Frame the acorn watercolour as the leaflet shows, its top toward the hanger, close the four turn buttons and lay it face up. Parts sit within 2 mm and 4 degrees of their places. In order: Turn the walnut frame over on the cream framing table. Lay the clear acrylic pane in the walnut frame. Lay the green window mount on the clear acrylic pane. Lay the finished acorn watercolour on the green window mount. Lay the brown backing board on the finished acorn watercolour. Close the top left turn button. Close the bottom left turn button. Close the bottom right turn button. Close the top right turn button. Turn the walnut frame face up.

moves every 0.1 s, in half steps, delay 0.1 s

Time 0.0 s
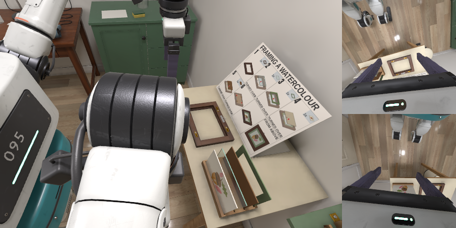C553 R498589269500600500493500600128e489534195 L505583360500600500492500600128e440521397

hold
B500500503
B500500511
B500500522
B500500533
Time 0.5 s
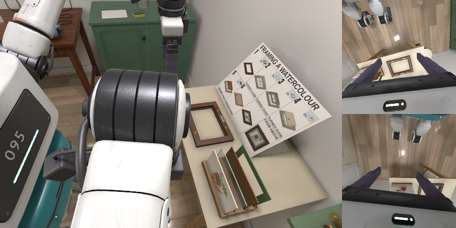C553 R498589271500600500490500600128e490534196 L504583362500600500490500600128e439521397

R500500503 L499500502 B500500543
L499500502 B500500552
B500500560
L499500502 B500500567
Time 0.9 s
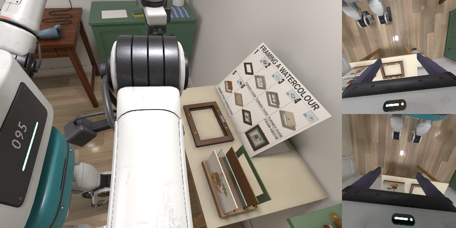C553 R498589284500600500476500597128e500534208 L491583375500600500476500597128e423521401

R499500502 L499500502 B500500572
B500500575
B500500576
B500500577
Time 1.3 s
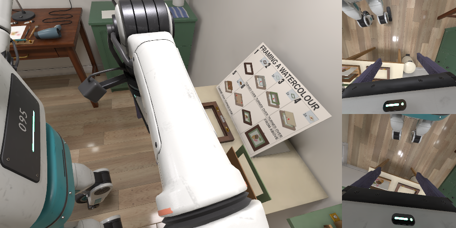C553 R494589305500600500455500589128e513534231 L467584392500600500455500589128e396521402

B500500576
B500500573
B500500569
B500500563
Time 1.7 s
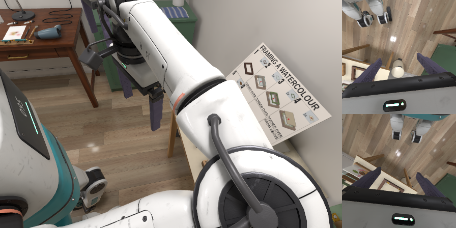C553 R485589325500600500436500577128e521534257 L439584403500600500436500577128e367521396

B500500556
B500500547
R501500498 B500500537
B500500527
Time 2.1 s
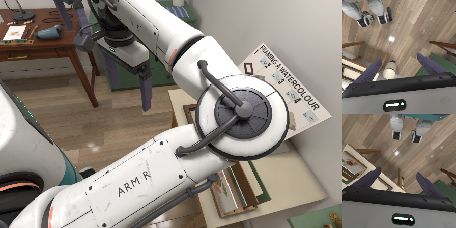C553 R477589337500600500424500565128e523534277 L418583407500600500424500565128e347521388

L503500500 B500500517
R501500498
L503500500
hold
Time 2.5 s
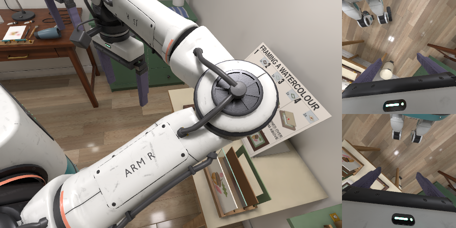C553 R474589340500600500422500562128e523534284 L413584407500600500421500562128e341521384

hold
hold
R541528503500510500482
R585554508500520500465
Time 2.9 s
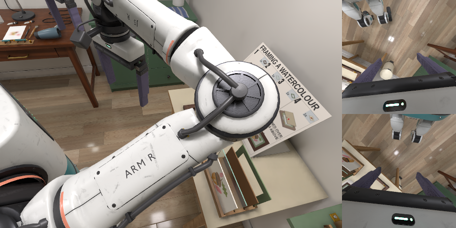C553 R475589340500600500422500563128e523534284 L413583407500600500422500562128e342521384

R602566509500524500500
R599564509500524500460
R597564508500524500500
R597564508501522498482
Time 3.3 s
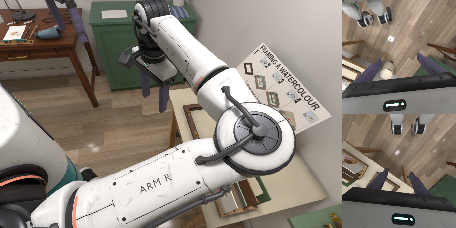C553 R497604342499600500435500576076e530543276 L413583407500600500422500562128e342521384

R597564508501522498500e515530476
R597562508501524498486e511524481
R599562509501524498500
R599564509501524498500
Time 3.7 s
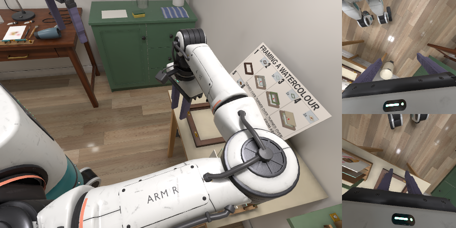C553 R519618344499600500449500586043e533551271 L413583407500600500422500562128e342521384

R596564509498524499500
R596562509500522497500
R590558510501522498500
R583554509501520498500
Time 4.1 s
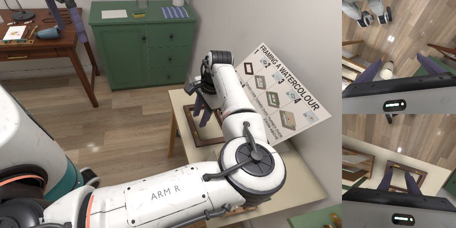C553 R540632346499600499465501594043e534558272 L413584407500600500422500562128e342521384

R578550510501518498500
R568544509501516498500
R540526505501510498500
R512508505
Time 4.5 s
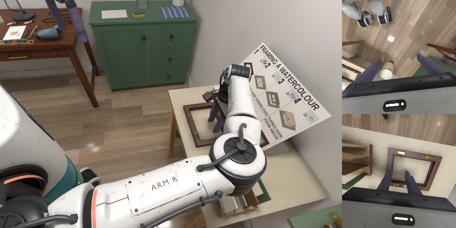C553 R556643347499600499478501598043e533565277 L413584407500600500422500562128e342521384

hold
hold
hold
R500498500
hold
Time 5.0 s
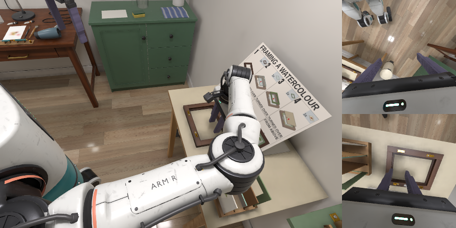C553 R557643348500600500479500598043e533565278 L413583407500600500422500562128e342521384

R500498500
R500498500
hold
hold
R505514475
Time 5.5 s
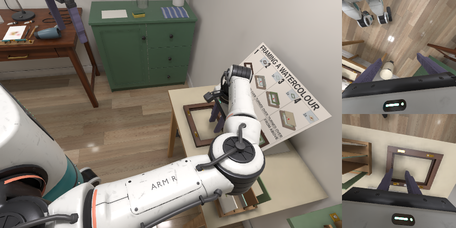C553 R557642348500600500479500598043e533565277 L413583407500600500422500562128e342521384

R510530451
R509538448
R508536460
R505538475
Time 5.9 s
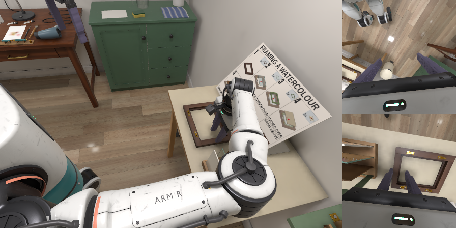C553 R558649339500600500479500598043e535567270 L413583407500600500422500562128e342521384

R502536491500500500470
R500524497
hold
R500500500
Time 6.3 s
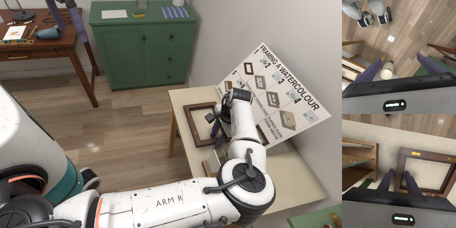C553 R559655336500600500479500598043e536570267 L413583407500600500422500562128e342521384

hold
hold
hold
R500494500
R496486499500502500500
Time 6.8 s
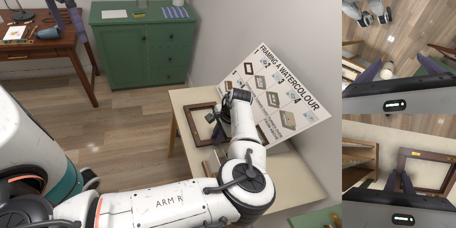C553 R559655336500600500479500598022e536570267 L413583407500600500422500562128e342521384

R475484495500514500500
R454488490501528498500
R439492489503536500500
R431494489503542503500e505490478
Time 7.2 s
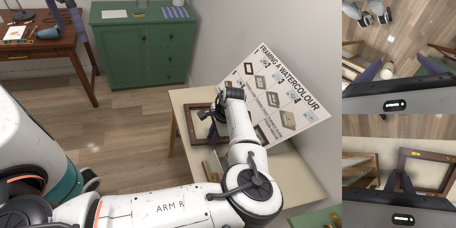C553 R552652335501600499493501600022e536568264 L413583407500600500422500562128e342521384

R427498494500548503500e503486487
R425498500500552503500
R422498506502556501500
R424498513502560501500
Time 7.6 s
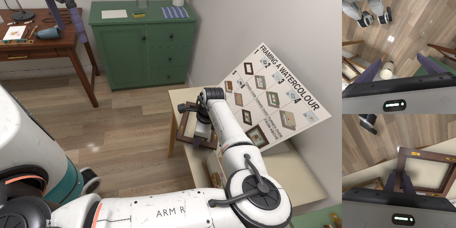C553 R536652334500600499531501595022e537566261 L413584407500600500422500562128e342521384

R427500522502564501500
R432500529502566501500
R441498537502568501500
R450498544502570501500
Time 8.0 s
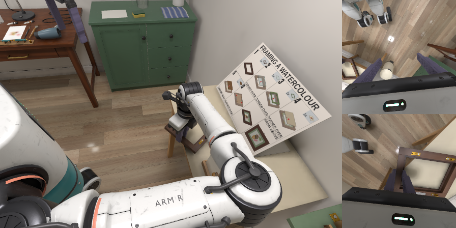C553 R520652339500600499573501568022e536566267 L413583407500600500422500562128e342521384

R459498552503572500500
R467500558503572500500
R479500560503572500500
R490498562501572498500e476496558
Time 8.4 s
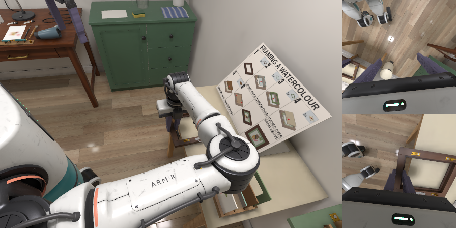C553 R512652350499600500598501519022e532568278 L413583407500600500422500562128e342521384

R500498562503572497500
R510498560503572497500
R518498557501570498500
R526498553501568498500
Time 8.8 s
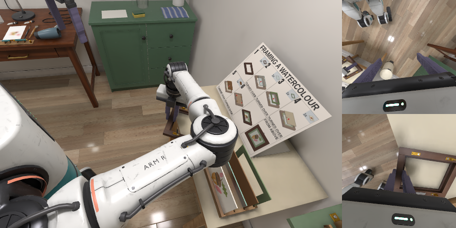C553 R512652364499600500593501464022e527568290 L413583407500600500422500562128e342522384

R533498548501564498500
R535500542501560498500
R539500535500558497500
R540498528500554497500
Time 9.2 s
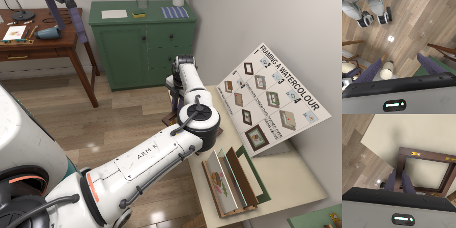C553 R519652374499600501565501424022e520570299 L413583407500600500422500562128e342522384

R539498522501548498500
R536500517501544498500
R532502511498538499500
R526506509498532499500
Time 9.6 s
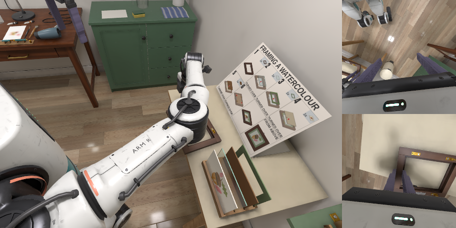C553 R527652379499600501533501406022e516572304 L413583407500600500422500562128e342522384

R515512504498518499500
R504514501
hold
R502502501503500500500
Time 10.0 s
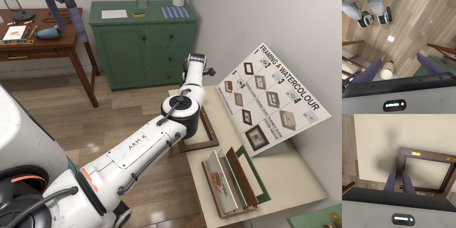C553 R530654379500600500522500402022e512574308 L413583407500600500422500562128e342522384

hold
hold
R500502500500502500512
hold
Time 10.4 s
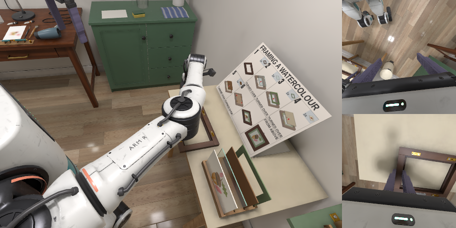C553 R530655379500600501522501402022e512574307 L413583407500600500422500562128e342522384

hold
hold
R500500500
hold
R500494500
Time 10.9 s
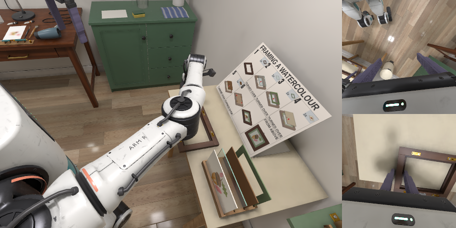C553 R530655379500600500521500402034e512574307 L413583407500600500422500562128e342522384

R500470500
R502448494500496500500
R512448463500480500500
R522460427498462499500
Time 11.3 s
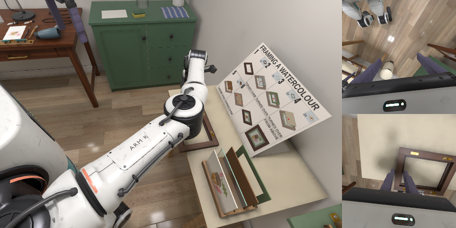C553 R530649379500600501522501403034e514570306 L413584407500600500422500562128e342522384

R530456408500454500500
R529442405499452502500
R528432406499452502500
R527430408499452502500
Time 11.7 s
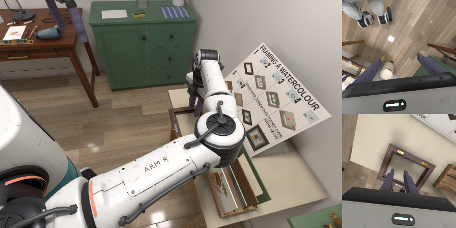C553 R536638361501600501552500414034e529563286 L413583407500600500422500562128e342522384

R529434405497452500500
R529442402497450500500
R530452398497448500500e515482403
R534464393497446500497e509488401
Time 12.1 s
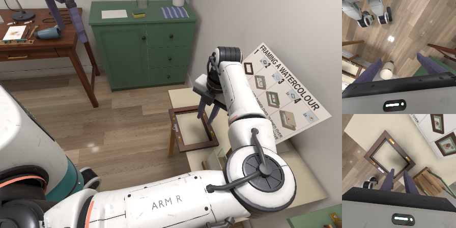C553 R543624340501600501579500439034e536557265 L413583407500600500422500562128e342522384

R534474393497444500500e502496400
R531484393497446500500
R531494396497448500500
R532502399497448500500
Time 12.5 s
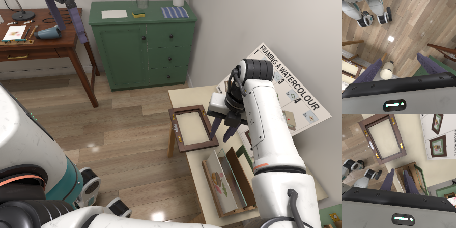C553 R550617317502600501597499476034e537556242 L413584407500600500422500562128e342521385

R530506401498448499491
R531506403498450499500
R521504431497466500500
R507504472497486500500
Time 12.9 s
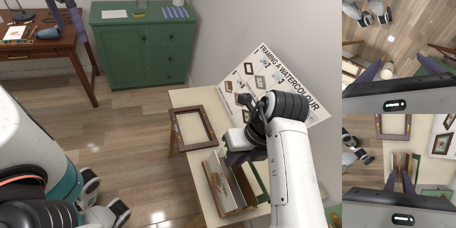C553 R557618295502600502599498515022e533560223 L413583407500600500422500562128e342521384

hold
hold
hold
hold
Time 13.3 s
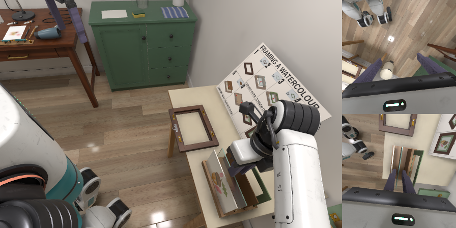C553 R558619292502600501598498521022e532560221 L413584407500600500422500562128e342521384

hold
hold
hold
R500518500
R502536501
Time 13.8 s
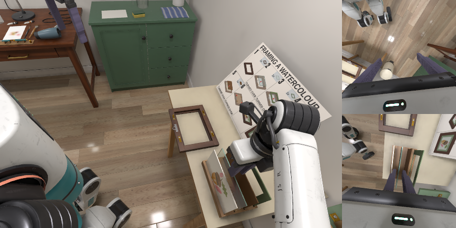C553 R558619292502600501598498521022e532560221 L413583407500600500422500562128e342521384

R503544500
R503540500
R500524500
hold
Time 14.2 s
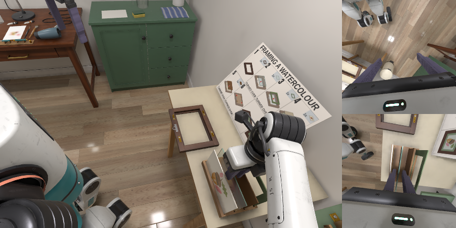C553 R558628292502600500598498521022e532562221 L413583407500600500422500562128e342521384

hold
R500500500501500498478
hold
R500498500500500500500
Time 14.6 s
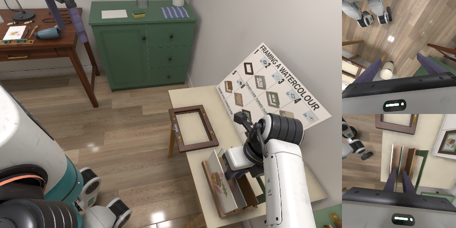C553 R558628292503600501598497521022e532562221 L413583407500600500422500562128e342521384

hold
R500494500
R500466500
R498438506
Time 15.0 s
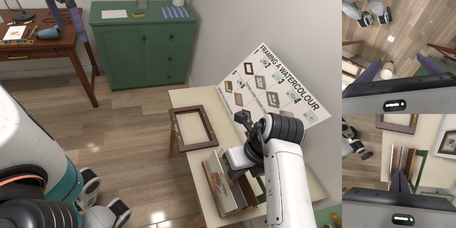C553 R558627292502600501598498521002e532562221 L413583407500600500422500562128e342521384

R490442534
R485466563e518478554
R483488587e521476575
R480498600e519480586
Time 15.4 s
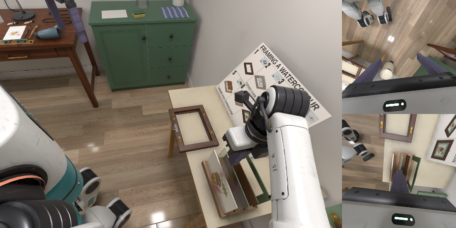C553 R556616301502600501598498521000e534559227 L413583407500600500422500562128e342521384

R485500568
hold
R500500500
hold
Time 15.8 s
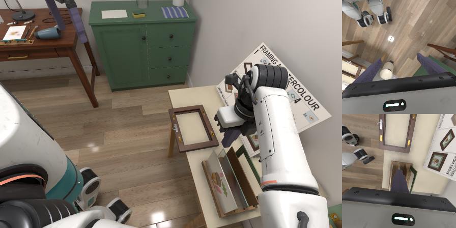C553 R553616313502600500598498521000e536556240 L413583407500600500422500562128e342521384

hold
R506504474500500500510
R513506446499500502515
R518508434500500503500
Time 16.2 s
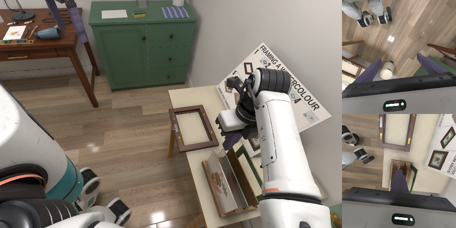C553 R554617309502600500598498521000e536557237 L413584407500600500422500562128e342521384

R517508436500500503512
R515508437
R516506443499500502500
R509504464
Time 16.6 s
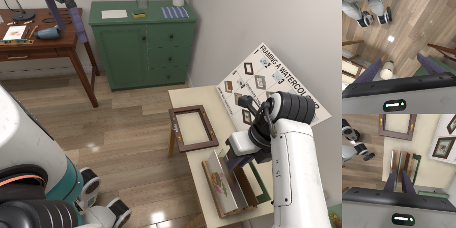C553 R558619295501600501598499521022e533559225 L413583407500600500422500562128e342521384

hold
R500500500
hold
R500504500
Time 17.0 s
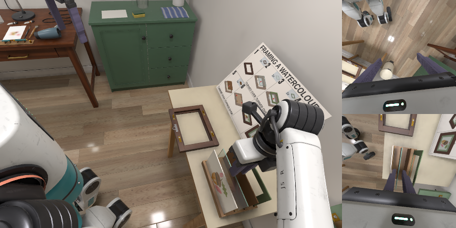C553 R559619292500600500598500521022e532560222 L413584407500600500422500562128e342521384

R500518500
R500534500
R500540500
R500538500
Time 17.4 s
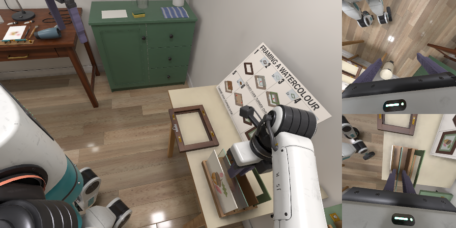C553 R559624292500600500598500521022e532561222 L413583407500600500422500562128e342521384

R500524500
hold
hold
R500500500500500500478
hold
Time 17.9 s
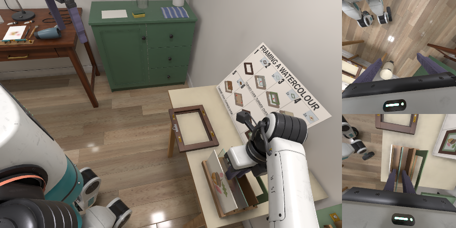C553 R559628292500600500598500521022e532562222 L413583407500600500422500562128e342521384

hold
hold
hold
hold
R500498500
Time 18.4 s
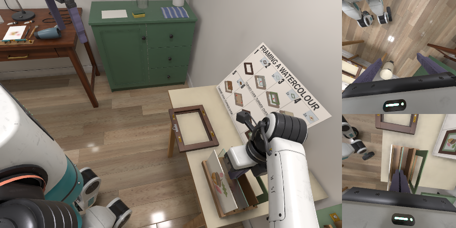C553 R559628292500600500598500521002e532562222 L413583407500600500422500562128e342521384

R500486500
R500474500
R500470500
R500468500
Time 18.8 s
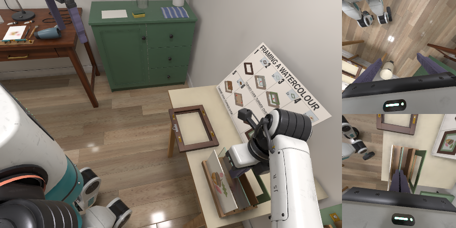C553 R559625292500600500598500521002e532562222 L413583407500600500422500562128e342521384

R500464500
R500460500
R500474500
R500492500
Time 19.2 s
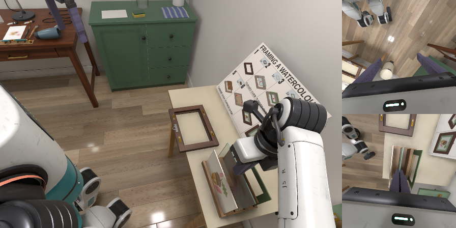C553 R559617292500600500598500521002e532560222 L413583407500600500422500562128e342521384

hold
hold
R491500545e512488536
R482500591e521476572
R478500609e523482592
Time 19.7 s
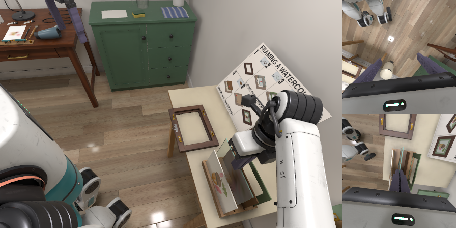C553 R558617299500600500598500521002e533559226 L413583407500600500422500562128e342521384

R477500606e515488588
R479500604e510490591
R479498604e503488593
R477500600501500496500
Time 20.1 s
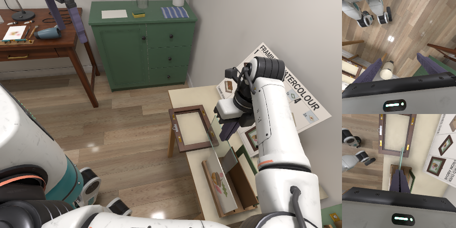C553 R552617322500600499598500521002e537556247 L413583407500600500422500562128e342521384

R476500595502500491500
R472502578504500483500
R469504563505500473500
R467506553505500465500
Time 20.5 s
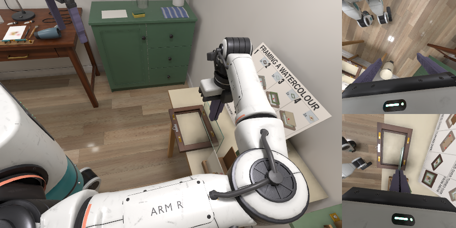C553 R547617341510600501597490521002e535554265 L413584407500600500422500562128e342521384

R466508547505500463500
R467510546505498465500
R473514542504498470500
R485526534503500481500
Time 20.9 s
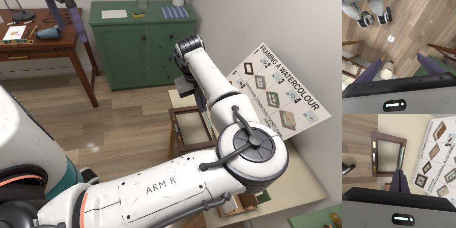C553 R539619352536593505591464521002e533552274 L413583407500600500422500562128e342521384

R495532525501500493500
R501522514
hold
hold
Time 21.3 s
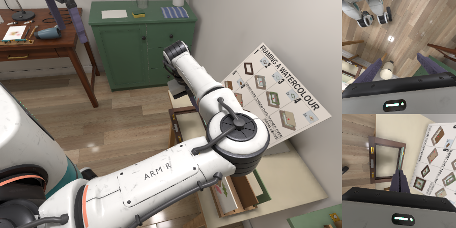C553 R538624356542591505589458520002e530554281 L413584407500600500422500562128e342521384

hold
R502512501500502497500
R503522503
R502518504
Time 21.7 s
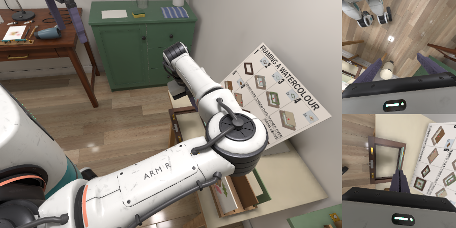C553 R538626356543590505588457520002e530554282 L413583407500600500422500562128e342521384

R502506504503500500500
R503510500506498499500
R505518494507496501528
hold
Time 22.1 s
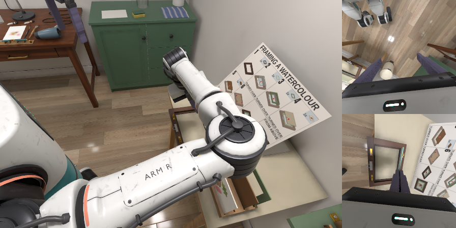C553 R539629357543590507588457519002e531556281 L413583407500600500422500562128e342521384

R501504498502500501500
hold
hold
hold
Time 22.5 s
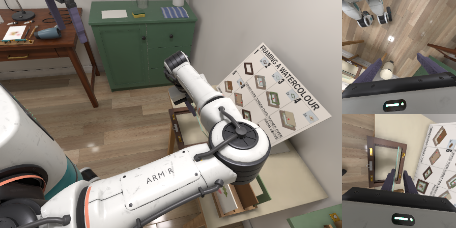C553 R539630356542590509588457519030e532557279 L413583407500600500422500562128e342521384

R497500497
R481510492
R462522487e500500500
R455534486
R458540491
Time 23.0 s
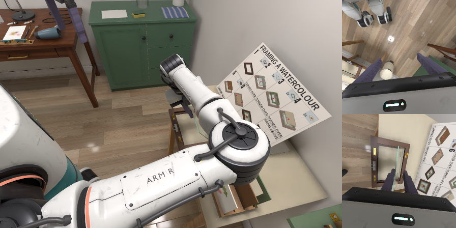C553 R535633355542590509588457519030e532557279 L413583407500600500422500562128e342521384

R465550492
R471554494
R480550496
R487542497
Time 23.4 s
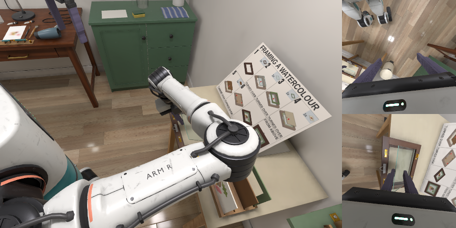C553 R527643353542590509588457519030e531561282 L413583407500600500422500562128e342521384

R491524498
R491506498
R488498498
R490488497
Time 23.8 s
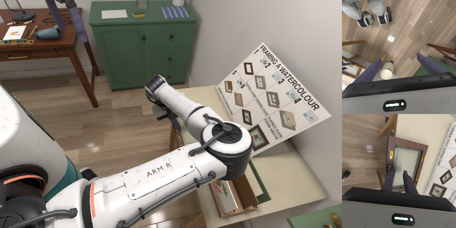C553 R525649352542590509588457519030e530564284 L413583407500600500422500562128e342521384

R502458488500500503500
R519430477498500506500
R539428459498500509500
R553440442497500513500
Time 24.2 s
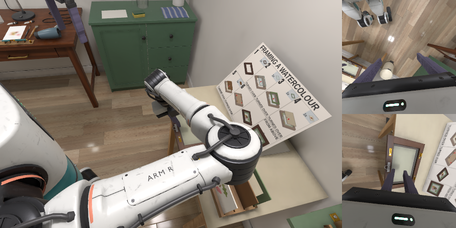C553 R525640350540591509589459519030e532560279 L413583407500600500422500562128e342521384

R561448436496500515500e520474407
R561448436496500515500
R561448436496500515500
R562452435496500515500
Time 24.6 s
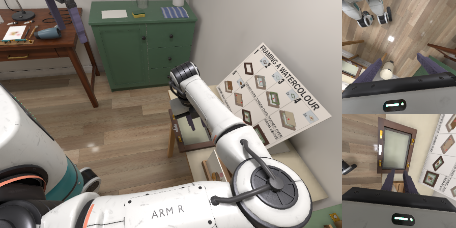C553 R538628336531595507593469520030e536555260 L413583407500600500422500562128e342521384

R563462433496500515500
R565472431496500515496
R567484428496502515500
R568494427496502515494
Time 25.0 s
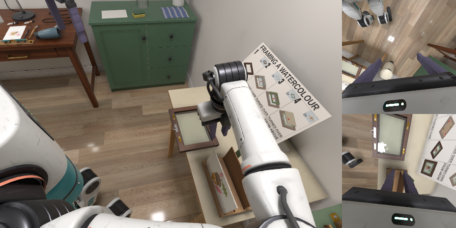C553 R552619322519598504596480521030e537555244 L413583407500600500422500562128e342521384

R568500427496500515500e493502461
R571504427496500515500
R571506427496500515500
R566506430496500515500
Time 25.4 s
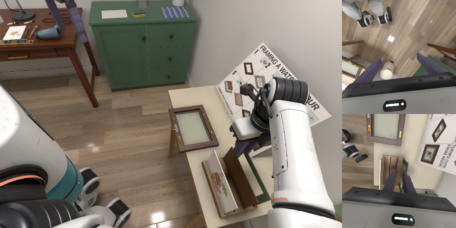C553 R567618306507600502597493521024e535556235 L413583407500600500422500562128e342521384

R540504458498500509500
R513502485499500502497
hold
hold
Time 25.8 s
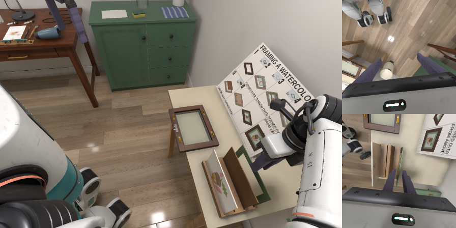C553 R577619296499600500598500521024e535557233 L413583407500600500422500562128e342521384

hold
hold
hold
hold
R502516501
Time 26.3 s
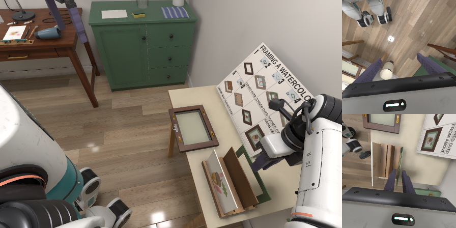C553 R577619296500600500598500521021e535557233 L413583407500600500422500562128e342521384

R502534501
R500542500
R498538499
R498522499
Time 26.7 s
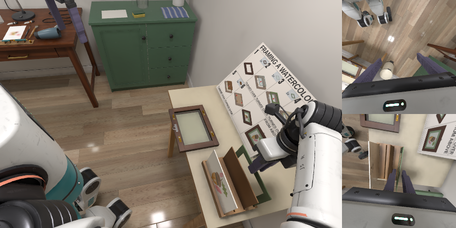C553 R577625296500600500598500521021e535559233 L413583407500600500422500562128e342521384

R500506500
hold
R500500500500500500479
hold
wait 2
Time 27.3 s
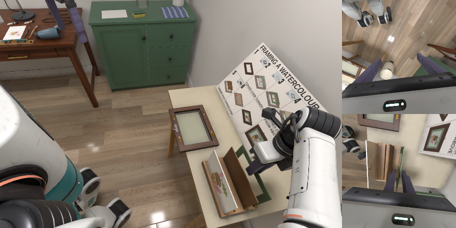C553 R577628296500600500598500521021e535560233 L413583407500600500422500562128e342521384

hold
hold
R500498500
R500488500
R500476500
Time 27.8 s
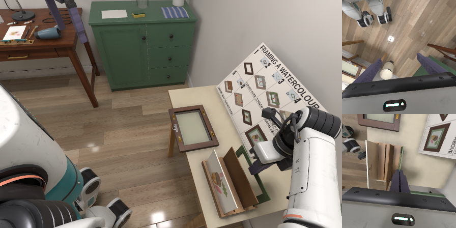C553 R577628296500600500598500521002e535560233 L413583407500600500422500562128e342521384

R500470500
R500468503
R498464512
R494462526
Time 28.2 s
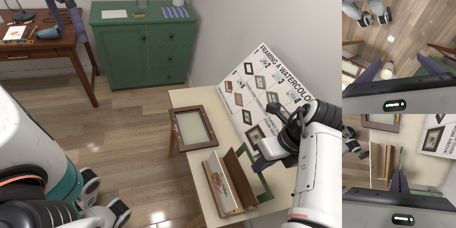C553 R577622296500600500598500521002e535558233 L413583407500600500422500562128e342521384

R488474558
R483492587
R480500600e505482582
R478500601
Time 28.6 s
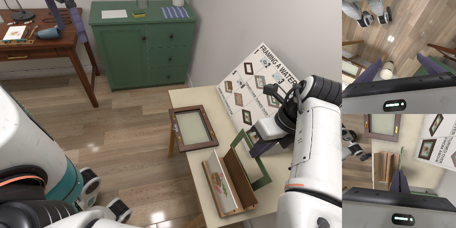C553 R574616308500600500598500521002e537556243 L413583407500600500422500562128e342521384

R480498603
R478502599
R472502594501500496500
R461502585502500488500
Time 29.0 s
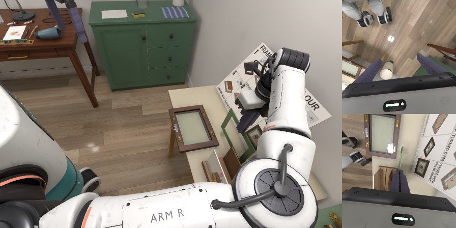C553 R569616330500600499598500521002e536553264 L413583407500600500422500562128e342521384

R444502565504500480500
R428502547504500470500
R420506537505500465500
R417508538505500465500
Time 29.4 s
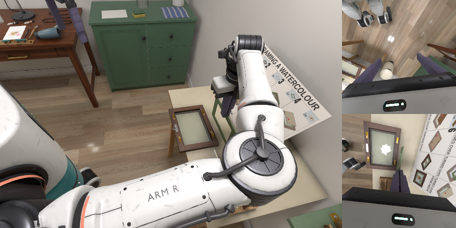C553 R557617345515599501597485521002e534552270 L413583407500600500422500562128e342521384

R421512536503500468500
R431514533502500473500
R457524527503500484500
R485532521502500494500
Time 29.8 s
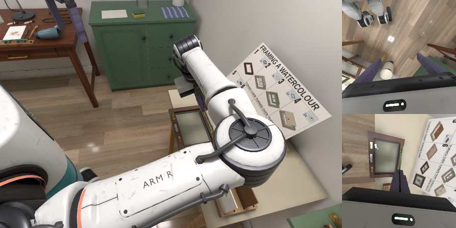C553 R540620353539592504590461520002e531549278 L413583407500600500422500562128e342521384

R498524512
hold
hold
hold
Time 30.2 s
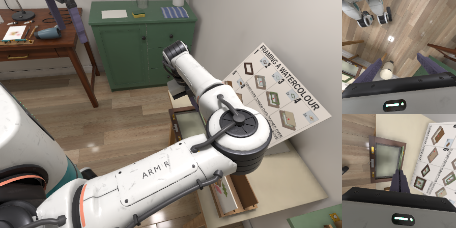C553 R538624356542591505589458520002e530551281 L413584407500600500422500562128e342521384

R504506501498502499500e497494503
R506514502
R503516503
R503516503
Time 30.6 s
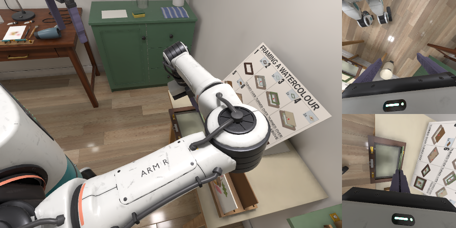C553 R538625356542591504589458519002e529551282 L413583407500600500422500562128e342521384

R502510504501500498500
R502504504503500500500
R504506498504498501500
R505512494507496501528
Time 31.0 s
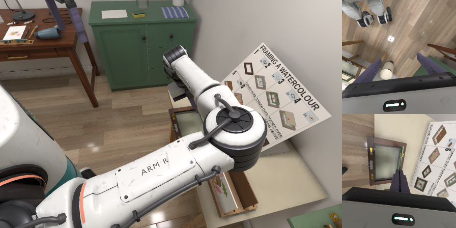C553 R539628357543590505588457519002e529552283 L413584407500600500422500562128e342521384

R504510495
hold
R500500500502500501500
hold
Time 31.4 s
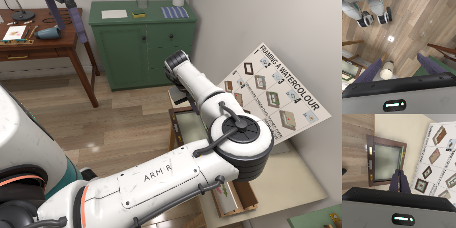C553 R539629356542590508588457519016e531553279 L413583407500600500422500562128e342521384

hold
R496500499
R478510495
R461522491
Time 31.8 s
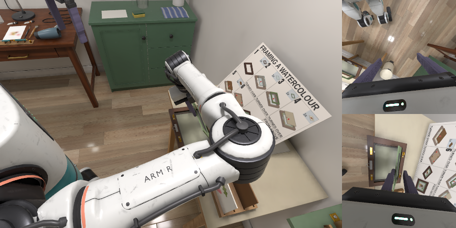C553 R539630356541591509589458519030e531553279 L413583407500600500422500562128e342521384

R455534489
R458544491
R464552493
R471556494
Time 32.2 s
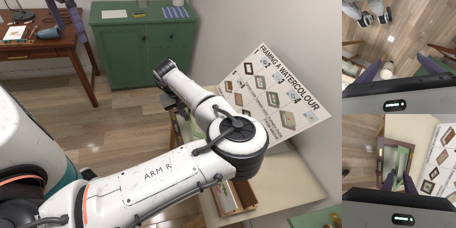C553 R530637354542590509588457519030e531556281 L413583407500600500422500562128e342521384

R480554496
R487544497
R491524498
R491506498
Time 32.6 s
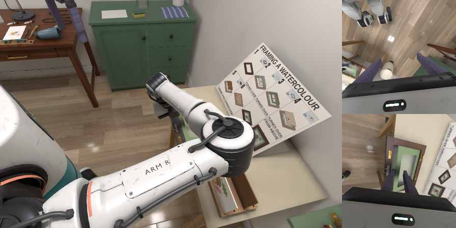C553 R525648353542590509588457519030e530561284 L413583407500600500422500562128e342521384

R488496498
R488488495
R499458486499500502500
R511428471498500506500
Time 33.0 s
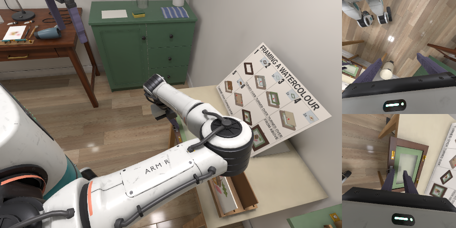C553 R523648352542591509588457519030e530561284 L413583407500600500422500562128e342521384

R522422448498500512500e522452427
R530434429496500515500e525462404
R534440422496500515500
R536442418496500517500
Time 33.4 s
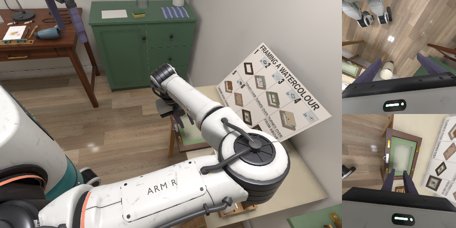C553 R527632341535593508591464520030e534553269 L413584407500600500422500562128e342521384

R536446416496500517500
R536454416494500516497
R539468413493500518500
R541480409495502519495
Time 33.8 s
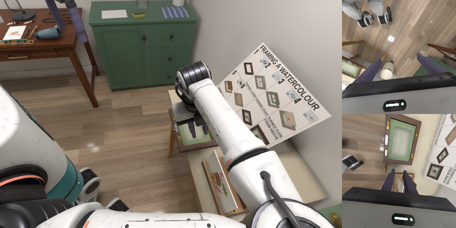C553 R535620323523597506595476521030e536552246 L413583407500600500422500562128e342521384

R542494405495502519500
R542502402495500519497
R542506402495500519500
R540506408494500516500
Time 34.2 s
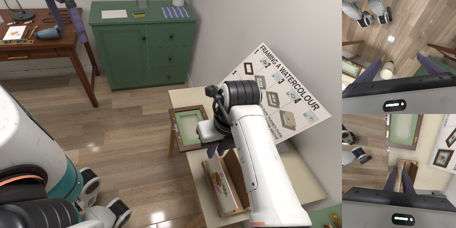C553 R545618303508600503597491521022e533557226 L413583407500600500422500562128e342521384

R523504444497500510500
R507502482
R500500500497500500500
hold
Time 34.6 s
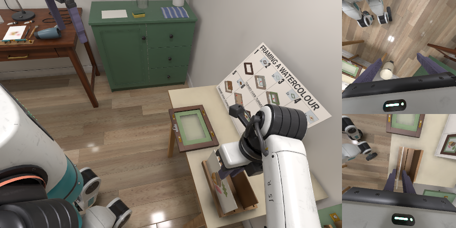C553 R550619290500600501598500521022e530560217 L413583407500600500422500562128e342521384

hold
R500518500
R500534500
R500540500
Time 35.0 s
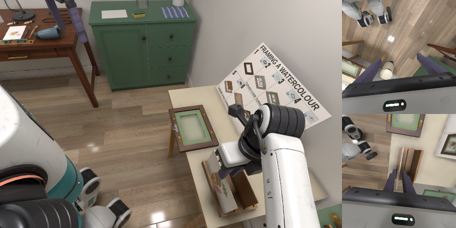C553 R550620290500600500598500521022e530560218 L413583407500600500422500562128e342521384

R500538500
R500522500
R500506500
hold
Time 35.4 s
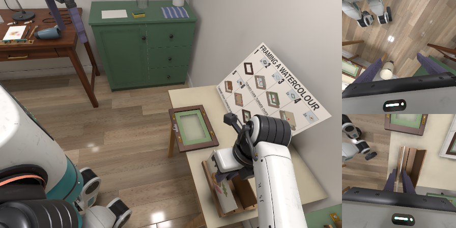C553 R550628290500600500598500521022e530561218 L413583407500600500422500562128e342521384

R500500500500500500478
hold
hold
hold
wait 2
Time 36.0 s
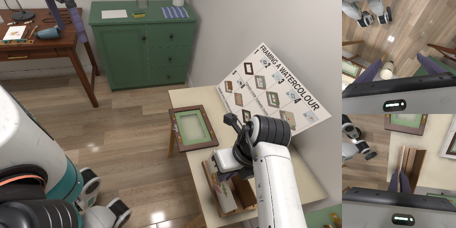C553 R550628290500600500598500521002e530561218 L413583407500600500422500562128e342521384

R500498500
R502488501
R502476501
R500470500
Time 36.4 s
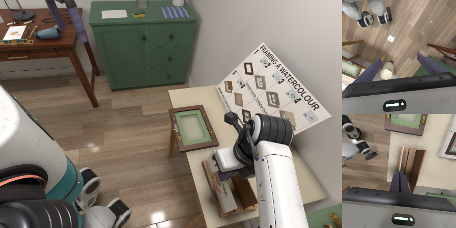C553 R550626290500600500598500521002e530561218 L413583407500600500422500562128e342521384

R499468502
R497462510e502480510
R494460526e508474522
R488474558e517476548
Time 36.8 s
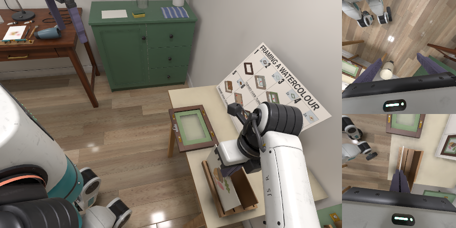C553 R550618292500600500598500521002e531559219 L413583407500600500422500562128e342521384

R483494587
R480502603
R480500603
R478500601
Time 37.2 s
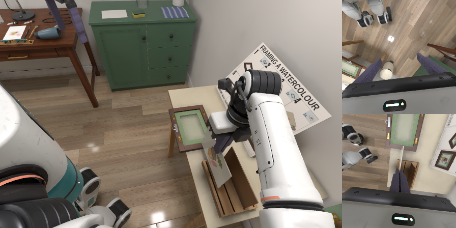C553 R546616311499600499598501521002e535554235 L413584407500600500422500562128e342521384

R480500600503500497500
R481500596502500494500
R483500587503500490500
R486502574504500480500e489480564
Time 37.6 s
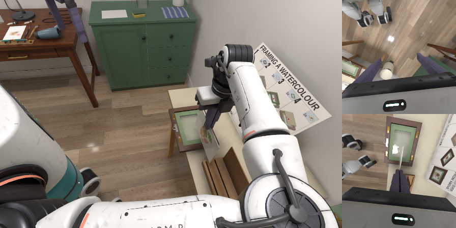C553 R541616332502600499598498521002e536551255 L413583407500600500422500562128e342521384

R489504561504500470500
R491506555505500465500
R492510550505500465500
R493512549504500467500
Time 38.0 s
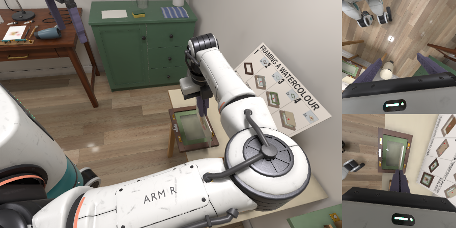C553 R539618346525597502595475521002e533547269 L413583407500600500422500562128e342521384

R494514545504500470500
R498524534503500481500
R500532526502500491500
R504522514
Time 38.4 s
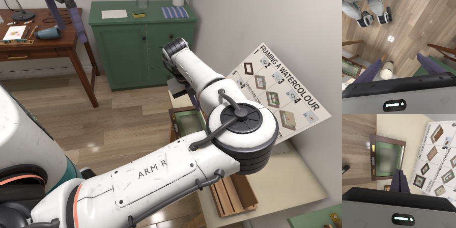C553 R537622355542591504589458520002e529546280 L413583407500600500422500562128e342521384

R502506504
hold
hold
R500506500
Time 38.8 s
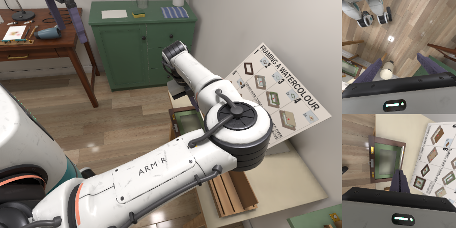C553 R538624356543590505588457520002e529548282 L413583407500600500422500562128e342521384

R502514501499500502500
R503516503
R503514503
R502510504
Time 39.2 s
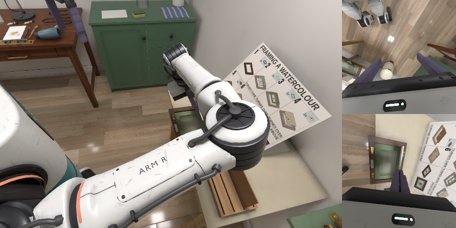C553 R538627356542591504589458520002e529549282 L413583407500600500422500562128e342521384

R502504504503500500500
R504504498506498502500
R504506493509496502528
R502504494
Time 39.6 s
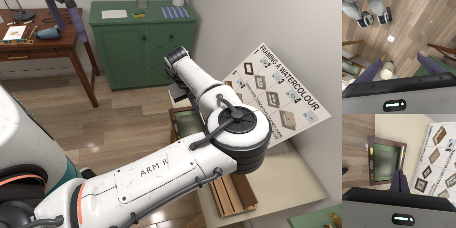C553 R539628356541591507589458519002e530550281 L413584407500600500422500562128e342521384

R501502498
hold
hold
hold
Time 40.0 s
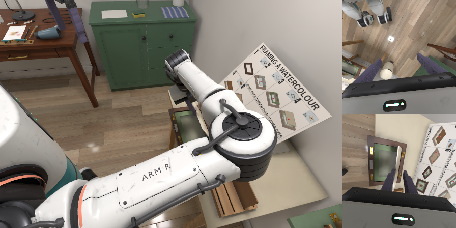C553 R539629356541591509589458519030e531550279 L413583407500600500422500562128e342521384

R496502499
R478512495
R458524491
R454534490
R458544491
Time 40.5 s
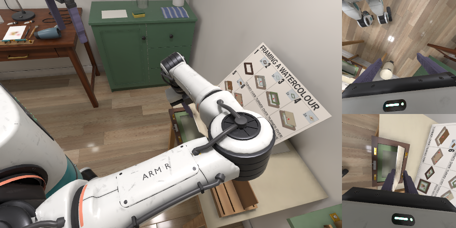C553 R534631355541591509589458519030e530551280 L413583407500600500422500562128e342521384

R465554492
R470558493e495522519
R478554495e496518515
R487546497
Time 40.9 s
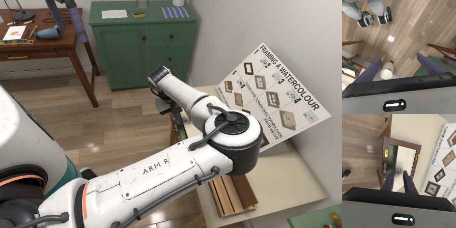C553 R526643353541591509589458519030e530556283 L413584407500600500422500562128e342521384

R491526498
R491506498
R488496498
R490488497
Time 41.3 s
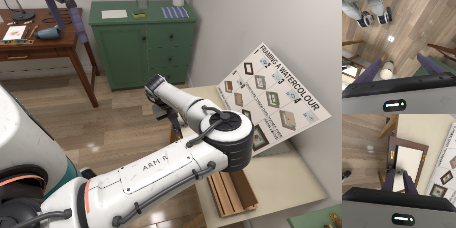C553 R524649352541591509589458519030e529558285 L413583407500600500422500562128e342521384

R500460490500500503500
R515432479499500504500
R532428459498500509500
R544440440497500513500
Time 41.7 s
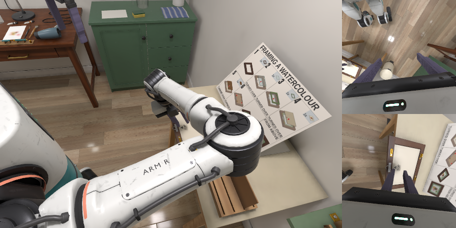C553 R524640350540591509589459520030e531554281 L413583407500600500422500562128e342521384

R552446434496500515500
R552448434496500515500
R551448436496502515500
R551452433496502515500e502490419
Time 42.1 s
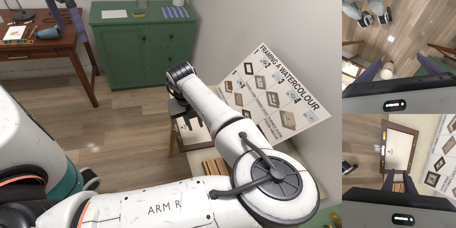C553 R535627336530595507593469521030e535550260 L413583407500600500422500562128e342521384

R553462430494500513500
R556472429495500512497
R558484426496500515500
R560492425497500516494
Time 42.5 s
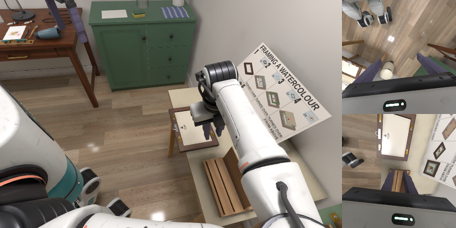C553 R546619321520598505596480521030e536550243 L413583407500600500422500562128e342521384

R559498422496500515500
R559504422494502516497
R559506422494502516500
R556506427496500515500e493508474
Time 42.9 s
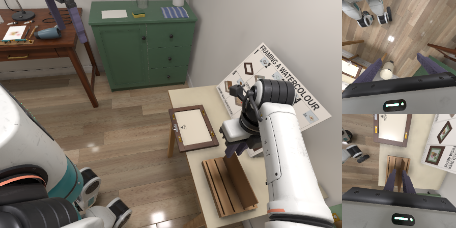C553 R560618304507600502597493521022e534554231 L413583407500600500422500562128e342521384

R534504456e496500486
R513502485
R502500501498500499500
hold
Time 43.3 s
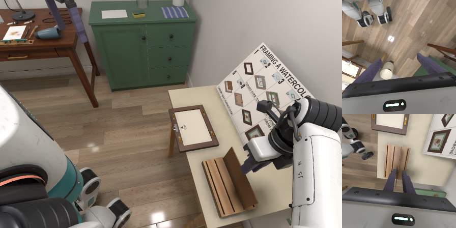C553 R568619294500600501598500521022e533555227 L413583407500600500422500562128e342521384

R500500500
R500502500
R500516500
R500534500
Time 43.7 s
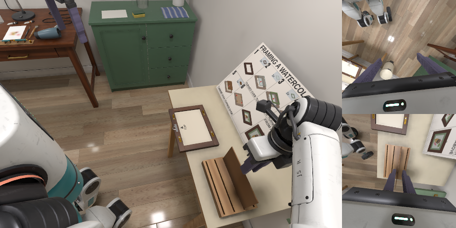C553 R568619294500600500598500521022e533555227 L413583407500600500422500562128e342521384

R500542500
R502540501
R500524500
hold
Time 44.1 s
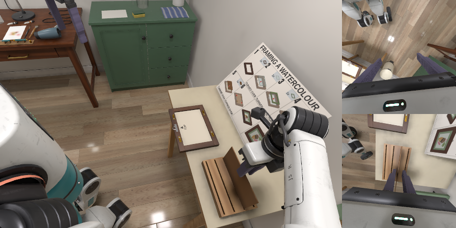C553 R568627294500600500598500521022e534557227 L413583407500600500422500562128e342521384

hold
R500498500500500500478
hold
hold
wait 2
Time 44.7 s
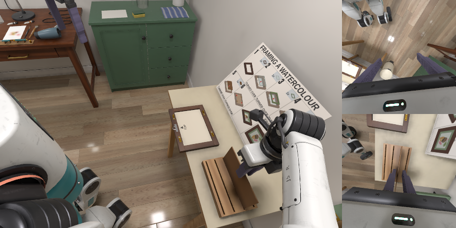C553 R568628294500600500598500521022e534558227 L413583407500600500422500562128e342521384

hold
hold
hold
hold
R502488501
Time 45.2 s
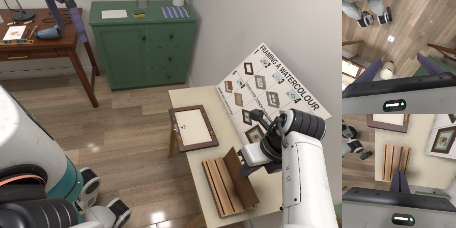C553 R568628294500600500598500521002e534558227 L413583407500600500422500562128e342521384

R502476501
R500470500
R499468502
R498462512
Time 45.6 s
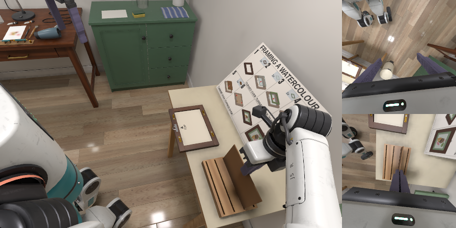C553 R568624294500600500598500521002e534557227 L413583407500600500422500562128e342521384

R495460527
R488474558
R481492586e512476573
R480500600e509476583
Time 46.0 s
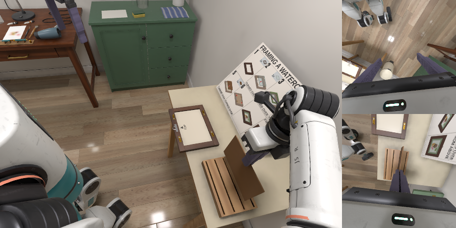C553 R566616301500600500598500521002e535554233 L413583407500600500422500562128e342521384

R480500603
R478500601
R477500600
R475502593502500494500
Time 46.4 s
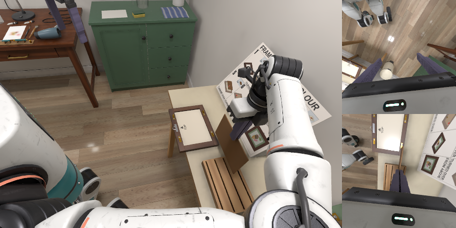C553 R562616323500600499598500521002e536550253 L413583407500600500422500562128e342521384

R470502584502500488500
R458502566504500480500
R448502553506500471500
R443504544505500465500e488474524
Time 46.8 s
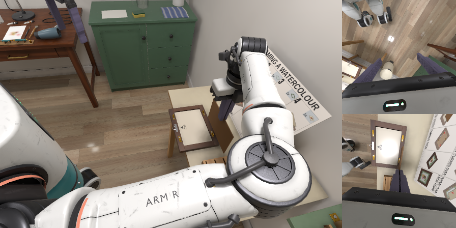C553 R554617341508600500597492521002e534548267 L413584407500600500422500562128e342521384

R441508540504500464500
R444512539504500467500
R452516536503500474500
R473524530503500484500
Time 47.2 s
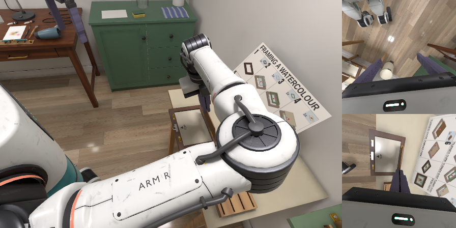C553 R541619351535594504592465520002e530544275 L413583407500600500422500562128e342521384

R491530524501500493500
R500522513
hold
hold
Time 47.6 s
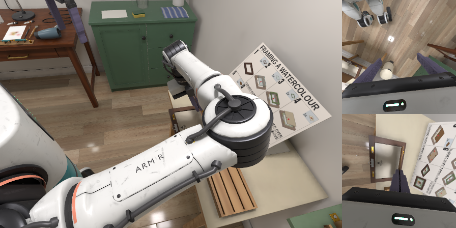C553 R538624356542591504589458520002e528545282 L413584407500600500422500562128e342521384

hold
R503512503
R503522505498502499500
R503518505500500497500
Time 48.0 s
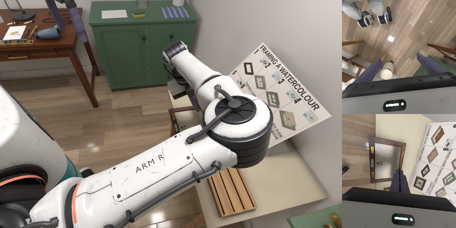C553 R538625356542591505589458520002e528546282 L413583407500600500422500562128e342521384

R502506504503498500500
R504502498506498502500
R505504494507498501528
R504504495504498501500
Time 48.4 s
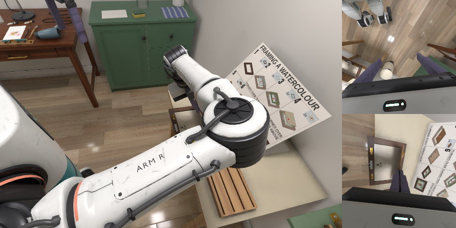C553 R539628357542591506588458520002e529547282 L413583407500600500422500562128e342521384

hold
hold
hold
hold
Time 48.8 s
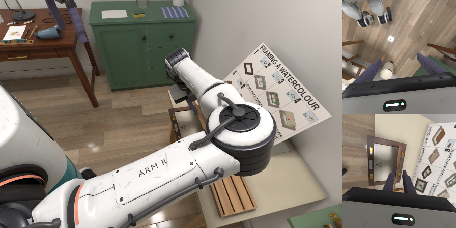C553 R539628356541591509588458520030e529547280 L413583407500600500422500562128e342521384

R496502499
R477512494
R458524488
R452536489503500500500
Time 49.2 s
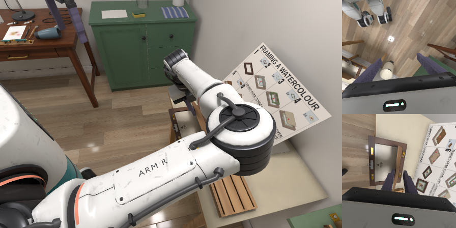C553 R537629355541591509589458519030e529548280 L413583407500600500422500562128e342521384

R455546491e497512513
R464556493500500500500e494518523
R471560494e495524522
R481558495
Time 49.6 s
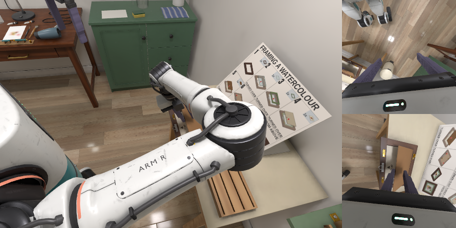C553 R528639353542590509588457519030e529551283 L413583407500600500422500562128e342521384

R487548497
R491526498
R491508498
R488496498
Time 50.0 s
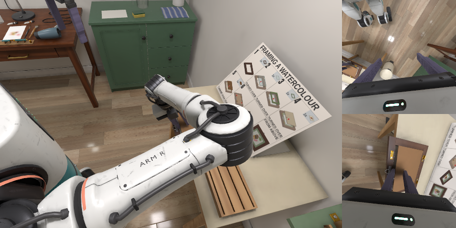C553 R524649352542590509588457519030e528556286 L413583407500600500422500562128e342521384

R488490495499500502495
R490478487498500509500
R492470475497500516487
R491480461495500522500
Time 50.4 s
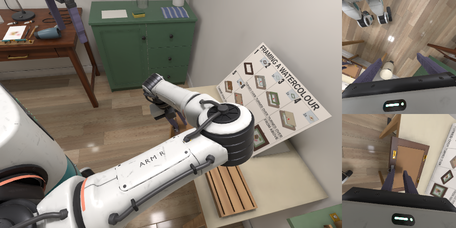C553 R522646351539592509589460519030e529554285 L413584407500600500422500562128e342521384

R490498450493500528479
R488508446492500532500
R486508444493500533492
R485506446494500532500
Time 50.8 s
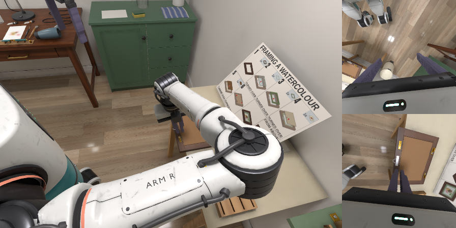C553 R520645341520598504596479521008e534554272 L413583407500600500422500562128e342521384

R487504450494500529500
R491504470495500519500
R498502490
hold
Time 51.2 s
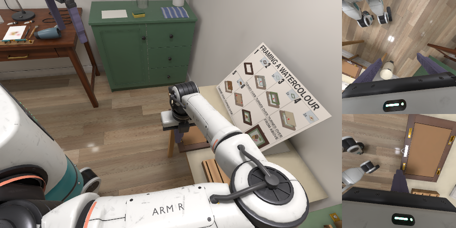C553 R517646331500600501598500521000e536557261 L413583407500600500422500562128e342521384

hold
R502512501
R503524500
R503528500e499504507
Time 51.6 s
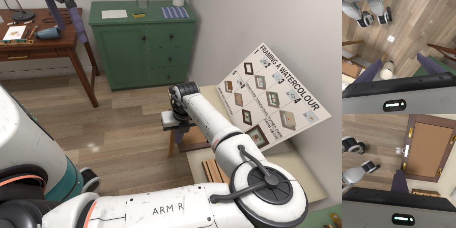C553 R517647331500600500598500521000e536557262 L413583407500600500422500562128e342521384

R506524502
R515514507
R522506511
R524500518
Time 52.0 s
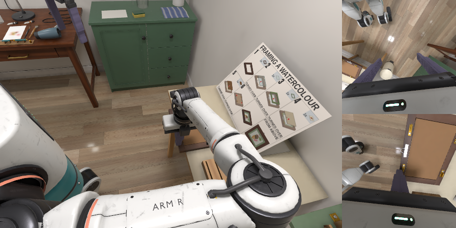C553 R519652332500600500598500521000e536559263 L413583407500600500422500562128e342521384

R523500522
R520500519
R518500512
R519498508
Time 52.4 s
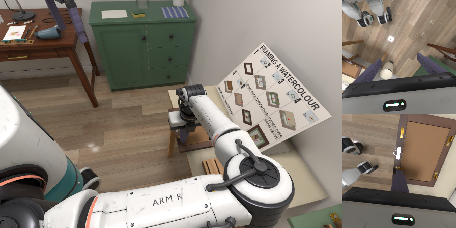C553 R524652336500600500598500521000e536559266 L413583407500600500422500562128e342521384

R526496506
R533488504501500498500
R543482504501500496500
R562484507502500488500
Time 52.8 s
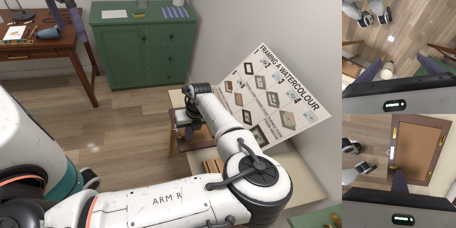C553 R530650337500600500598500521000e536560266 L413583407500600500422500562128e342521384

R579492508503500481500
R589496509505500478500
R593498510506500477500
R593498510505500475500
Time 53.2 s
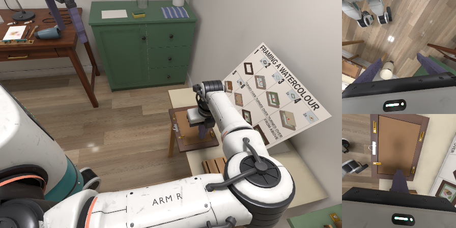C553 R546648339512599502597488521000e536559265 L413583407500600500422500562128e342521384

R586498509504500477500
R550510505503500484500e499502507
R512522502502500494500e499500504
R484518500e500502500
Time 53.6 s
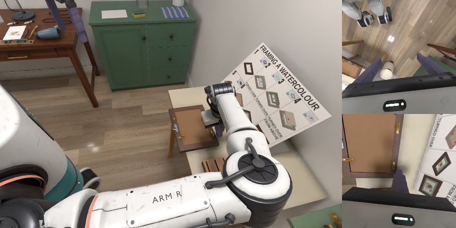C553 R563649341526596505594473521000e536559267 L413583407500600500422500562128e342521384

R470506501
R468500504
R471500510
R474500510
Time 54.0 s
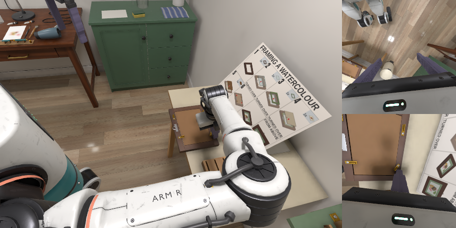C553 R558651341527596506594472520000e536559267 L413583407500600500422500562128e342521384

R478500505
R477498499
R474496497
R472488493
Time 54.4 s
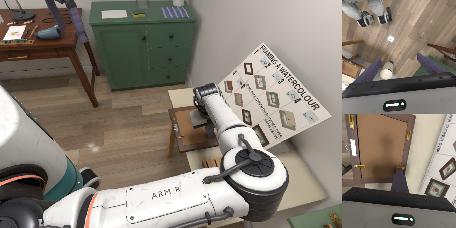C553 R552651342527596506594472520000e535559268 L413583407500600500422500562128e342521384

R474480491
R484486494
R494496498
hold
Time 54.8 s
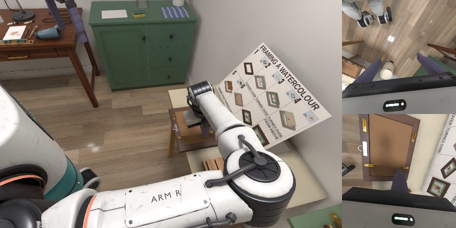C553 R547648341527596506594472521000e536557266 L413583407500600500422500562128e342521384

hold
R510500550
R519500599
R522500617
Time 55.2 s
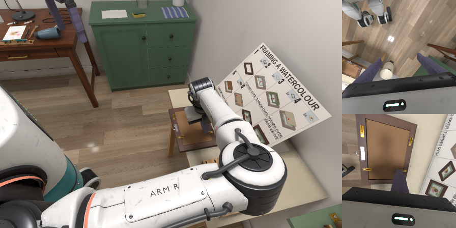C553 R549648348527596506594473520000e535558270 L413583407500600500422500562128e342521384

R522500614
R519498599
R516498584
R517500574
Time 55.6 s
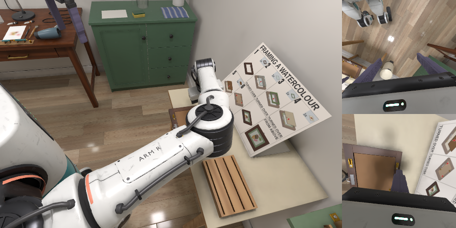C553 R553648371526596505594473520000e525564293 L413583407500600500422500562128e342521384

R507512548
R497524516
R487518497
R478508489
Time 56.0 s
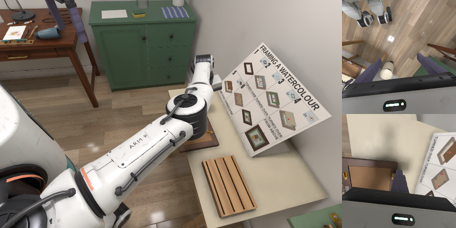C553 R553651379526596505594473520000e515569305 L413583407500600500422500562128e342521384

R476500485
R477500478
R481500479
R482500485
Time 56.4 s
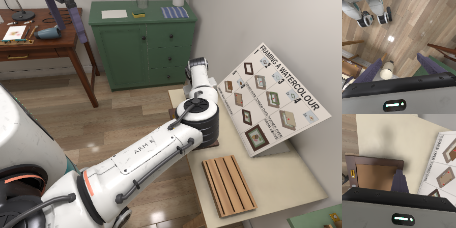C553 R548651375527596506594472521000e520567300 L413583407500600500422500562128e342521384

R479500491e505486494 Le498500499
R474496494
R460488495499500504500
R445480494496500507500
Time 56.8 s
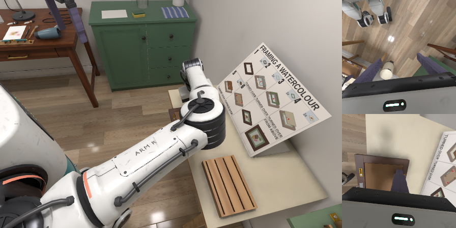C553 R543650373527596506594473521000e522564297 L413584407500600500422500562128e342521384

R415486492496500517500
R385498488495500527500
R375502485493500530500
R378502487493500530500
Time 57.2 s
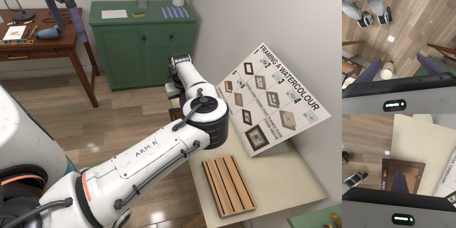C553 R522648371512599503597487521000e522561296 L413583407500600500422500562128e342521384

R423514493495500522500
R477524496
R513518500
R528508500
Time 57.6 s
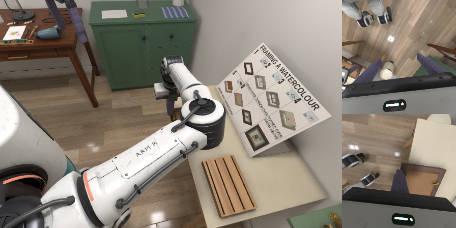C553 R510651369500600500598500522000e522564297 L413583407500600500422500562128e342521384

R531502494
R530500489
R526500490
R524500496
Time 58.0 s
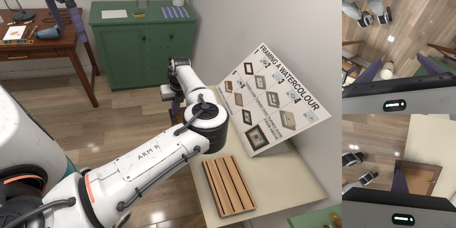C553 R516652368500600500598500521000e523565296 L413583407500600500422500562128e342521384

R523498501
R526494503
R528480507
R526464506500500497515
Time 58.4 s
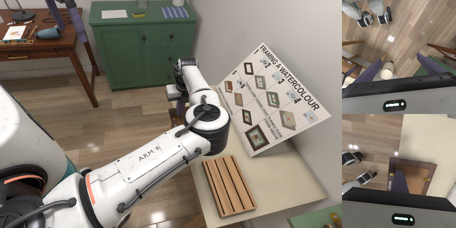C553 R521651368500600500598500521000e524565295 L413583407500600500422500562128e342521384

R512470489503500481500
R492486465507500464531
R481496451510500454500
R478498445511500449519
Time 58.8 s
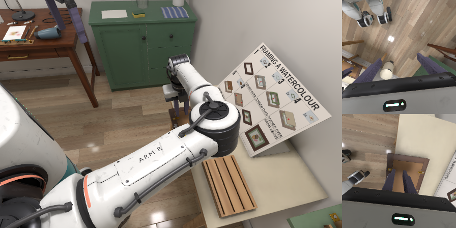C553 R523645364519598504596481521031e525559292 L413583407500600500422500562128e342521384

R475502446511500446500e487466513
R475504448511500446500e472478537
R477510462511502446500
R477516478511502446500
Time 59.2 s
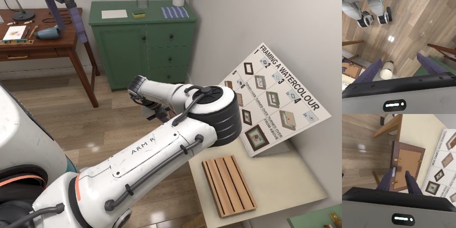C553 R518646352556582513580443518046e523552293 L413584407500600500422500562128e342521384

R476520488511500446500
R475520492511500446500
R481512497508502462500
R490504500
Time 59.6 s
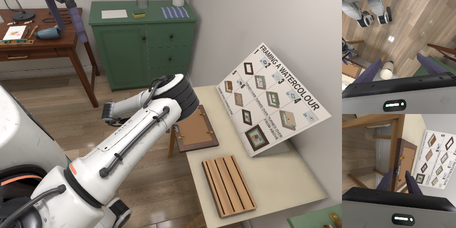C553 R512650350583553518551415512046e508562311 L413583407500600500422500562128e342521384

hold
hold
R519510505500498500500
R536520509
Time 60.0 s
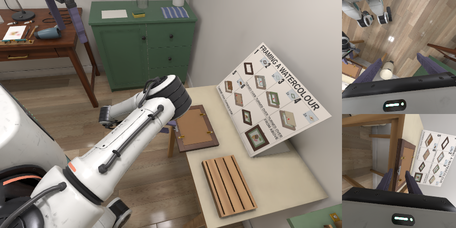C553 R512650350585550518549413510046e504565314 L413583407500600500422500562128e342521384

R543526507
R540522508
R526506506
R513488503
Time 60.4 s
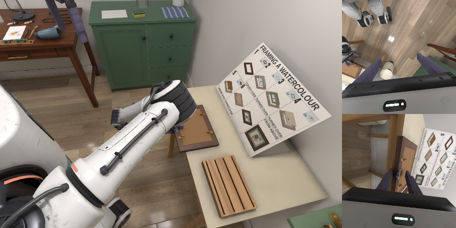C553 R521655352585550519548413511046e507567312 L413583407500600500422500562128e342521384

R509470502
R512458502
R512460502
R510466503
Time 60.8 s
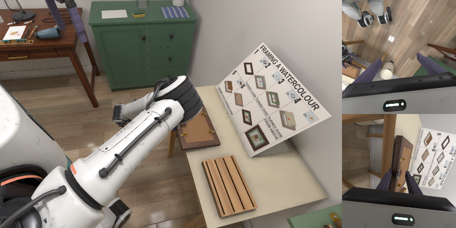C553 R523648352584550519549413511046e510562310 L413583407500600500422500562128e342521384

R513470503
R512470502
R513470503
R515470504
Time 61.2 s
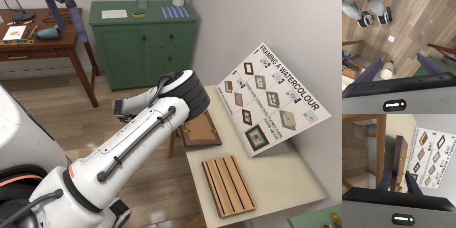C553 R526642353584550519549413511046e512556307 L413583407500600500422500562128e342521384

R515470504
R513474503
R509484502
hold
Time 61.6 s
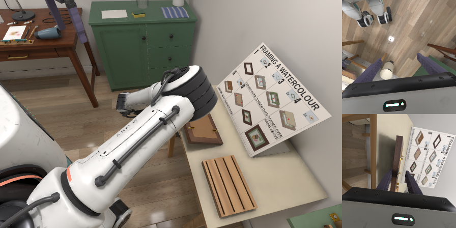C553 R529636353584550519549413511046e514551305 L413583407500600500422500562128e342521384

hold
R500500500500500500464
hold
hold
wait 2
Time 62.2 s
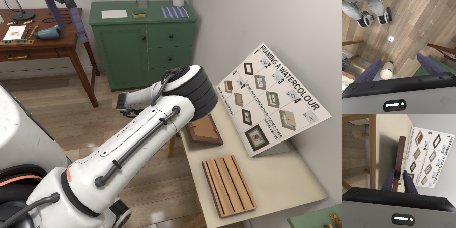C553 R529636353584550519549413511021e514551304 L413583407500600500422500562128e342521384

hold
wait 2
R506468499495500522500
R508436499488500542500
R507424501481492544500
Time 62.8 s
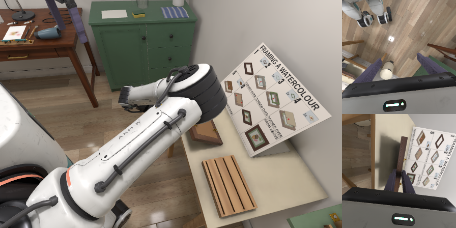C553 R530632354577561517559421514020e516548301 L413584408500600500422500562128e342521384

R506426502476482535500
R506432505470470530500
R505440504466458526500
R506450502465448523500
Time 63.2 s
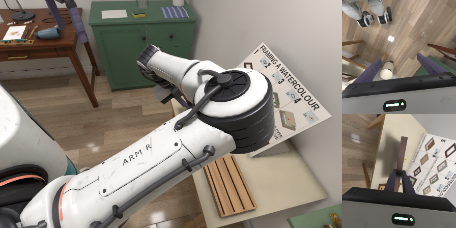C553 R531617354553584512575447540020e524536283 L413584407500600500422500562128e342521384

R506458502465442520500e505488478
R506468502466434516500e503494487
R506476502467428512500e504502493
R506484499470422509500e504506495
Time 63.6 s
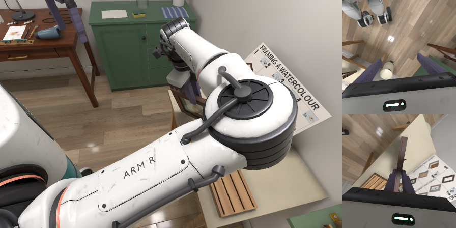C553 R532609354534594508552475582020e526533277 L413584407500600500422500562128e342521384

R504488501472418505500e504508498
R504494501473414501500e503506500
R504496501476412498500
R504498501477412494500
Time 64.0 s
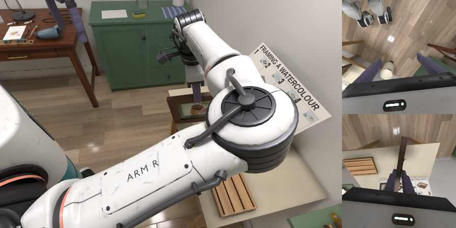C553 R533607354525597506492496600020e527535276 L413583407500600500422500562128e342521384

R504498501478412489500
R503502500476414485500
R503504500476418482500
R503510500477422478500e496494505
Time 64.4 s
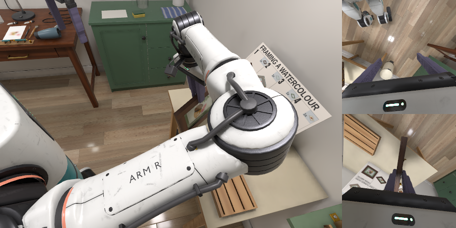C553 R534608354530595506433516572020e527537276 L413583407500600500422500562128e342521384

R503516500476426472500e494492508
R502524501476432470500e493496512
R502532501476440467500e492500519
R502542501477448462500e489502529
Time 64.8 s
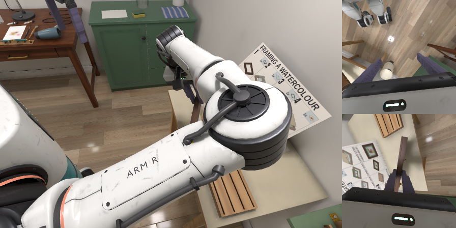C553 R535613355545589510412543523020e526536278 L413584407500600500422500562128e342521384

R501550498478458458500
R501558498482468456500
R500562500489478454500
R500568500497488451500e477570575
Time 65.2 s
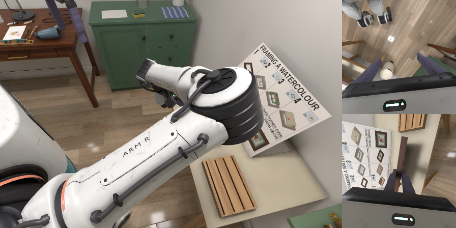C553 R535625355569571515429570490020e523538287 L413583407500600500422500562128e342521384

R500566500504496454526e472588575
R500542500506498471500e480558546
Re494520513
hold
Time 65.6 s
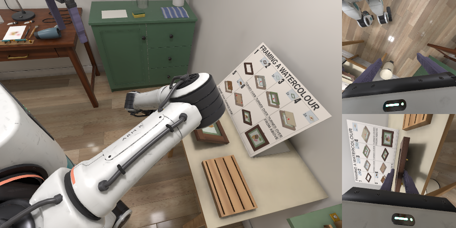C553 R535636355585549519452587489043e517553301 L413583407500600500422500562128e342521384

R498502499
R494518501
R493536499
R494546498
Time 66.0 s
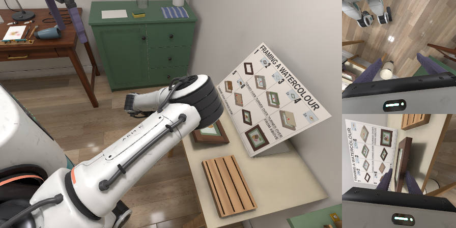C553 R534639355585550519451587489047e517554302 L413584407500600500422500562128e342521384

R496544499
R497536500
R498526499
R488514495
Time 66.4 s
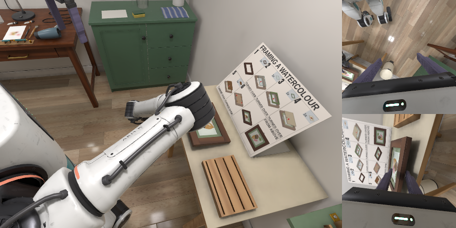C553 R534648355585550519451587489047e515561305 L413583407500600500422500562128e342521384

R477504494
R467500493
R462498492
R462488492
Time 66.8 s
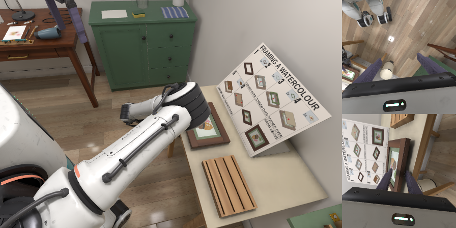C553 R528649353584550519451587489047e514563307 L413583407500600500422500562128e342521384

R465472495499500504511
R478452495495502522500
R491434495491502539522
R494424498490500549500
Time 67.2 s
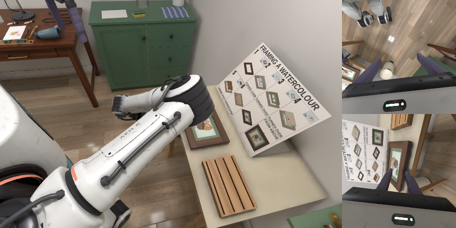C553 R522641352579559517442580487046e514557305 L413584407500600500422500562128e342521384

R493422499489500551533
R493422499488500552500
R493426499489500548500
R494452501494500529500
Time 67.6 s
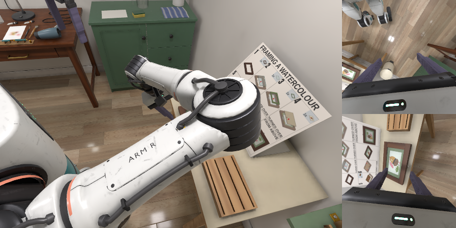C553 R521624352550586511416551481080e525542287 L413584407500600500422500562128e342521384

R497484500
hold
hold
hold
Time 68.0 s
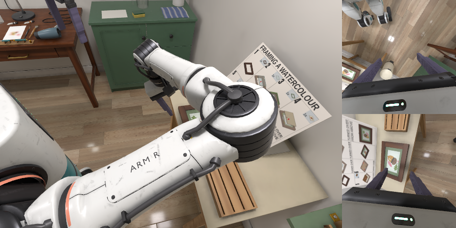C553 R520620352543590509412544480080e526540282 L413584407500600500422500562128e342521384

hold
hold
hold
hold
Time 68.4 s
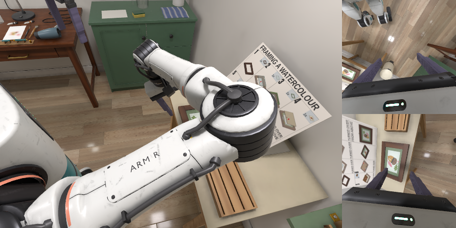C553 R520620351543590509412544480080e526540282 L413583407500600500422500562128e342521384

hold
hold
hold
hold
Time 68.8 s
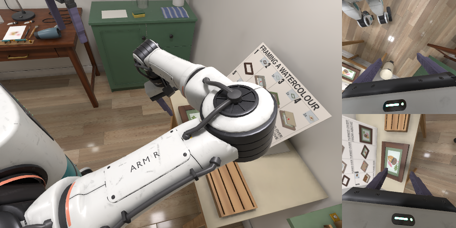C553 R520620351543590509412544480080e526540282 L413583407500600500422500562128e342521384

done
